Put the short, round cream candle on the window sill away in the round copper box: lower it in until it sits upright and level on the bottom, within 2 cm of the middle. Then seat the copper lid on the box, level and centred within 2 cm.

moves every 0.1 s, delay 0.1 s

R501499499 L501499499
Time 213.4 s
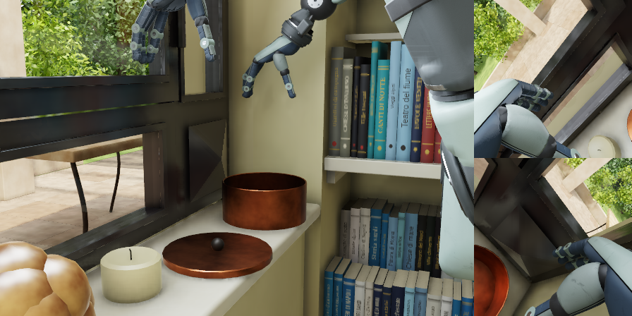C510 R520514508501600499409501541081t513490603i518589604m503590605r489590602e574452441 L485496425500600500591500459080t513510603i518411604m503411605r489410602e527454352

Rt500499500i500502500
Rt500493497i500508496m500505498r500502499
Rt500486492i500511493m500512493r500508496
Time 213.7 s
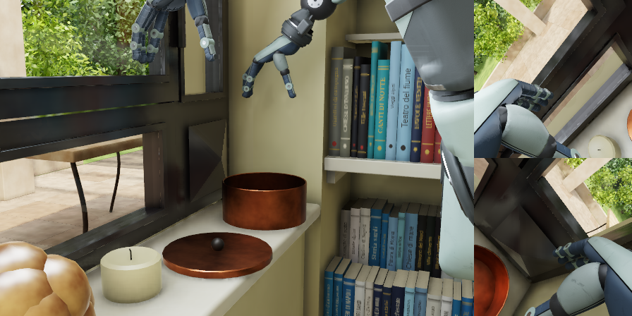C510 R520514508501600499409501541081t512489603i518590604m503590605r489590602e574452441 L485496425500600500591500459080t513510603i518411604m503411605r489410602e527454352

Rt499483489i500517489m500516490r500512493
Rt500486488i500514489m500515488r500518488
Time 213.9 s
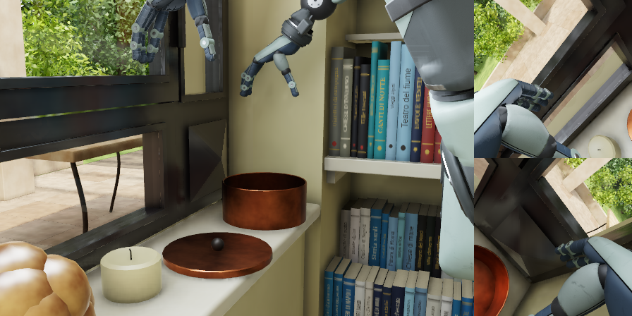C510 R520513507501600499409501541081t513480599i518597601m503597601r489595600e574452441 L485496425500600500591500459080t513510603i518411604m503411605r489410602e527454352

Ri500511491m500510492r500513490
Rt501496496r500508493
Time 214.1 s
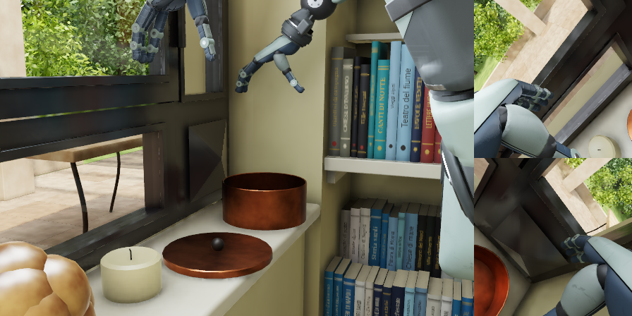C510 R520513508501600499409501541081t512471591i518606593m503607594r489606593e574452441 L485496425500600500591500459080t513510603i518411604m503411605r489410602e527454352

Rr500503497
Ri500499500m500500501r500499500
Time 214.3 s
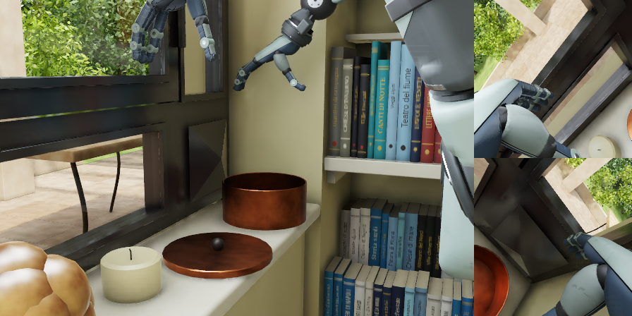C510 R520513508501600499409501541081t513469589i518610590m503610592r489610589e574452441 L485496425500600500591500459080t513510603i518411604m503411605r489410602e527454352

R499504497500498500500t500503503i500495504m500496503r500495504 L499500495
R496511493500495500500t500507506m500494504 L497500488e503498490
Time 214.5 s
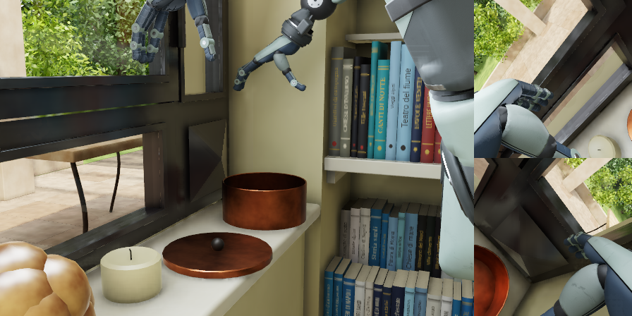C510 R520514507501600499409501541081t513469589i518609590m503610592r489609589e574452441 L485496425500600500591500459080t513510603i518411604m503411605r489410602e527454352

R491521485500490500500t500509507i500496503m500494504r500496504 L493500477e504498480
R486528476500485500500t500503502i500495504m500495504r500495504 L490500466
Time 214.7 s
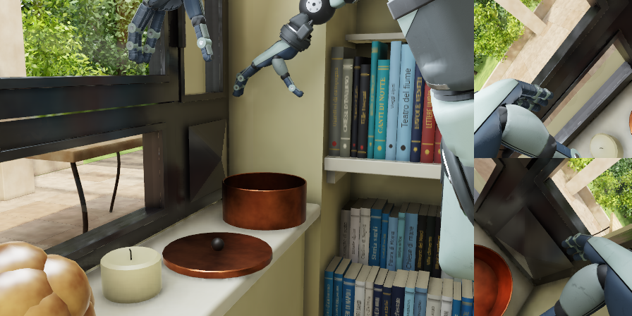C510 R519518505501600499406501534081t513474594i518605594m503605595r489605592e572453441 L483496421500600500591500459080t513510603i518411604m503411605r489410602e528453348

R481531467500483500500m500496503e491505500 L488500460
R478528462501483501500t500499500i500496503e496503498 L487499459
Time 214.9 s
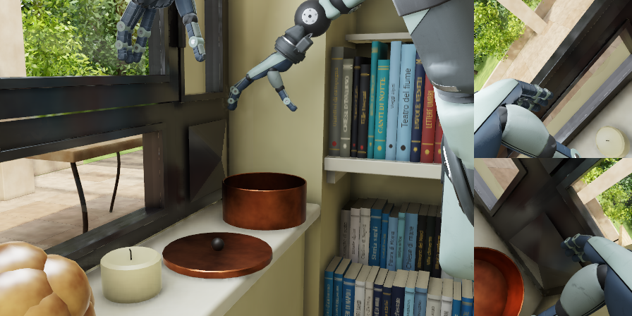C510 R516523500501600499403501525081t513476595i518603595m503603597r489603594e571454442 L481496414500600500591500459080t513510603i518411604m503411605r489410602e528453344

R478525459500485501500t500502501e501500498 L490499466
R478521456500487500500t500503502e504497500 L494499476
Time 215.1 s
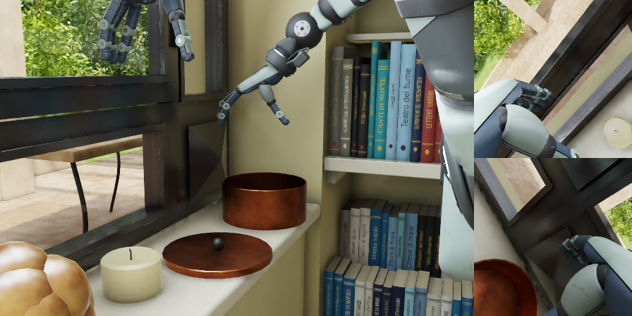C510 R511530492501600500401501513081t513475595i518601597m503601598r489602595e570454441 L478496406500600500591500459080t513510603i518411604m503411605r489410602e527455337

R478516455500488500500t500501500i500498501m500499501e507496501 L497500487
R478513454500490501500t500508504i500494503m500496502e506497502
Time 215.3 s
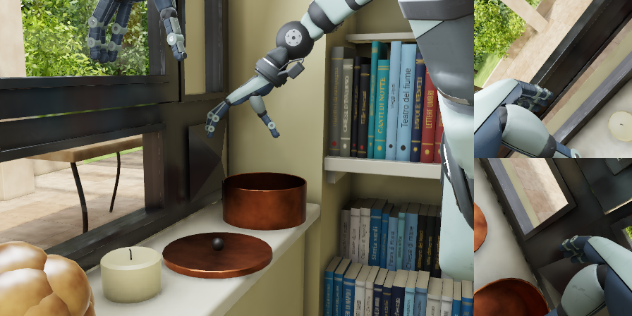C510 R506534482501600500400501504081t513477596i518600597m503601598r489601595e571454441 L477496402500600500591500458080t513510603i518411604m503411605r489410602e527456333

R477510453500491501500t500502501i500499500m500499500e505498503
R478508453500491500500t499500500i500502499m500501499e502498505
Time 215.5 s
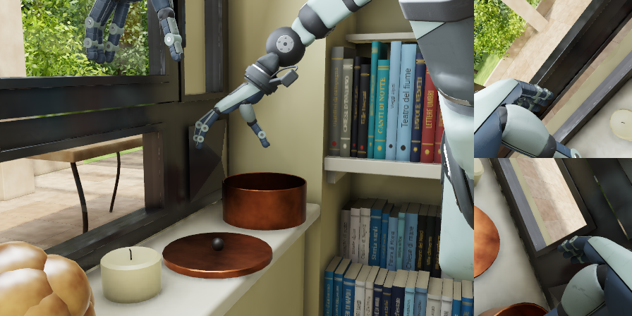C510 R501536473500600500400500496081t513480598i518597599m503599600r489601595e573453441 L476496401500600500591500458080t513510603i518411604m503411605r489410602e527456332

R478507452500491500500m500502499e499500508
R478507452500491500500e495502511
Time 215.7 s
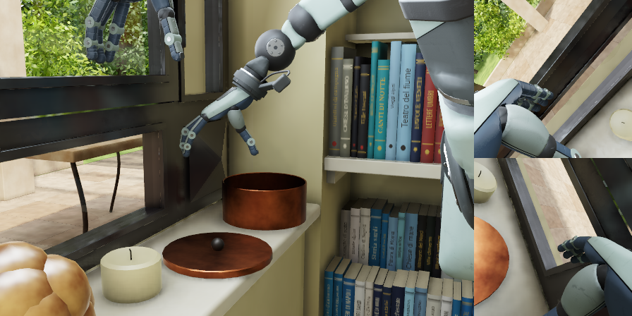C510 R496538463501600500401501490081t513480597i518599598m503600599r489601595e573453442 L476496401500600500591500459080t513510603i518411604m503411605r489410602e527456332

R477507452500491501500t500499500e490504513
R477507452500489501500e485507514 L501499500
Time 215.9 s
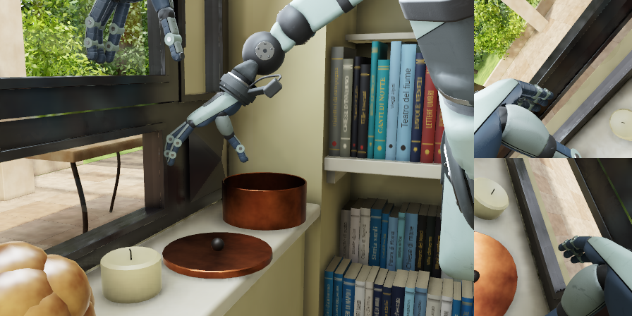C510 R491540452501600500401501483081t512479597i518600597m503600599r489601595e573453444 L477496401500600500591500459080t513510603i518411604m503411605r489410602e527456332

R477508452500487501500e480511513
R478508453500485500500e476514511
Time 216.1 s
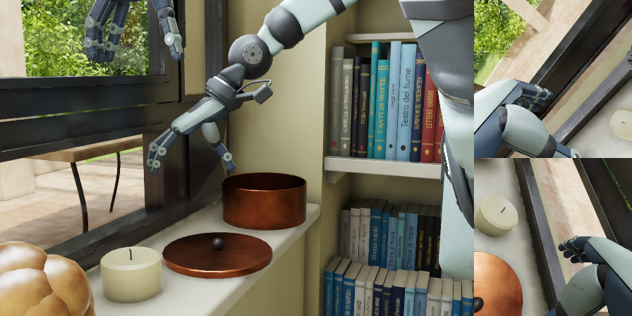C510 R486541442501600500403501475081t513479597i518600597m503600599r489601595e570454446 L476496401500600500591500459080t513510603i518411604m503411605r489410602e527456332

R478509454500484500500e473517505
R479509456500483501500
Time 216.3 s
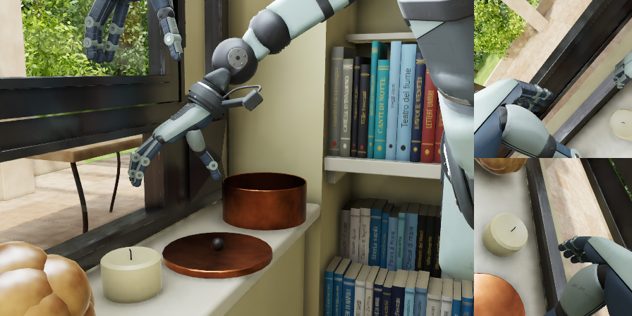C510 R481543432501600500407501464081t513479597i518600597m503600599r489601595e565457448 L476496401500600500591500459080t513510603i518411604m503411605r489410602e527456332

R481510459500482501500e472522497
R482511461500482501500e472524500
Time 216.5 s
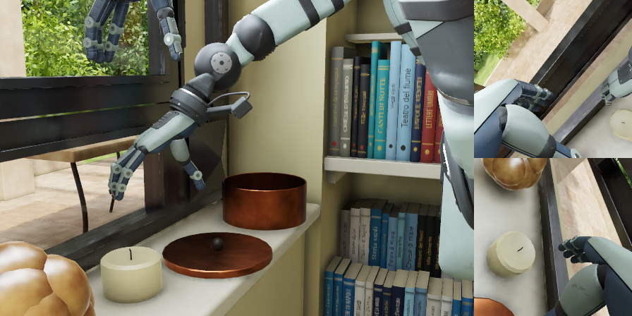C510 R476545423500600501412500453081t513479597i518600597m503600599r489601595e560461448 L476496401500600500591500459080t513510603i518411604m503411605r489410602e527456332

R485510469499485500500
R490508477499488500500
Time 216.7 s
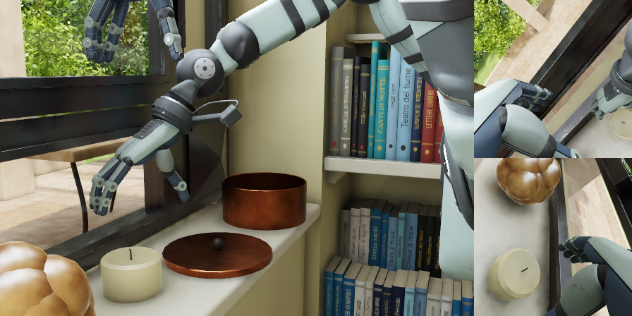C510 R471548413500600500420501440081t513479597i518600597m503600599r489601595e551468448 L476496401500600500591500459080t513510603i518411604m503411605r489410602e527456332

R495504487500493501500
R499501495500497501500
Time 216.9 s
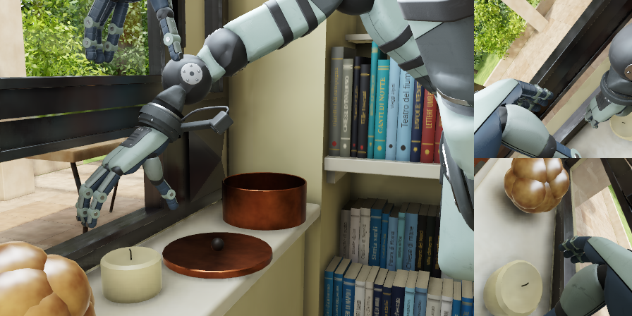C510 R470550411500600500423500436081t513479597i518600597m503600599r489601595e550469447 L476496401500600500591500459080t513510603i518411604m503411605r489410602e527456332

hold
hold
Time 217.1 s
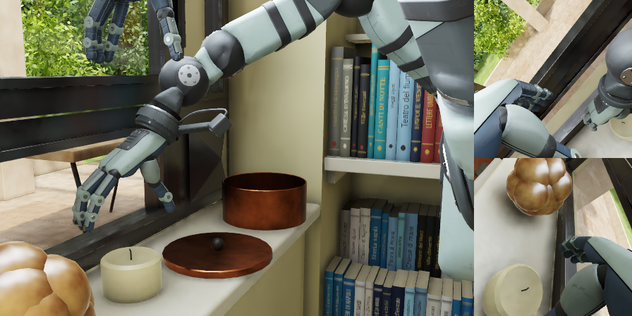C510 R470550410500600500424500434081t513479597i518600597m503600599r489601595e549470446 L476496401500600500591500459080t513510603i518411604m503411605r489410602e527456332

hold
hold
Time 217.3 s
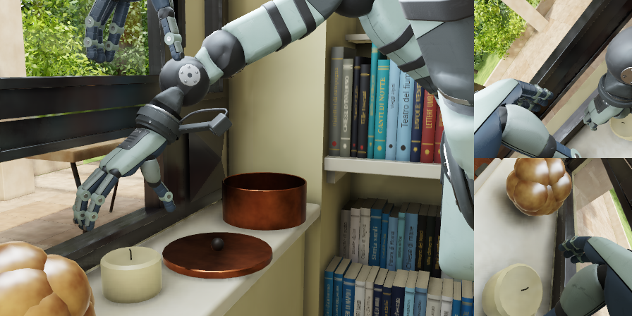C510 R470550410500600500424500435081t513479597i518600597m503600599r489601595e549470447 L476496401500600500591500459080t513510603i518411604m503411605r489410602e527456332

hold
R502499501 L503499501
hold
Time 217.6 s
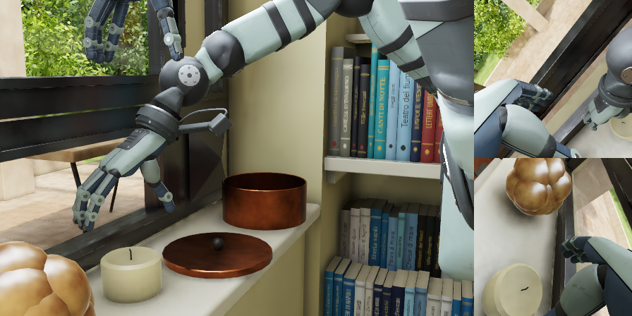C510 R470550410500600500424500435081t513479597i518600597m503600599r489601595e549470447 L476496401500600500591500459080t513510603i518411604m503411605r489410602e527456332

hold
hold
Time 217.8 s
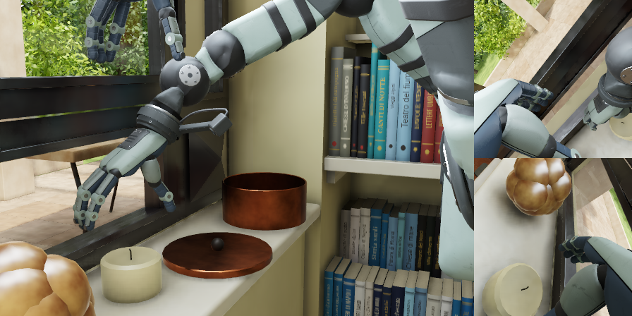C510 R470550410500600500424500435081t513479597i518600597m503600599r489601595e549470447 L477496401500600500591500459080t513510603i518411604m503411605r489410602e527456332

R502500500r500499500 L501499500
R502508500t500504502i500497502m500497502r500496503e495505505
R502518501t500505503i500496503m500496503r500495503e491510508
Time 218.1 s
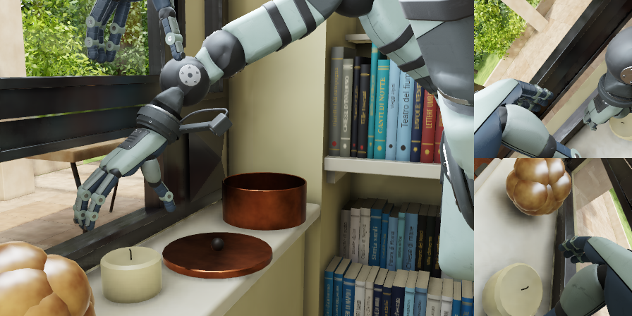C510 R470550410500600500424500435081t513479597i518600597m503600599r489601595e549470447 L477496401500600500591500458080t513510603i518411604m503411605r489410602e527456332

R502529501i500496503m500496503r500495503e488515506
R501535501i500496503m500496503r500496502e486519506
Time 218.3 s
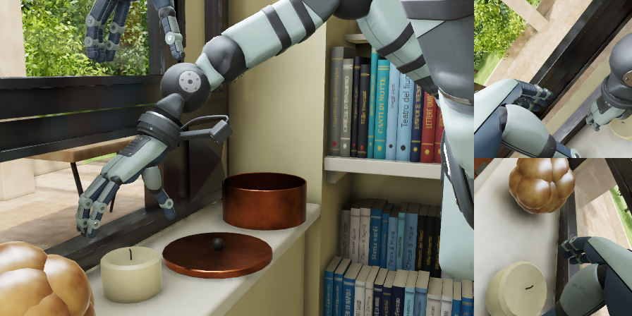C510 R470553410500600500424500435081t513481599i518598599m503598600r489598598e548472448 L477496401500600500591500459080t513510603i518411604m503411605r489410602e527456332

R501530500i500497502e487518507
R501521500t500501500r500499501e490514506
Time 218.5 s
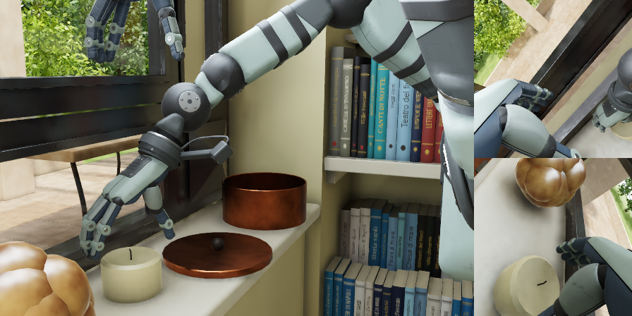C510 R470561410500600500424500435081t513483600i518596601m503596602r490596599e545475449 L477496401500600500591500459080t513510603i518411604m503411605r489410602e527456332

R502510500t500500499i500498500m500499500
Rt500501501i500499500
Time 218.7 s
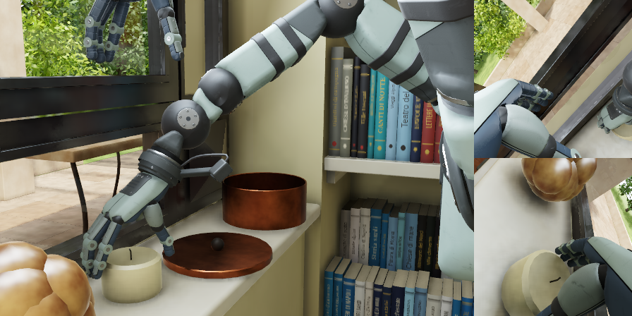C510 R470566410500600500424500435081t513484600i518594602m503594603r490595600e543479451 L477496401500600500591500459080t513510603i518411604m503411605r489410602e527456332

Rt500501501
Ri500501500
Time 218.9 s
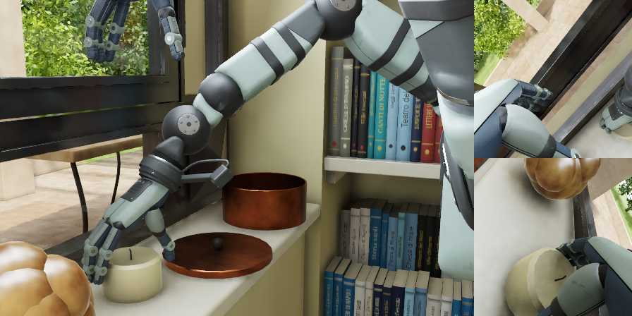C510 R470567410500600500424500435081t512484600i518593602m503594603r490595600e543479451 L477496401500600500591500459080t513510603i518411604m503411605r489410602e527456332

Rt500502501i500499501m500499501r500498501
R501499501t500505502i500496502m500496502r500495502
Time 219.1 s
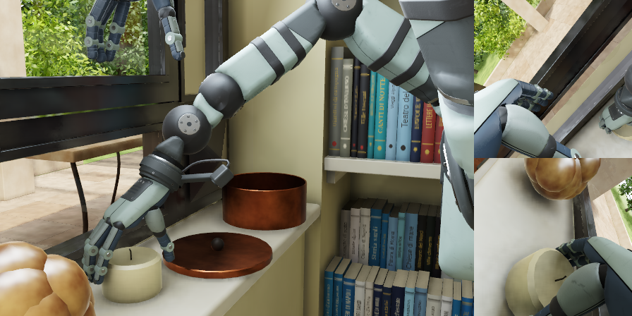C510 R470567410500600500424500435081t512485601i518594602m503594603r490595600e543479451 L477496401500600500591500459080t513510603i518411604m503411605r489410602e527456332

Rt500505502i500494503m500495502r500495502
Ri500495502m500495501r500495501
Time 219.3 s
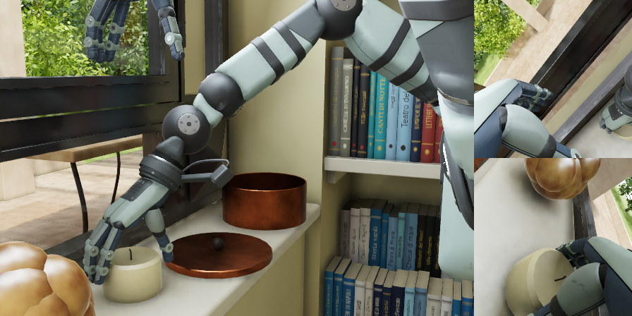C510 R470567410500600500424500435081t512487602i518592603m503592604r490591601e543479451 L477496401500600500591500459080t513510603i518411604m503411605r489410602e527456332

Rt500503502i501500500m500496501r500496501
Ri500501499m500496500r500494500
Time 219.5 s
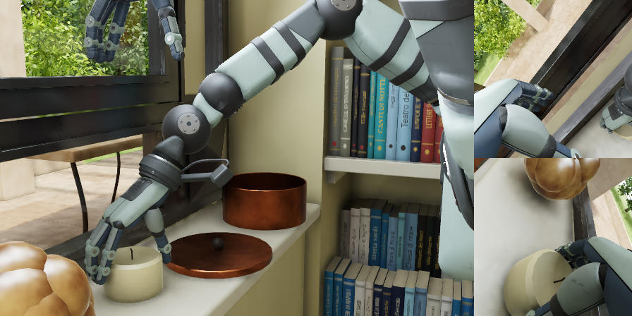C510 R470566410500600500424500435081t513490603i518589604m503589605r490589602e543479451 L477496401500600500591500459080t513510603i518411604m503411605r489410602e527456332

Rt500498499m500494500r500494500
Rr500495500
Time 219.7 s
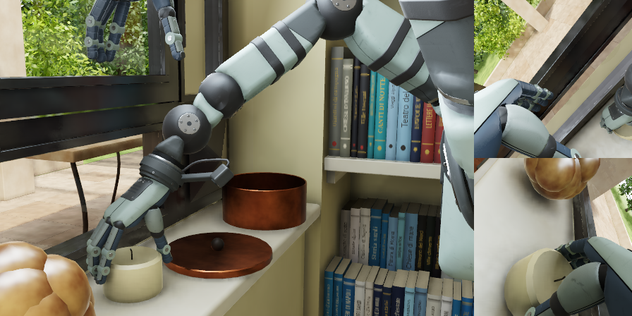C510 R470566410500600500424500435081t512488603i518591603m503586605r490585602e543479451 L477496401500600500591500459080t513510603i518411604m503411605r489410602e527456332

Rt500508503i500498501m500499501r500499500
Rt501519505i500494502m500497501r500501500
Rt501528505i500489503m500494501
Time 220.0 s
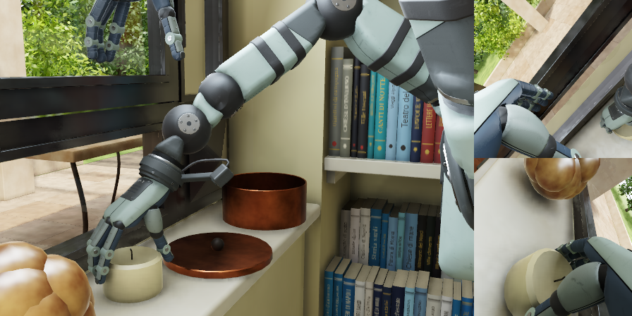C510 R470566410500600500424500435081t512487602i518591603m503586605r490582602e543479451 L477496401500600500591500459080t513510603i518411604m503411605r489410602e527456332

Rt500527504i500488503m500491500
R501499500t500524503i499487503m500489500
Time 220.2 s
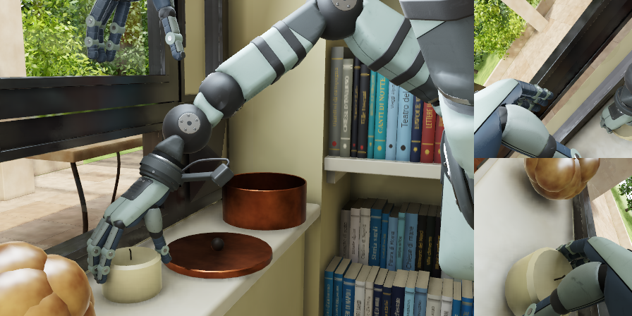C510 R470566410500600500424500435081t513492604i518590603m503587605r490583602e543478451 L477496401500600500591500459080t513510603i518411604m503411605r489410602e527456332

R501491500t500519502
R501480500500501500500i499487503m500488500
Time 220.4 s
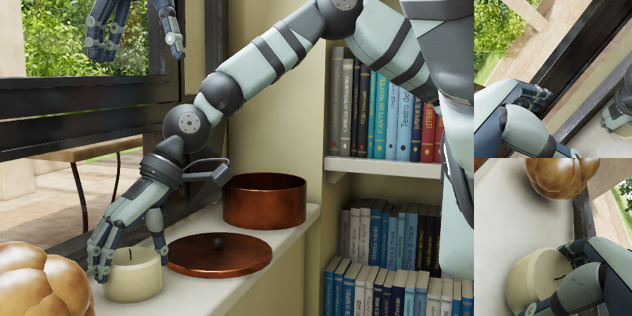C510 R470566410500600500424500435078t513497605i518589604m503587605r490584602e543478451 L477496401500600500591500459080t513510603i518411604m503411605r489410602e527456332

R502464503500506500500t499518502
R505454507500512500500t499519501i500487503m500485500r500499500
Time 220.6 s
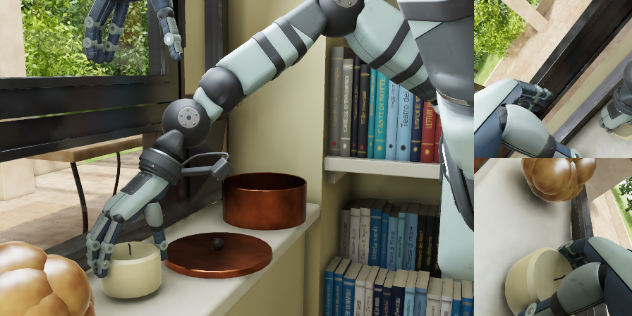C510 R470563410500600500424500435075t513498605i517586604m503585605r490584602e544477451 L476496401500600500591500459080t513510603i518411604m503411605r489410602e527456332

R510452513500516500500t499521501i500487504r500496500
R514459520500517500500
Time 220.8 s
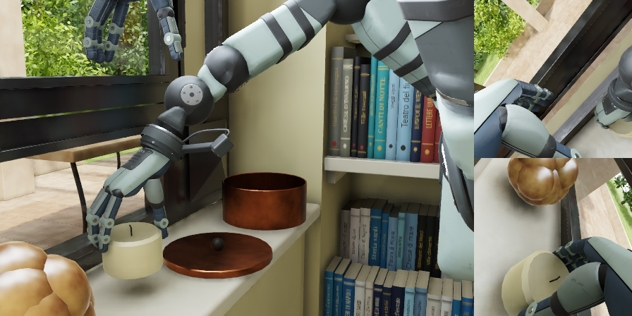C510 R471554412500600500419500441074t513498605i517585605m503584605r490583602e549471451 L476496401500600500591500459080t513510603i518411604m503411605r489410602e527456332

R516470527500518500500
R517479531500518500500t500522501m501488500
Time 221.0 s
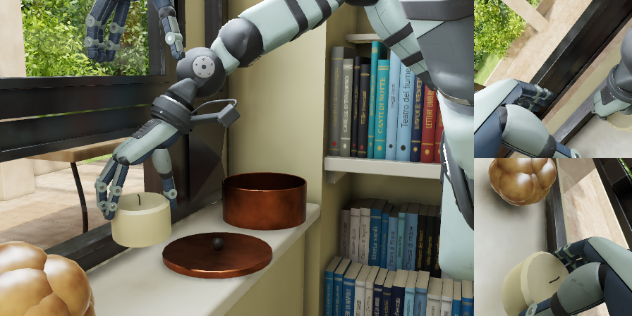C510 R473545415500600500412500452075t512497605i517586605m503583605r490581602e555465451 L477496401500600500591500459080t513510603i518411604m503411605r489410602e527456332

R519488532500519500500
R519493532500519501500
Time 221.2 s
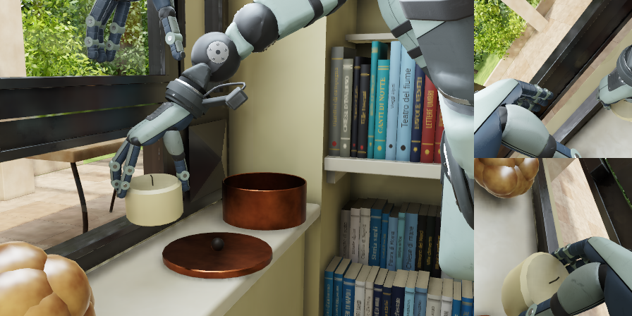C510 R477541422500600500407500464075t512497605i517585605m503583606r490580602e561460452 L477496401500600500591500459080t513510603i518411604m503411605r489410602e527456332

R519497531500518500500
R518498531500518500500
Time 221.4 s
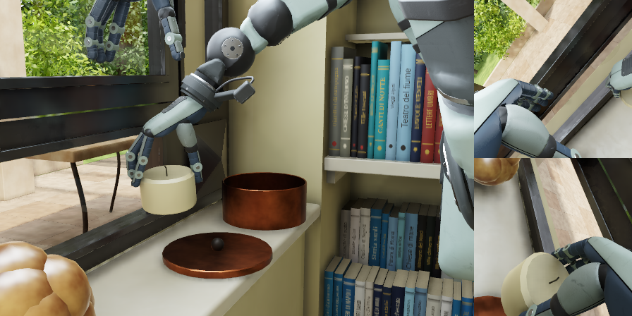C510 R480539428500600500402500478075t512497605i518585606m503583606r490580602e565457454 L477496401500600500591500458080t513510603i518411604m503411605r489410602e527456332

R518500530500518500500
R518500529500518500500
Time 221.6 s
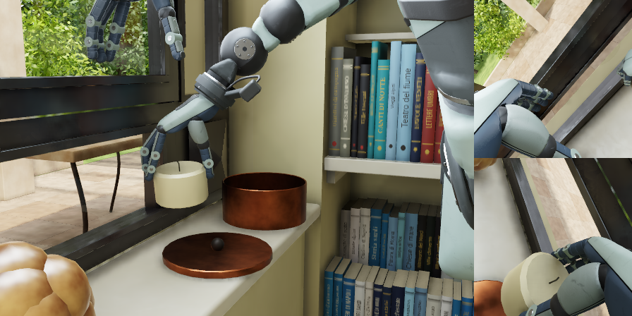C510 R484539435500600500400500491075t512496605i518585606m503583606r490580602e569455455 L477496401500600500591500459080t513510603i518411604m503411605r489410602e527456332

R518500528500518500500
R517499528500519500500
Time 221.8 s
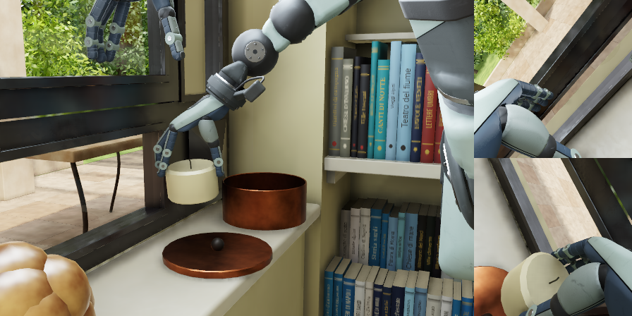C510 R488540441500600500400500504075t512496605i518585606m503583606r490580602e572453455 L477496401500600500591500459080t513510603i518411604m503411605r489410602e527456332

R517499529500519500500
R517499528500518500500t501523501i500489502
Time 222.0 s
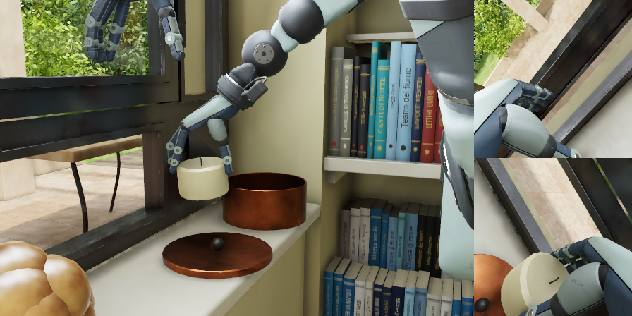C510 R491540447500600499402500518075t512496605i518585606m503583606r490580602e575452455 L477496401500600500591500459080t513510603i518411604m503411605r489410602e527456332

R517499529501518500500
R518500529501518500500
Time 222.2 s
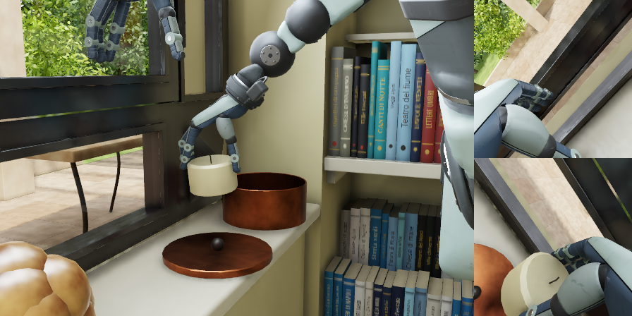C510 R494540453500600499405500531075t512497605i518585606m503583606r490580602e577451455 L477496401500600500591500459080t513510603i518411604m503411605r489410602e527456332

R518500530500519500500
R519500531500519500500
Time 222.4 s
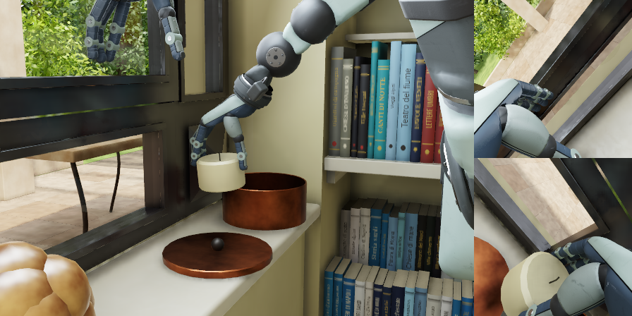C510 R499540461500600500412499547074t512497605i518584606m503583606r490580602e580450455 L477496401500600500591500459080t513510603i518411604m503411605r489410602e527456332

R519499532500519500500
R520499533500518500500
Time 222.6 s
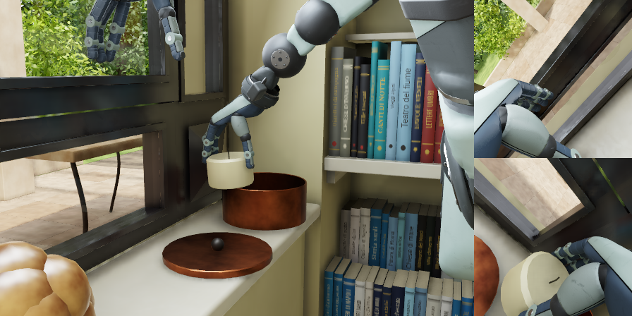C510 R502540466500600500417500556074t512497605i518584606m503583606r490580602e581450455 L477496401500600500591500459080t513510603i518411604m503411605r489410602e527456332

R521500535500518499500
R522500537500518500500
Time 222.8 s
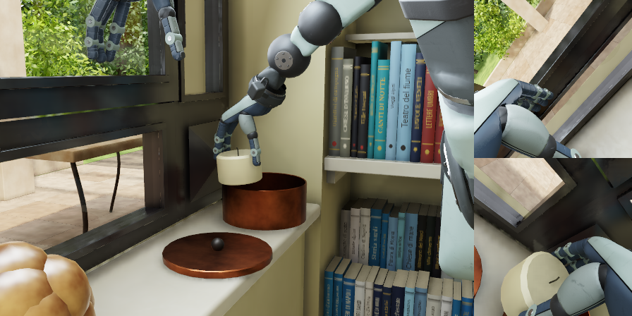C510 R507540475500600500428500569074t512497605i518584606m503583606r490580602e583450457 L477496401500600500591500459080t513510603i518411604m503411605r489410602e527456332

R523499539500517500500
R524500539500515500500
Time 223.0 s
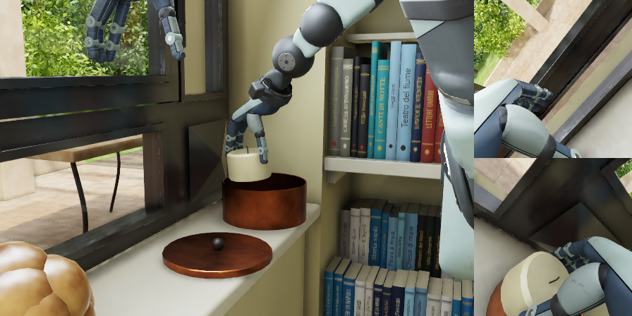C510 R510540481500600500435500576074t512497605i518585606m503583606r490580602e583450458 L477496401500600500591500459080t513510603i518411604m503411605r489410602e527456332

R520500531500511500500
R513499521501507500500
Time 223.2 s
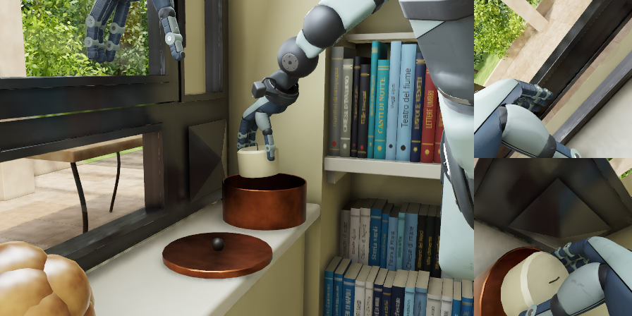C510 R515541489500600500444500583074t512497605i518585606m503583606r490580602e585450460 L477496401500600500591500459080t513510603i518411604m503411605r489410602e527456332

R506498510
hold
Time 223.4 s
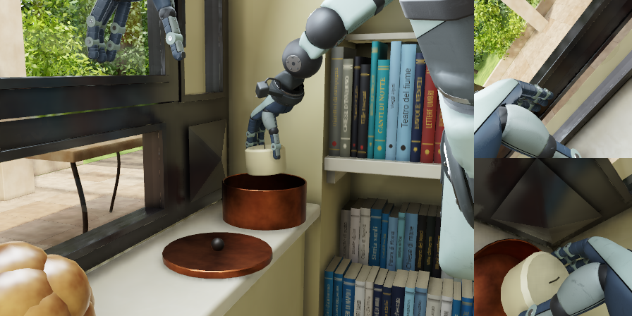C510 R518541494500600500449500586074t512497605i518585606m503583606r490580602e586450462 L477496402500600500591500459080t513510603i518411604m503411605r489410602e527456332

R501499500t501522501i499490502r500498501
hold
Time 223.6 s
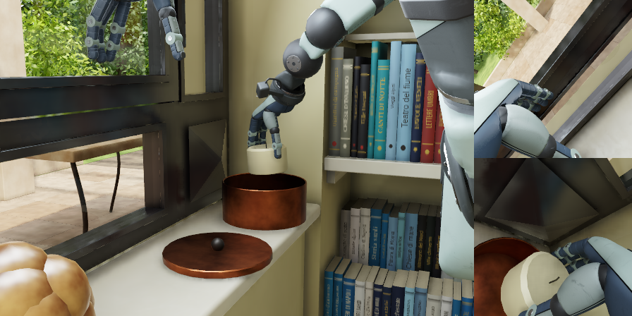C510 R518541495500600500450500586074t512497605i518585606m503583606r490580602e586450462 L477496401500600500591500459080t513510603i518411604m503411605r489410602e527456332

R501501500
R499508500t500522501r500497500
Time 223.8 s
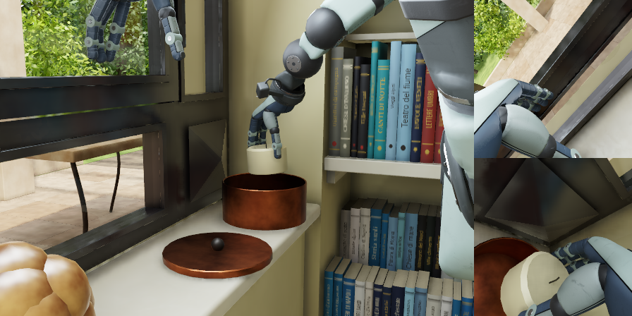C510 R518541495500600500449500586074t513497605i517585606m503583606r490580602e586450462 L477496401500600500591500459080t513510603i518411604m503411605r489410602e527456332

R497518501
R497532501
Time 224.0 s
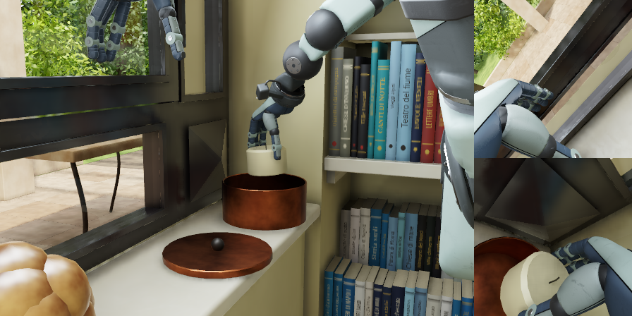C510 R518542495500600500449500586074t513497605i517585606m503583606r490580603e585450462 L477496401500600500591500459080t513510603i518411604m503411605r489410602e527456332

R498542501
R500542500
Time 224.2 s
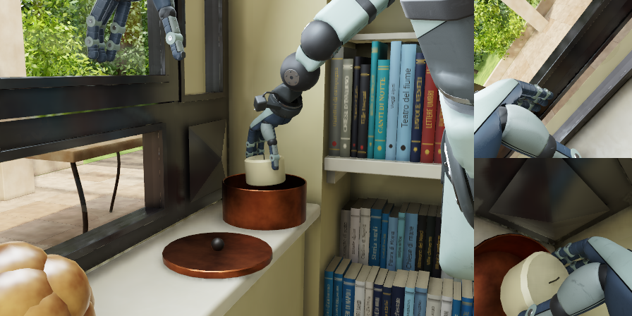C510 R517549496500600500449500586074t513497605i517585606m503583606r489579602e580452464 L477496401500600500591500459080t513510603i518411604m503411605r489410602e527456332

R501534499
R502523499
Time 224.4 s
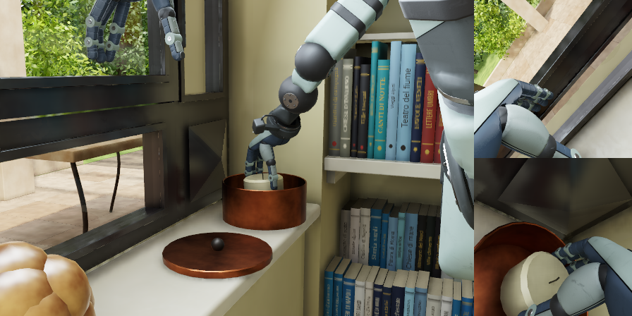C510 R517558496500600500449500586074t513497605i517585606m503583606r489579602e573456466 L477496402500600500591500459080t513510603i518411604m503411605r489410602e527456332

R502514499
R502509499
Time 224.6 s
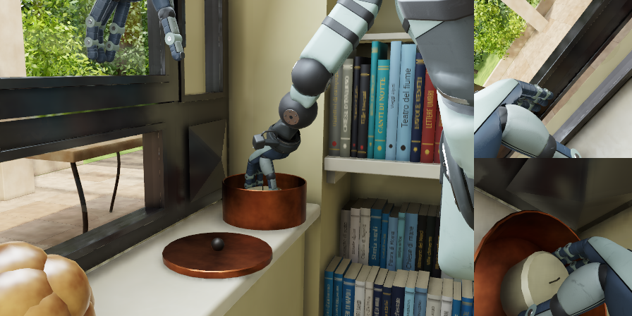C510 R517563496499600501449499586074t513496605i517584606m503582606r489579602e569458467 L477496401500600500591500459080t513510603i518411604m503411605r489410602e527456332

Rt499522501i500491502r500497501
hold
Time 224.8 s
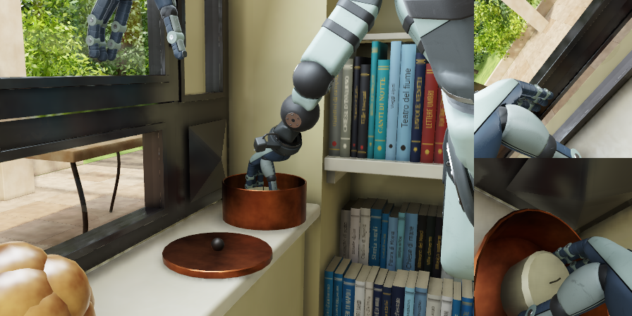C510 R517564496498600502450497586074t513497605i517585605m503583606r489579602e568459467 L477495401499600500591501459080t513510603i518411604m503411605r489410602e527456332

hold
R501504500t499517502i500493502m500492501r500499500
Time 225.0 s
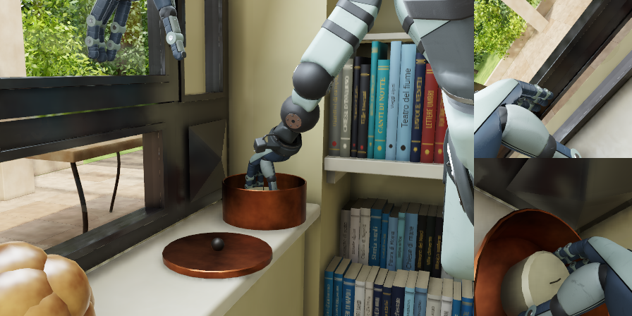C510 R517564496498600502450497586075t513496605i517585605m503582605r489578603e567459467 L477496401500600500591500459080t513510603i518411604m503411605r489410602e527456332

R502502500t500506501i500498501m500498500e502501506
R502501500t501500500i500499500m500501500r500501500
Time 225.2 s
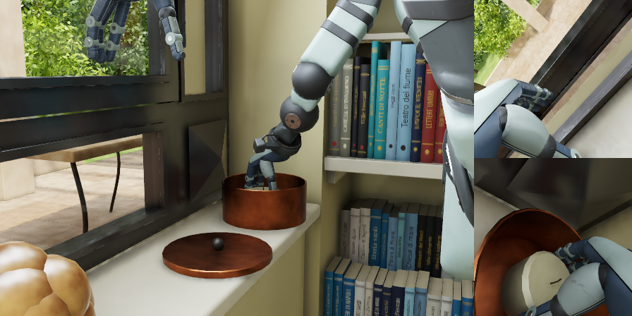C510 R517564496499600502450498586076t513496604i517586605m503582605r489578603e568459467 L477496401500600500591500459080t513510603i518411604m503411605r489410602e527456332

Ri500499500
Rt500500501i500499500m500501500r500502500
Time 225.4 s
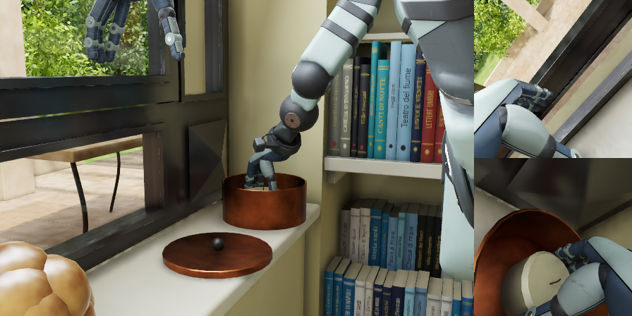C510 R517564496499600501450498586078t513494604i517587605m503583605r489578603e568459468 L477496401500600500591500459080t513510603i518411604m503411605r489410602e527456332

R502500498t500501501m500502500r500502500
R502493498t500500501i500502499m500504500r500504500
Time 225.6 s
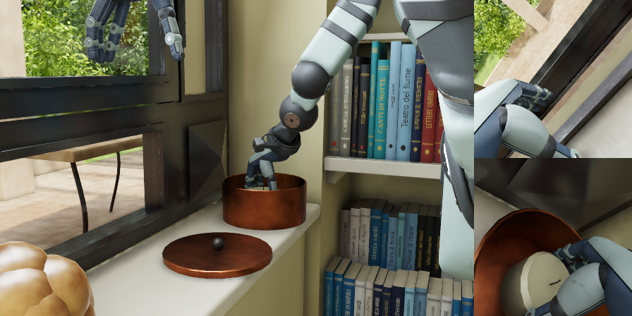C510 R517564496499600501450498586081t513492604i517587605m503583605r489579603e568459468 L477496401500600500591500459080t513510603i518411604m503411605r489410602e527456332

R502483499t500497499i500509496m500508499r500508500
R501470500t500494497i501510494m500508498r500512498
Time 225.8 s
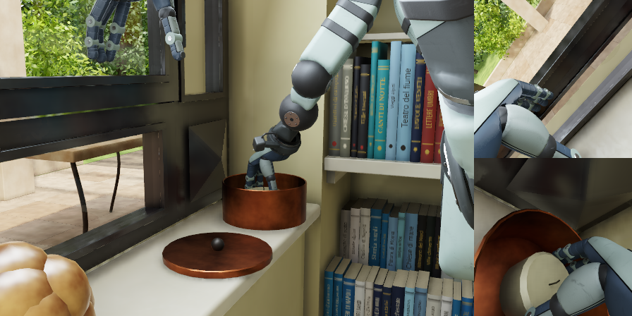C510 R517563496500600501449499586081t513490604i517587605m503585605r489581603e569458468 L477496401500600500591500459080t513510603i518411604m503411605r489410602e527456332

R501460498499499500500t500494497i501508496m500506498
R498456490500494500500t500497499i501501499r501505498
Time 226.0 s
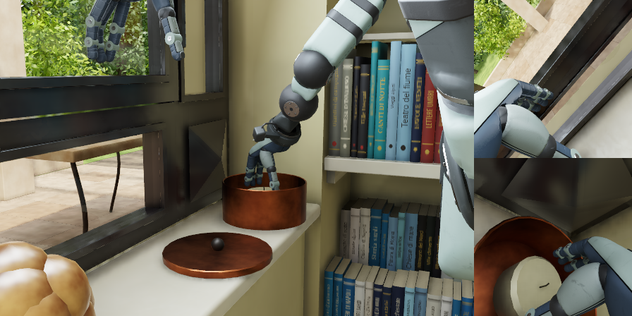C510 R517558496500600501449499586081t513489603i517592603m503590605r489588603e574455467 L477496401500600500591500459080t513510603i518411604m503411605r489410602e527456332

R494459480500489500500i500498501r501502499
R489476468500486499500
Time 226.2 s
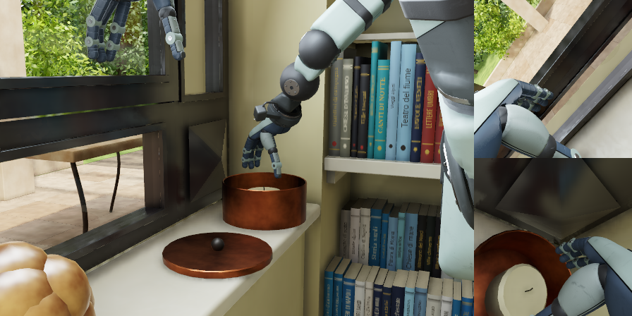C510 R516548494499600500446499584081t513485601i518595601m503593604r489593601e581452465 L477496401500600500591500459080t513510603i518411604m503411605r489410602e527456332

R486494459500484499500t500501500
R484506457500482500500 L500500500
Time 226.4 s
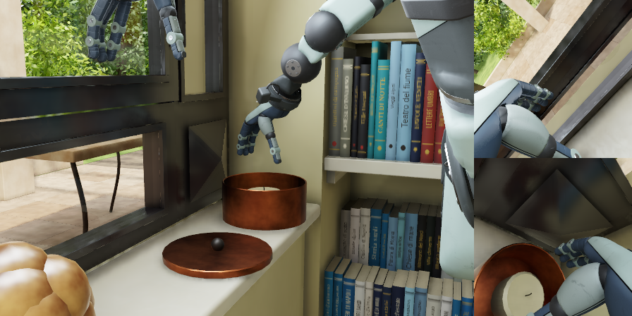C510 R514542488500600500438500579081t513485602i518593602m503593603r490593601e585450461 L477496401500600500591500459080t513510603i518411604m503411605r489410602e527456332

R485510458500482500500
R486511459500482500500
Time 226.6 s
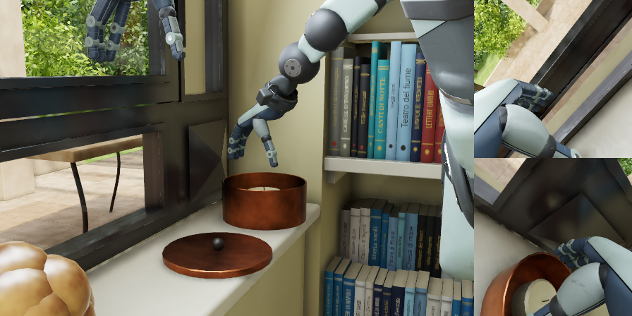C510 R511543479500600501429500570081t513486602i518593602m503593603r490593601e583450459 L477496401500600500591500459080t513510603i518411604m503411605r489410602e527456332

R487511459500482500500
R486511458499482501500
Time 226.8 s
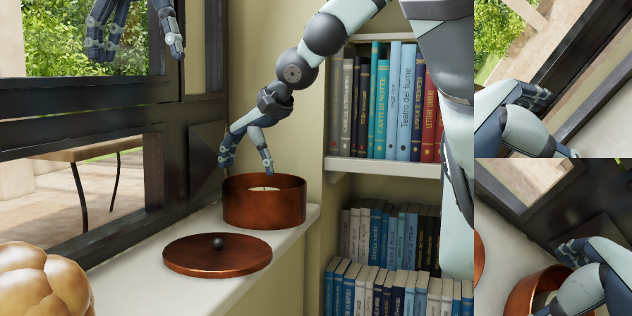C510 R507546470500600501420500560081t513486602i518593602m503593603r490593601e580450457 L477496401500600500591500459080t513510603i518411604m503411605r489410602e527456332

R485512457499483500500
R485512457500485500500
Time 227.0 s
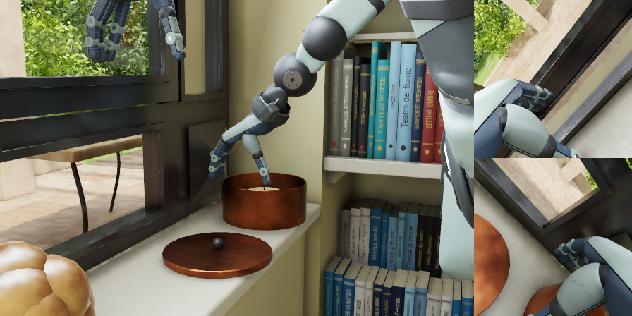C510 R504549459500600500411500546081t513486601i518593602m503593603r490593601e575452454 L477496401500600500591500459080t513510603i518411604m503411605r489410602e527456332

R486511459500487500500
R490508468500491501500
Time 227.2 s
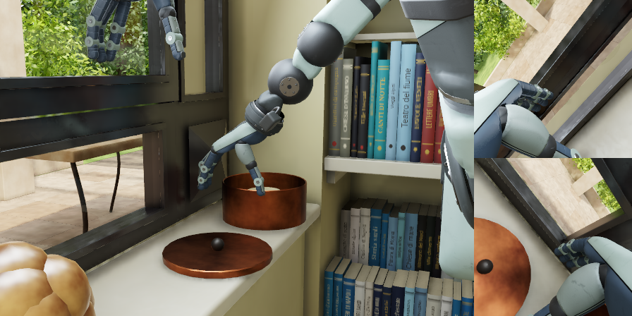C510 R501551452500600500408500538081t513486601i518593602m503593603r490593601e573453452 L477496401500600500591500459080t513510603i518411604m503411605r489410602e527456332

R494505478500495501500
R497502490499498500500
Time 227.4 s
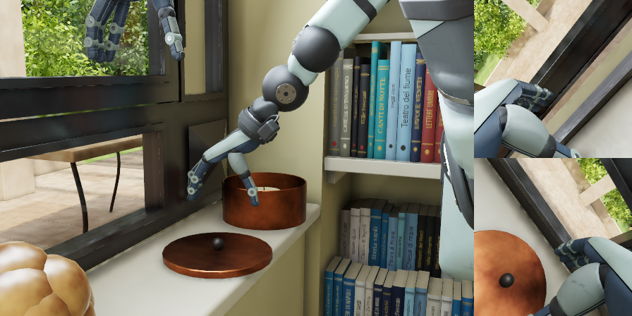C510 R498553444500600501405500531081t513486601i518593602m503593603r490593601e569454448 L477496401500600500591500459080t513510603i518411604m503411605r489410602e527456332

R500501498499499500500
R501500501
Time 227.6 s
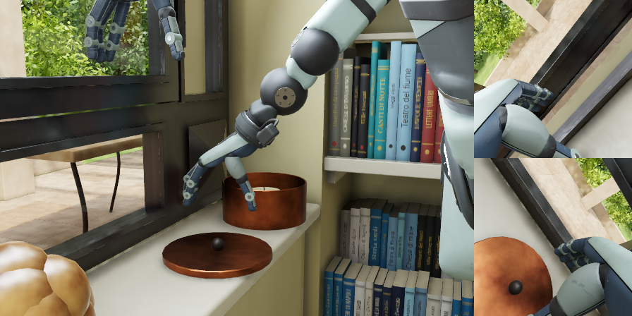C510 R497554442500600500405500530081t513486601i518593602m503593603r490593601e569455448 L477496401500600500591500459080t513510603i518411604m503411605r489410602e527456332

hold
Rt500502501i500499501m500498501r500497501
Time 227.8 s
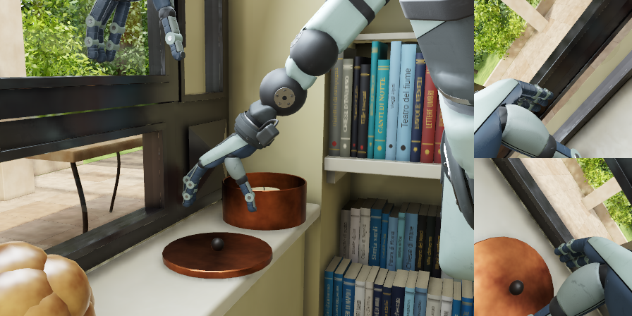C510 R497554442500600500404500529081t513486601i518593602m503593603r490593601e569455448 L477496401500600500591500459080t513510603i518411604m503411605r489410602e527456332

R501503500t500505502i500496502m500495502r500494501
R501509500t500508503i500493503m500492502r500491501
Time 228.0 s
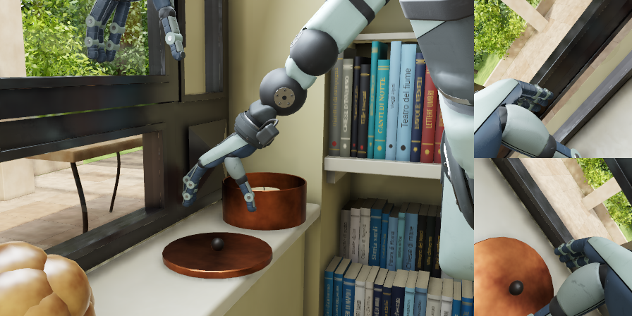C510 R497554442500600500404500529081t513487602i518592603m503592604r490592601e569455448 L477496401500600500591500459080t513510603i518411604m503411605r489410602e527456332

R502516499t500510502i500490502m500490501r500490501
R502521499t500509501i500490501m500489500r500489500
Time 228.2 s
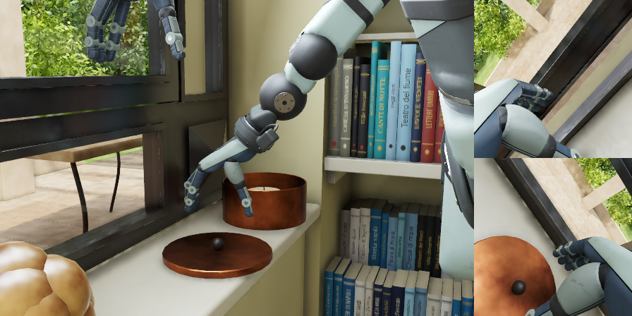C510 R497556442500600500404500530081t513492604i518588605m503587605r490586602e568455448 L477496401500600500591500459080t513510603i518411604m503411605r489410602e527456332

R502523499i500491500m500489500r500489500e480513506
R501522500t500504500i500492500m500489500r500489500e479515513
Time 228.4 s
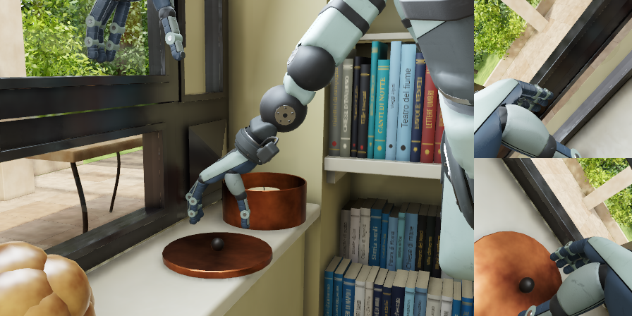C510 R497561442500600500404500530069t513498604i517580605m503580605r490579602e565457448 L477496401500600500591500459080t513510603i518411604m503411605r489410602e527456332

R501518501t500506500i500491500m500489500r500489500e484513509
R501513501t500509500i500490500m500489500r500495500e489509502
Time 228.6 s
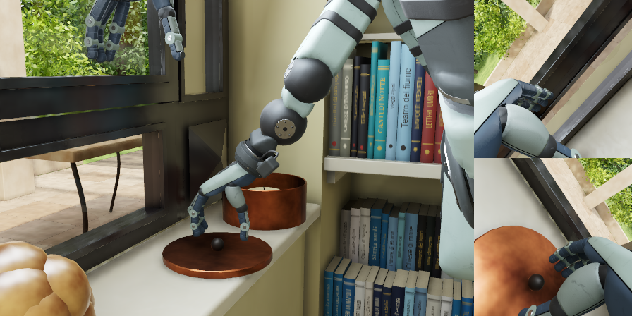C510 R497566441500600500404500530061t513500604i517575605m503573605r490572602e560460450 L477496401500600500591500459080t513510603i518411604m503411605r489410602e527456332

R501509500t499510500i500495500m500495500r500495500e492507500
R501507500t500511500i500495500m500496500r500496500
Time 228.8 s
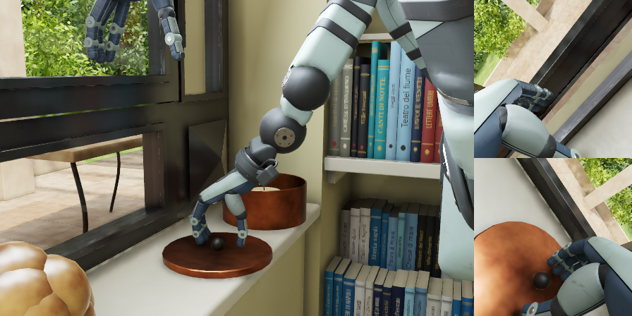C510 R497569442500600500404500529047t513507604i517568605m503566605r490567602e557463451 L477496401500600500591500459080t513510603i518411604m503411605r489410602e527456332

R501504500t500504500i500495500
Rt500504500
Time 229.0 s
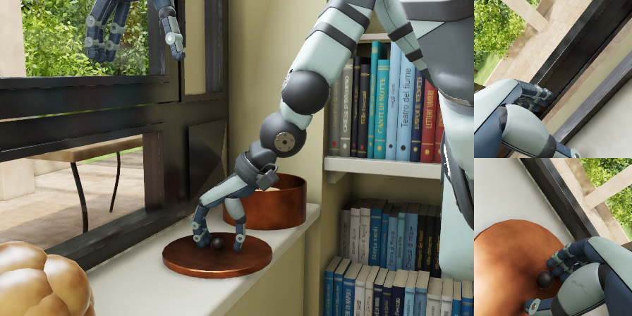C510 R497569442500600500404500530044t513510605i517567605m503565605r490565602e557463451 L477496401500600500591500459080t513510603i518411604m503411605r489410602e527456332

Rt500505500
Rt500506500i500497500m500498500
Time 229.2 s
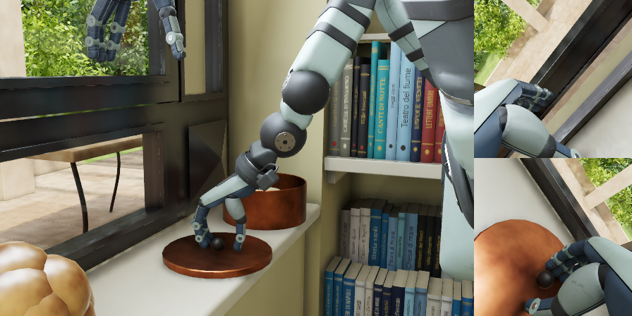C510 R497569441500600500404500530041t513510605i517564605m503564605r490564602e557463451 L477496401500600500591500459080t513510603i518411604m503411605r489410602e527456332

Rt501519497i500491499m500494499r500495500
Rt502529493i500486497m500491498r500494500
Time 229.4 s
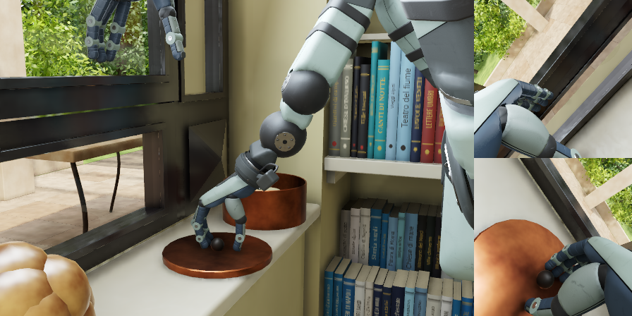C510 R498569441500600500404500530039t512511605i517562605m503563605r490564602e557463451 L477496401500600500591500459080t513510603i518411604m503411605r489410602e527456332

Rt502524494i500488497m500492498r500493500
Rt501512497i500491498m500493499r500492500
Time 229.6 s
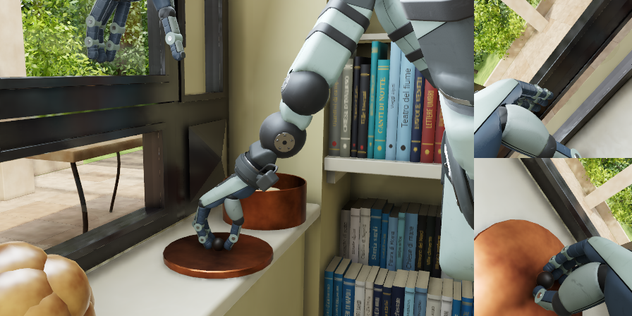C510 R497570442500600500404500530017t513526602i518556604m503556604r490558602e557463451 L477496401500600500591500459080t513510603i518411604m503411605r489410602e527456332

Rt501509498
Rm500497500r500495500
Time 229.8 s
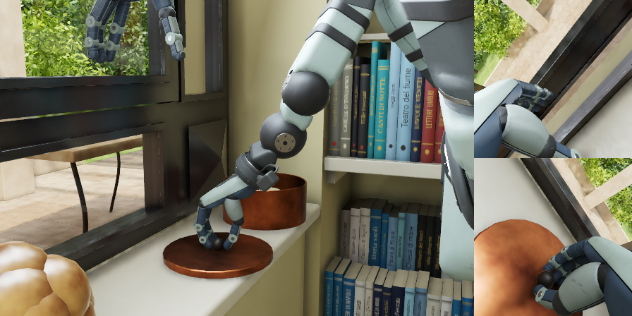C510 R497570442500600500404500530016t513526603i518556604m503554604r490555602e557463451 L477496401500600500591500459080t513510603i518411604m503411605r489410602e527456332

Ri499491498m500497500r500496500
hold
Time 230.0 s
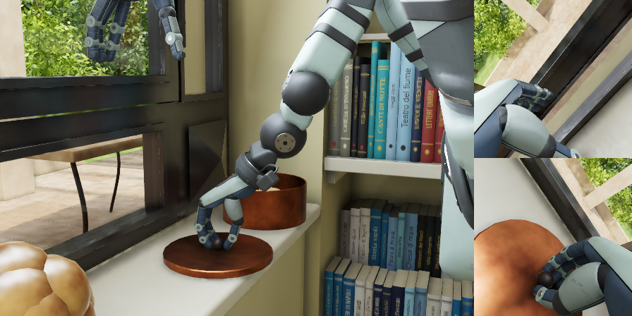C510 R497570442500600500404500530016t513526603i518555604m503553604r490552602e557463451 L477496401500600500591500459080t513510603i518411604m503411605r489410602e527456332

hold
Ri500491498
R502500500
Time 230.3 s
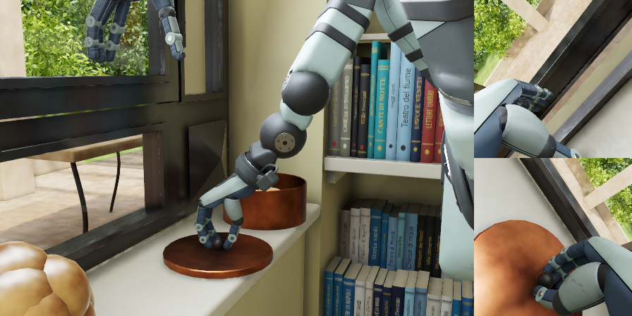C510 R497570442500600500404500530015t513526603i517555605m503552604r490550602e557463451 L477496401500600500591500459080t513510603i518411604m503411605r489410602e527456332

R502499500
R502493500i500492498
R503486500
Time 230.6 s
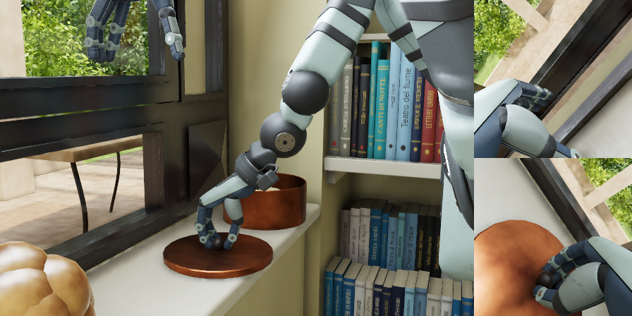C510 R497569442500600500404500530015t513526603i518555605m503553604r490550602e557463451 L477496401500600500591500459080t513510603i518411604m503411605r489410602e527456332

R503473500500501500500t501511497i499491498m501496499r499498500
R504463500500503500500
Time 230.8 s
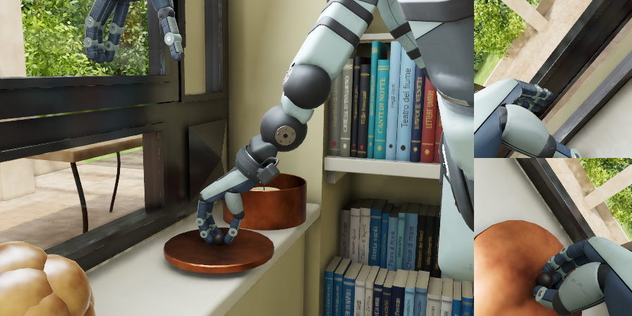C510 R498564442500600500405500530015t513526603i518555605m503552604r490549602e561460451 L477496401500600500591500459080t513510603i518411604m503411605r489410602e527456332

R506456505500507500500
R509455513500512500500
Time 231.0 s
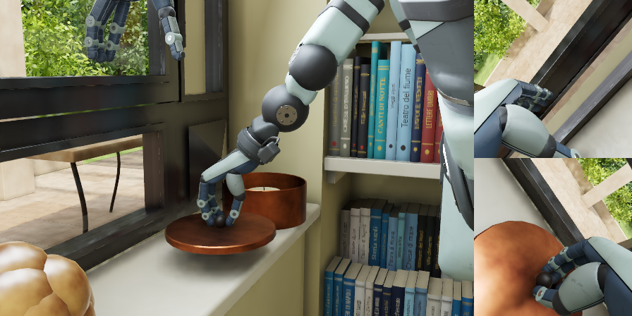C510 R498558442500600500405500532015t513526603i518555605m504552605r489548602e564458451 L477496401500600500591500459080t513510603i518411604m503411605r489410602e527456332

R513461525500515500500e529486513
R516471536500517500500e520494530
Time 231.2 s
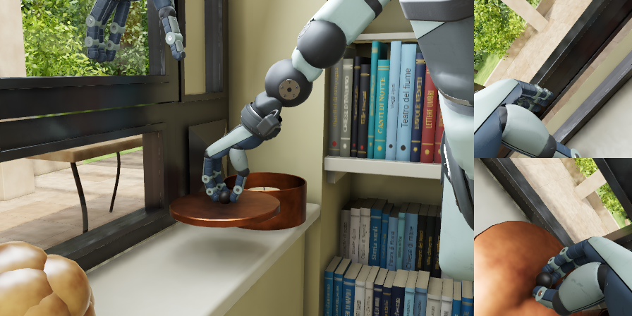C510 R500548445500600500409500542015t513525603i517555605m504552605r489548602e571454451 L477496401500600500591500459080t513510603i518411604m503411605r489410602e527456332

R517486542500517500500e512500534
R517495544500517500500e508502525
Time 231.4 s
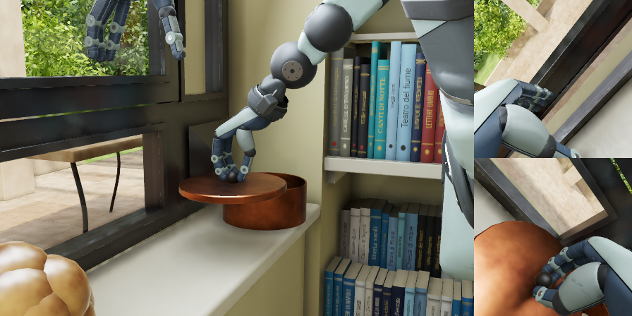C510 R504543453500600500415500553015t513525603i517555605m504552605r489548602e576452457 L477496401500600500591500459080t513510603i518411604m503411605r489410602e527456332

R517500544500518500500
R516500543500518500500
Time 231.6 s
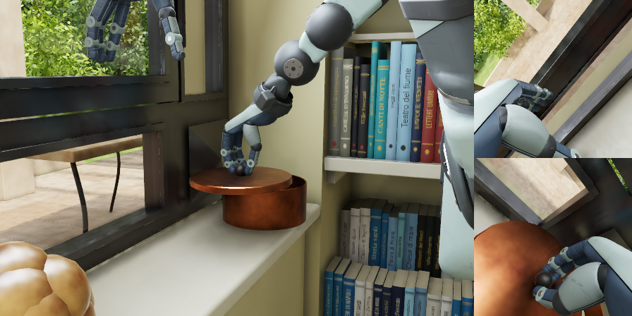C510 R507543463500600500422500563015t513525603i517555605m504552605r489548602e578452463 L477496402500600500591500458080t513510603i518411604m503411605r489410602e527456332

R517501545500517500500
R518501547501517500500
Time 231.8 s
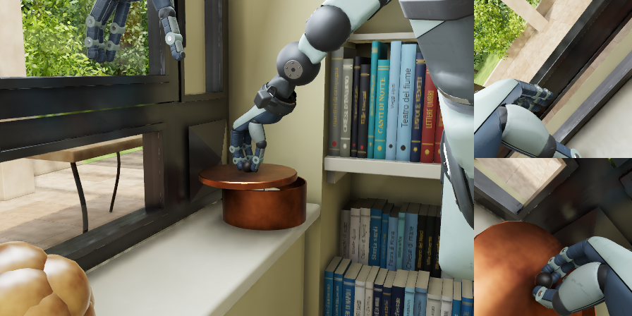C510 R510543472500600499431500573015t513525603i517555605m504552605r489548602e580452466 L477496401500600500591500459080t513510603i518411604m503411605r489410602e527456332

R518501547501515500500
R516501542500512500500
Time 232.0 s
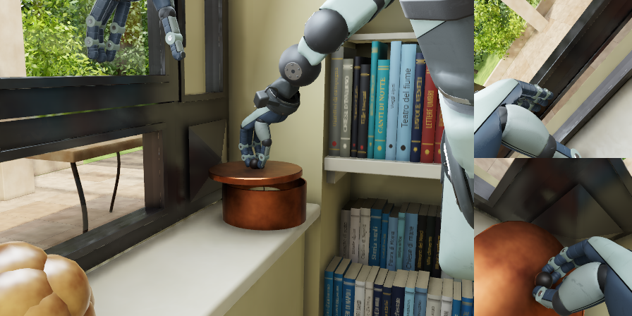C510 R514544482500600500441500581015t513525603i517555605m504552605r489548602e582453469 L477496401500600500591500459080t513510603i518411604m503411605r489410602e527456332

R512501532500508500500
R508500521501505500500
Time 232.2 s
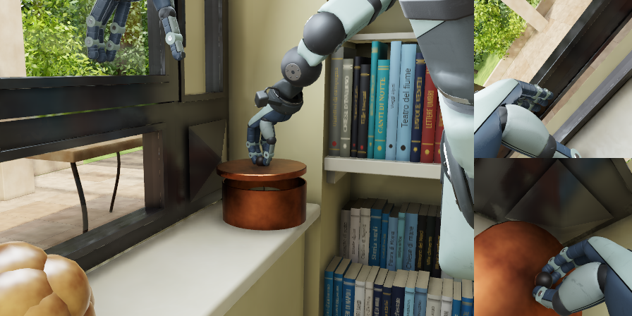C510 R517544491500600499447501585015t513525603i517555605m504552605r489548602e584453473 L477496402500600500591500459080t513510603i518411604m503411605r489410602e527456332

R504499510
hold
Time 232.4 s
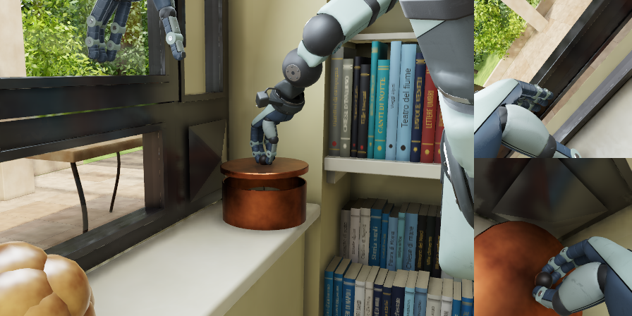C510 R518545495500600500450500586015t513525603i517555605m504552605r489548602e585454475 L477496402500600500591500459080t513510603i518411604m503411605r489410602e527456332

hold
hold
hold
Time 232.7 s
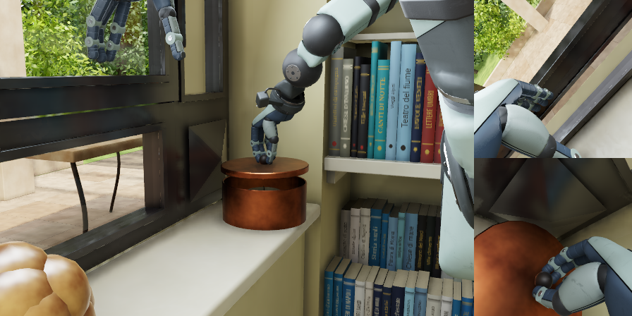C510 R518545495500600500450500586015t513525603i517555605m504552605r489548602e585454475 L477496401500600500591500459080t513510603i518411604m503411605r489410602e527456332

hold
R501499499
R501499498
hold
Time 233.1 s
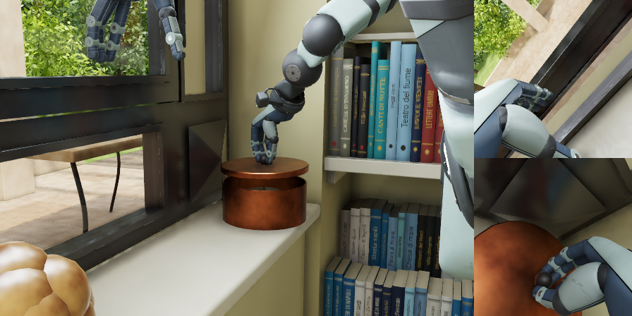C510 R518545495500600500450500586015t513525603i517555605m504552605r489548602e585454475 L477496402500600500591500459080t513510603i518411604m503411605r489410602e527456332

hold
hold
R501504500
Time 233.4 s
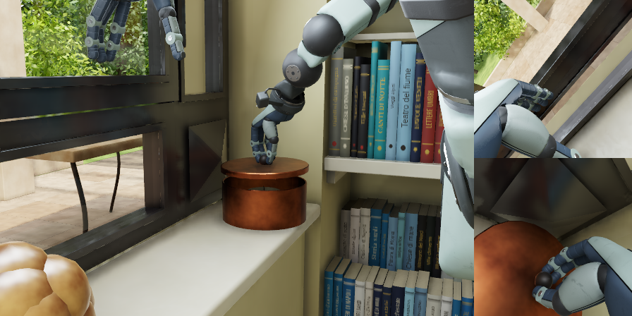C510 R518545494500600500450500586015t513525603i517555605m504552605r489548602e585454475 L477496401500600500591500459080t513510603i518411604m503411605r489410602e527456332

R501509501
R501511501
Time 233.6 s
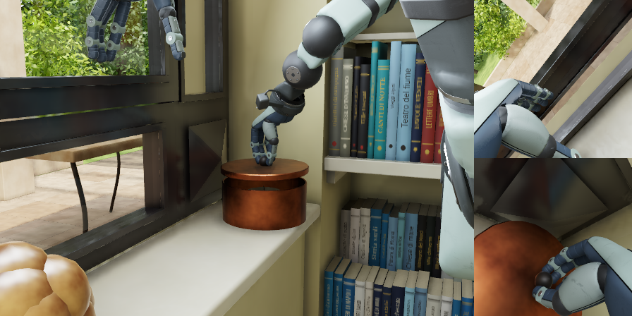C510 R518546495500600501450500586015t513525603i517555605m504552605r489548602e584454475 L477496401500600500591500459080t513510603i518411604m503411605r489410602e527456332

R501511501
R501509500
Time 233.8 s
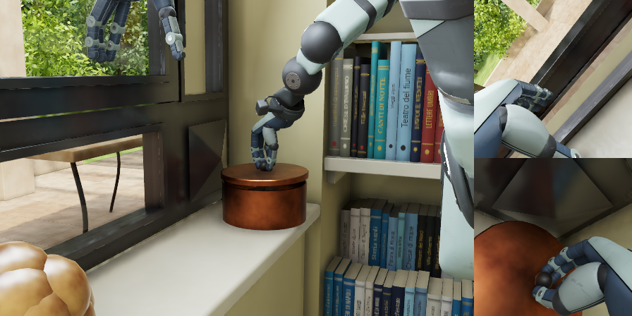C510 R518549495500600500450500586015t513525603i517555605m504552605r489548602e583455475 L477496402500600500591500459080t513510603i518411604m503411605r489410602e527456332

R501507499
R501503499t502511497i500491497
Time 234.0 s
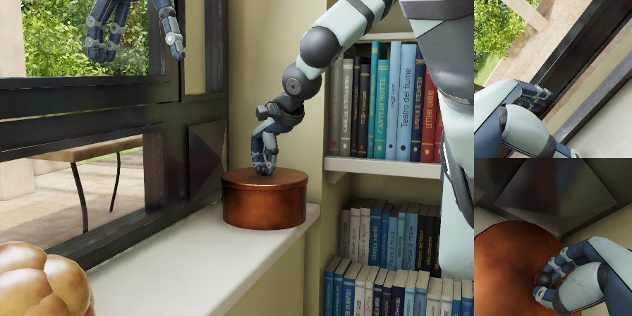C510 R518551495500600500450500586015t513525603i517555605m504552605r489548602e581456476 L477496402500600500591500459080t513510603i518411604m503411605r489410602e527456332

hold
R501502499499500500500
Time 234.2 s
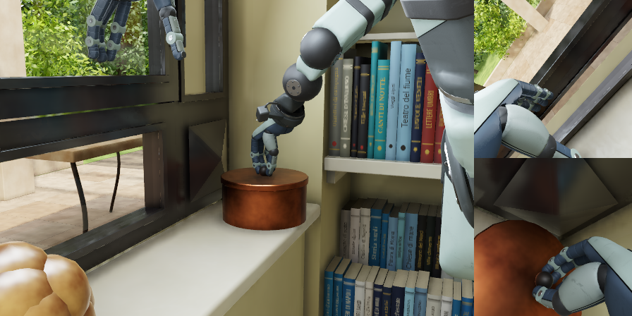C510 R518551495500600501450499586015t513526603i518555605m504552605r489548602e581456476 L477496401500600500591500459080t513510603i518411604m503411605r489410602e527456332

hold
R501502499t501508498i499493498m500497499
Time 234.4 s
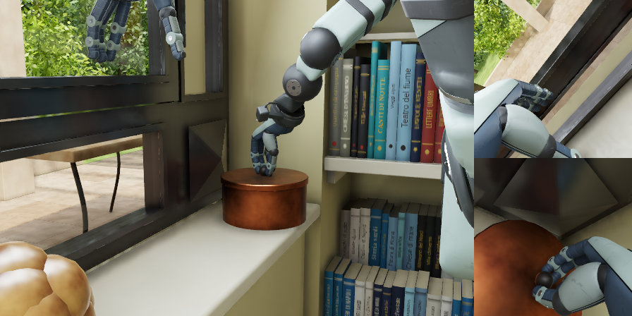C510 R518551495500600500450500586015t513525603i518555605m504552605r489548602e581456476 L477496401500600500591500459080t513510603i518411604m503411605r489410602e527456332

Rt500503500i500498500m500499500
R501501499t500499500i500501500m500501500
Rr500501500
Rt500499500i500501500m500501500r500502500
Rt500499500i500501500m500501500
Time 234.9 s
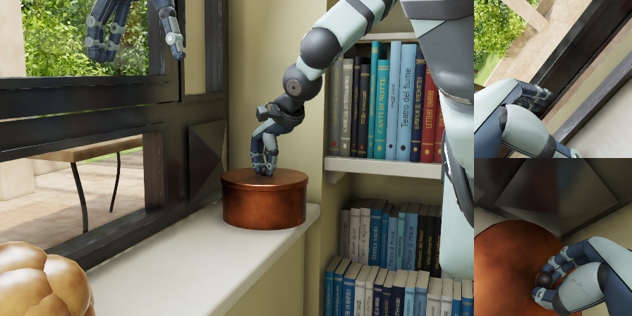C510 R518551495500600500450500586018t513524604i518556605m504553605r489549602e581456476 L477496401500600500591500459080t513510603i518411604m503411605r489410602e527456332

R501500499t500497500i500504500m500503500r500504500
R501494499t500492500i500508500m500510500r500509500
R501485499t500486500i500513500m500513500r500513500
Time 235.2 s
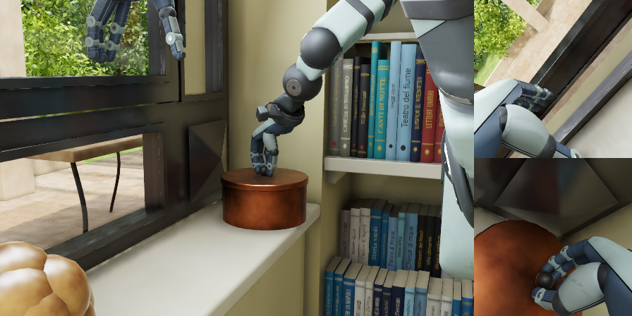C510 R518551495500600500450500586020t513523604i518557605m504554605r489550602e581456476 L477496401500600500591500459080t513510603i518411604m503411605r489410602e527456332

R500473498t500487500i500512500m500513500r500516500
R497465496t500488500i500511500m500511500r501512500
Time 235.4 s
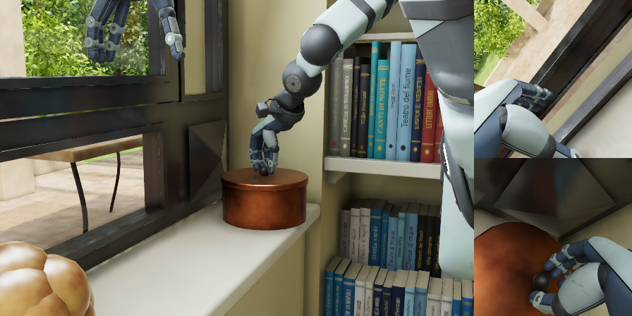C510 R518548495500600500450500586033t513517604i518564605m503562605r489557602e583455476 L477496402500600500591500459080t513510603i518411604m503411605r489410602e527456332

R492463492t500491500i500508500m500510500r501513500
R487466488r500509500
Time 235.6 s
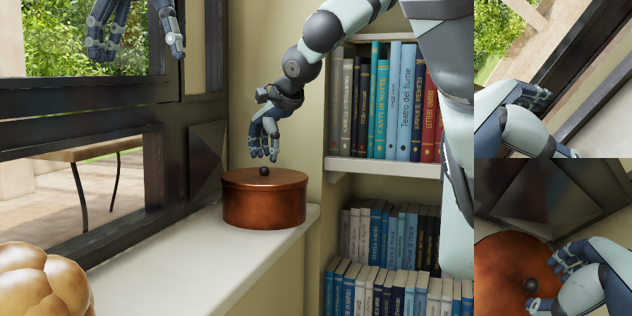C510 R518541494500600500450500586049t513509604i518571605m503569605r489567602e587453473 L477496402500600500591500459080t513510603i518411604m503411605r489410602e527456332

R487475488
R490485491
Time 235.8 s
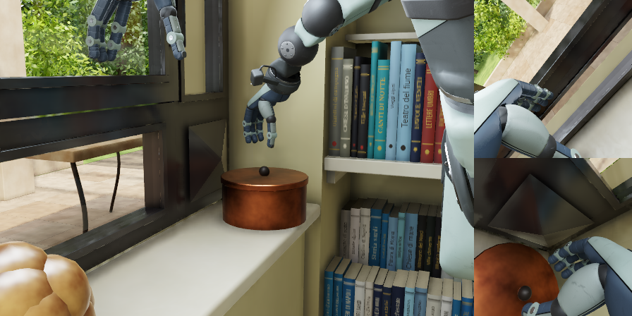C510 R515534492500600500450500586058t513504604i518575605m503575605r490574602e588451470 L477496401500600500591500459080t513510603i518411604m503411605r489410602e527456332

R495493495r500501500
hold
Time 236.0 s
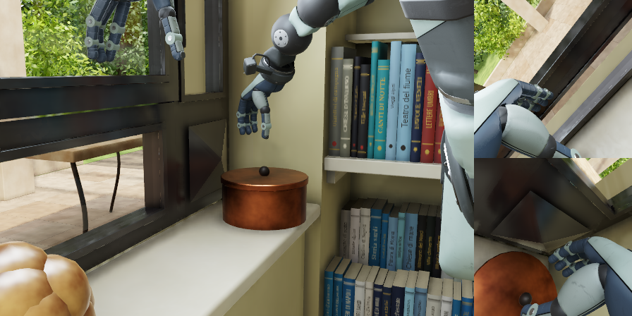C510 R512530490500600500450500586060t513503604i518576605m503576605r489575602e587451467 L477496401500600500591500459080t513510603i518411604m503411605r489410602e527456332

hold
hold
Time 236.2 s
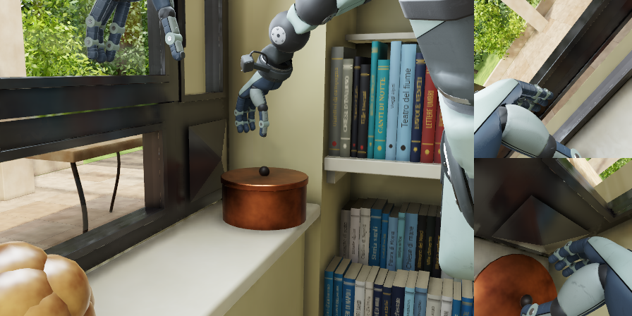C510 R512530489500600500450500586060t513503604i518576605m503576605r489576602e587451467 L477496401500600500591500459080t513510603i518411604m503411605r489410602e527456332

hold
R501500500
R501500501
hold
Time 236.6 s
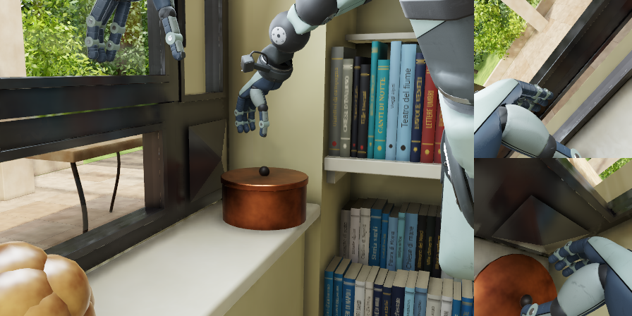C510 R512530490500600500450500586060t513503604i518576605m503576605r489576602e587451467 L477496401500600500591500459080t513510603i518411604m503411605r489410602e527456332

hold
hold
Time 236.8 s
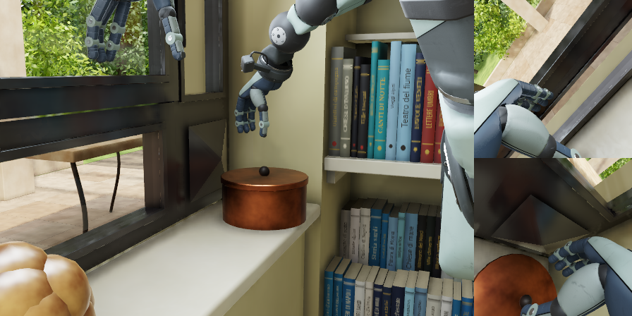C510 R512530490500600500450500586060t513503604i518576605m503576605r489576602e587451467 L477496401500600500591500459080t513510603i518411604m503411605r489410602e527456332

hold
hold
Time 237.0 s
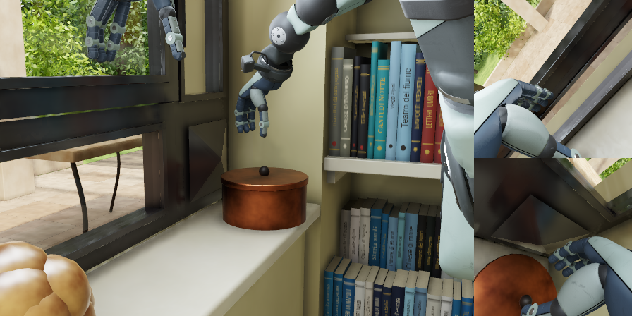C510 R512530490500600500450500586060t513503604i518576605m503576605r489576602e587451467 L477496401500600500591500459080t513510603i518411604m503411605r489410602e527456332

hold
hold
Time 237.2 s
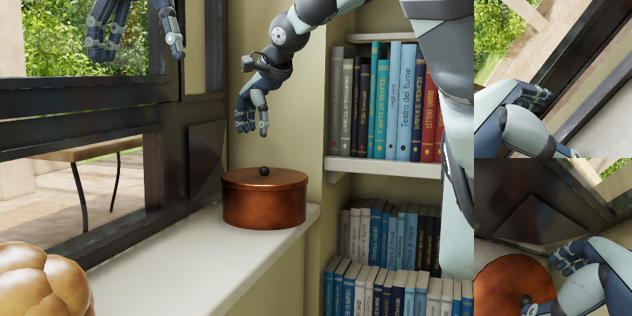C510 R512530490500600500450500586060t513503604i518576605m503576605r489576602e587451467 L477496401500600500591500459080t513510603i518411604m503411605r489410602e527456332

hold
hold
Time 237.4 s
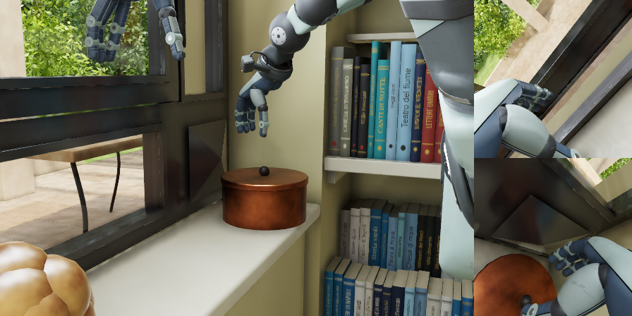C510 R512530490500600500450500586060t513503604i518576605m503576605r489576602e587451467 L477496401500600500591500459080t513510603i518411604m503411605r489410602e527456332

done
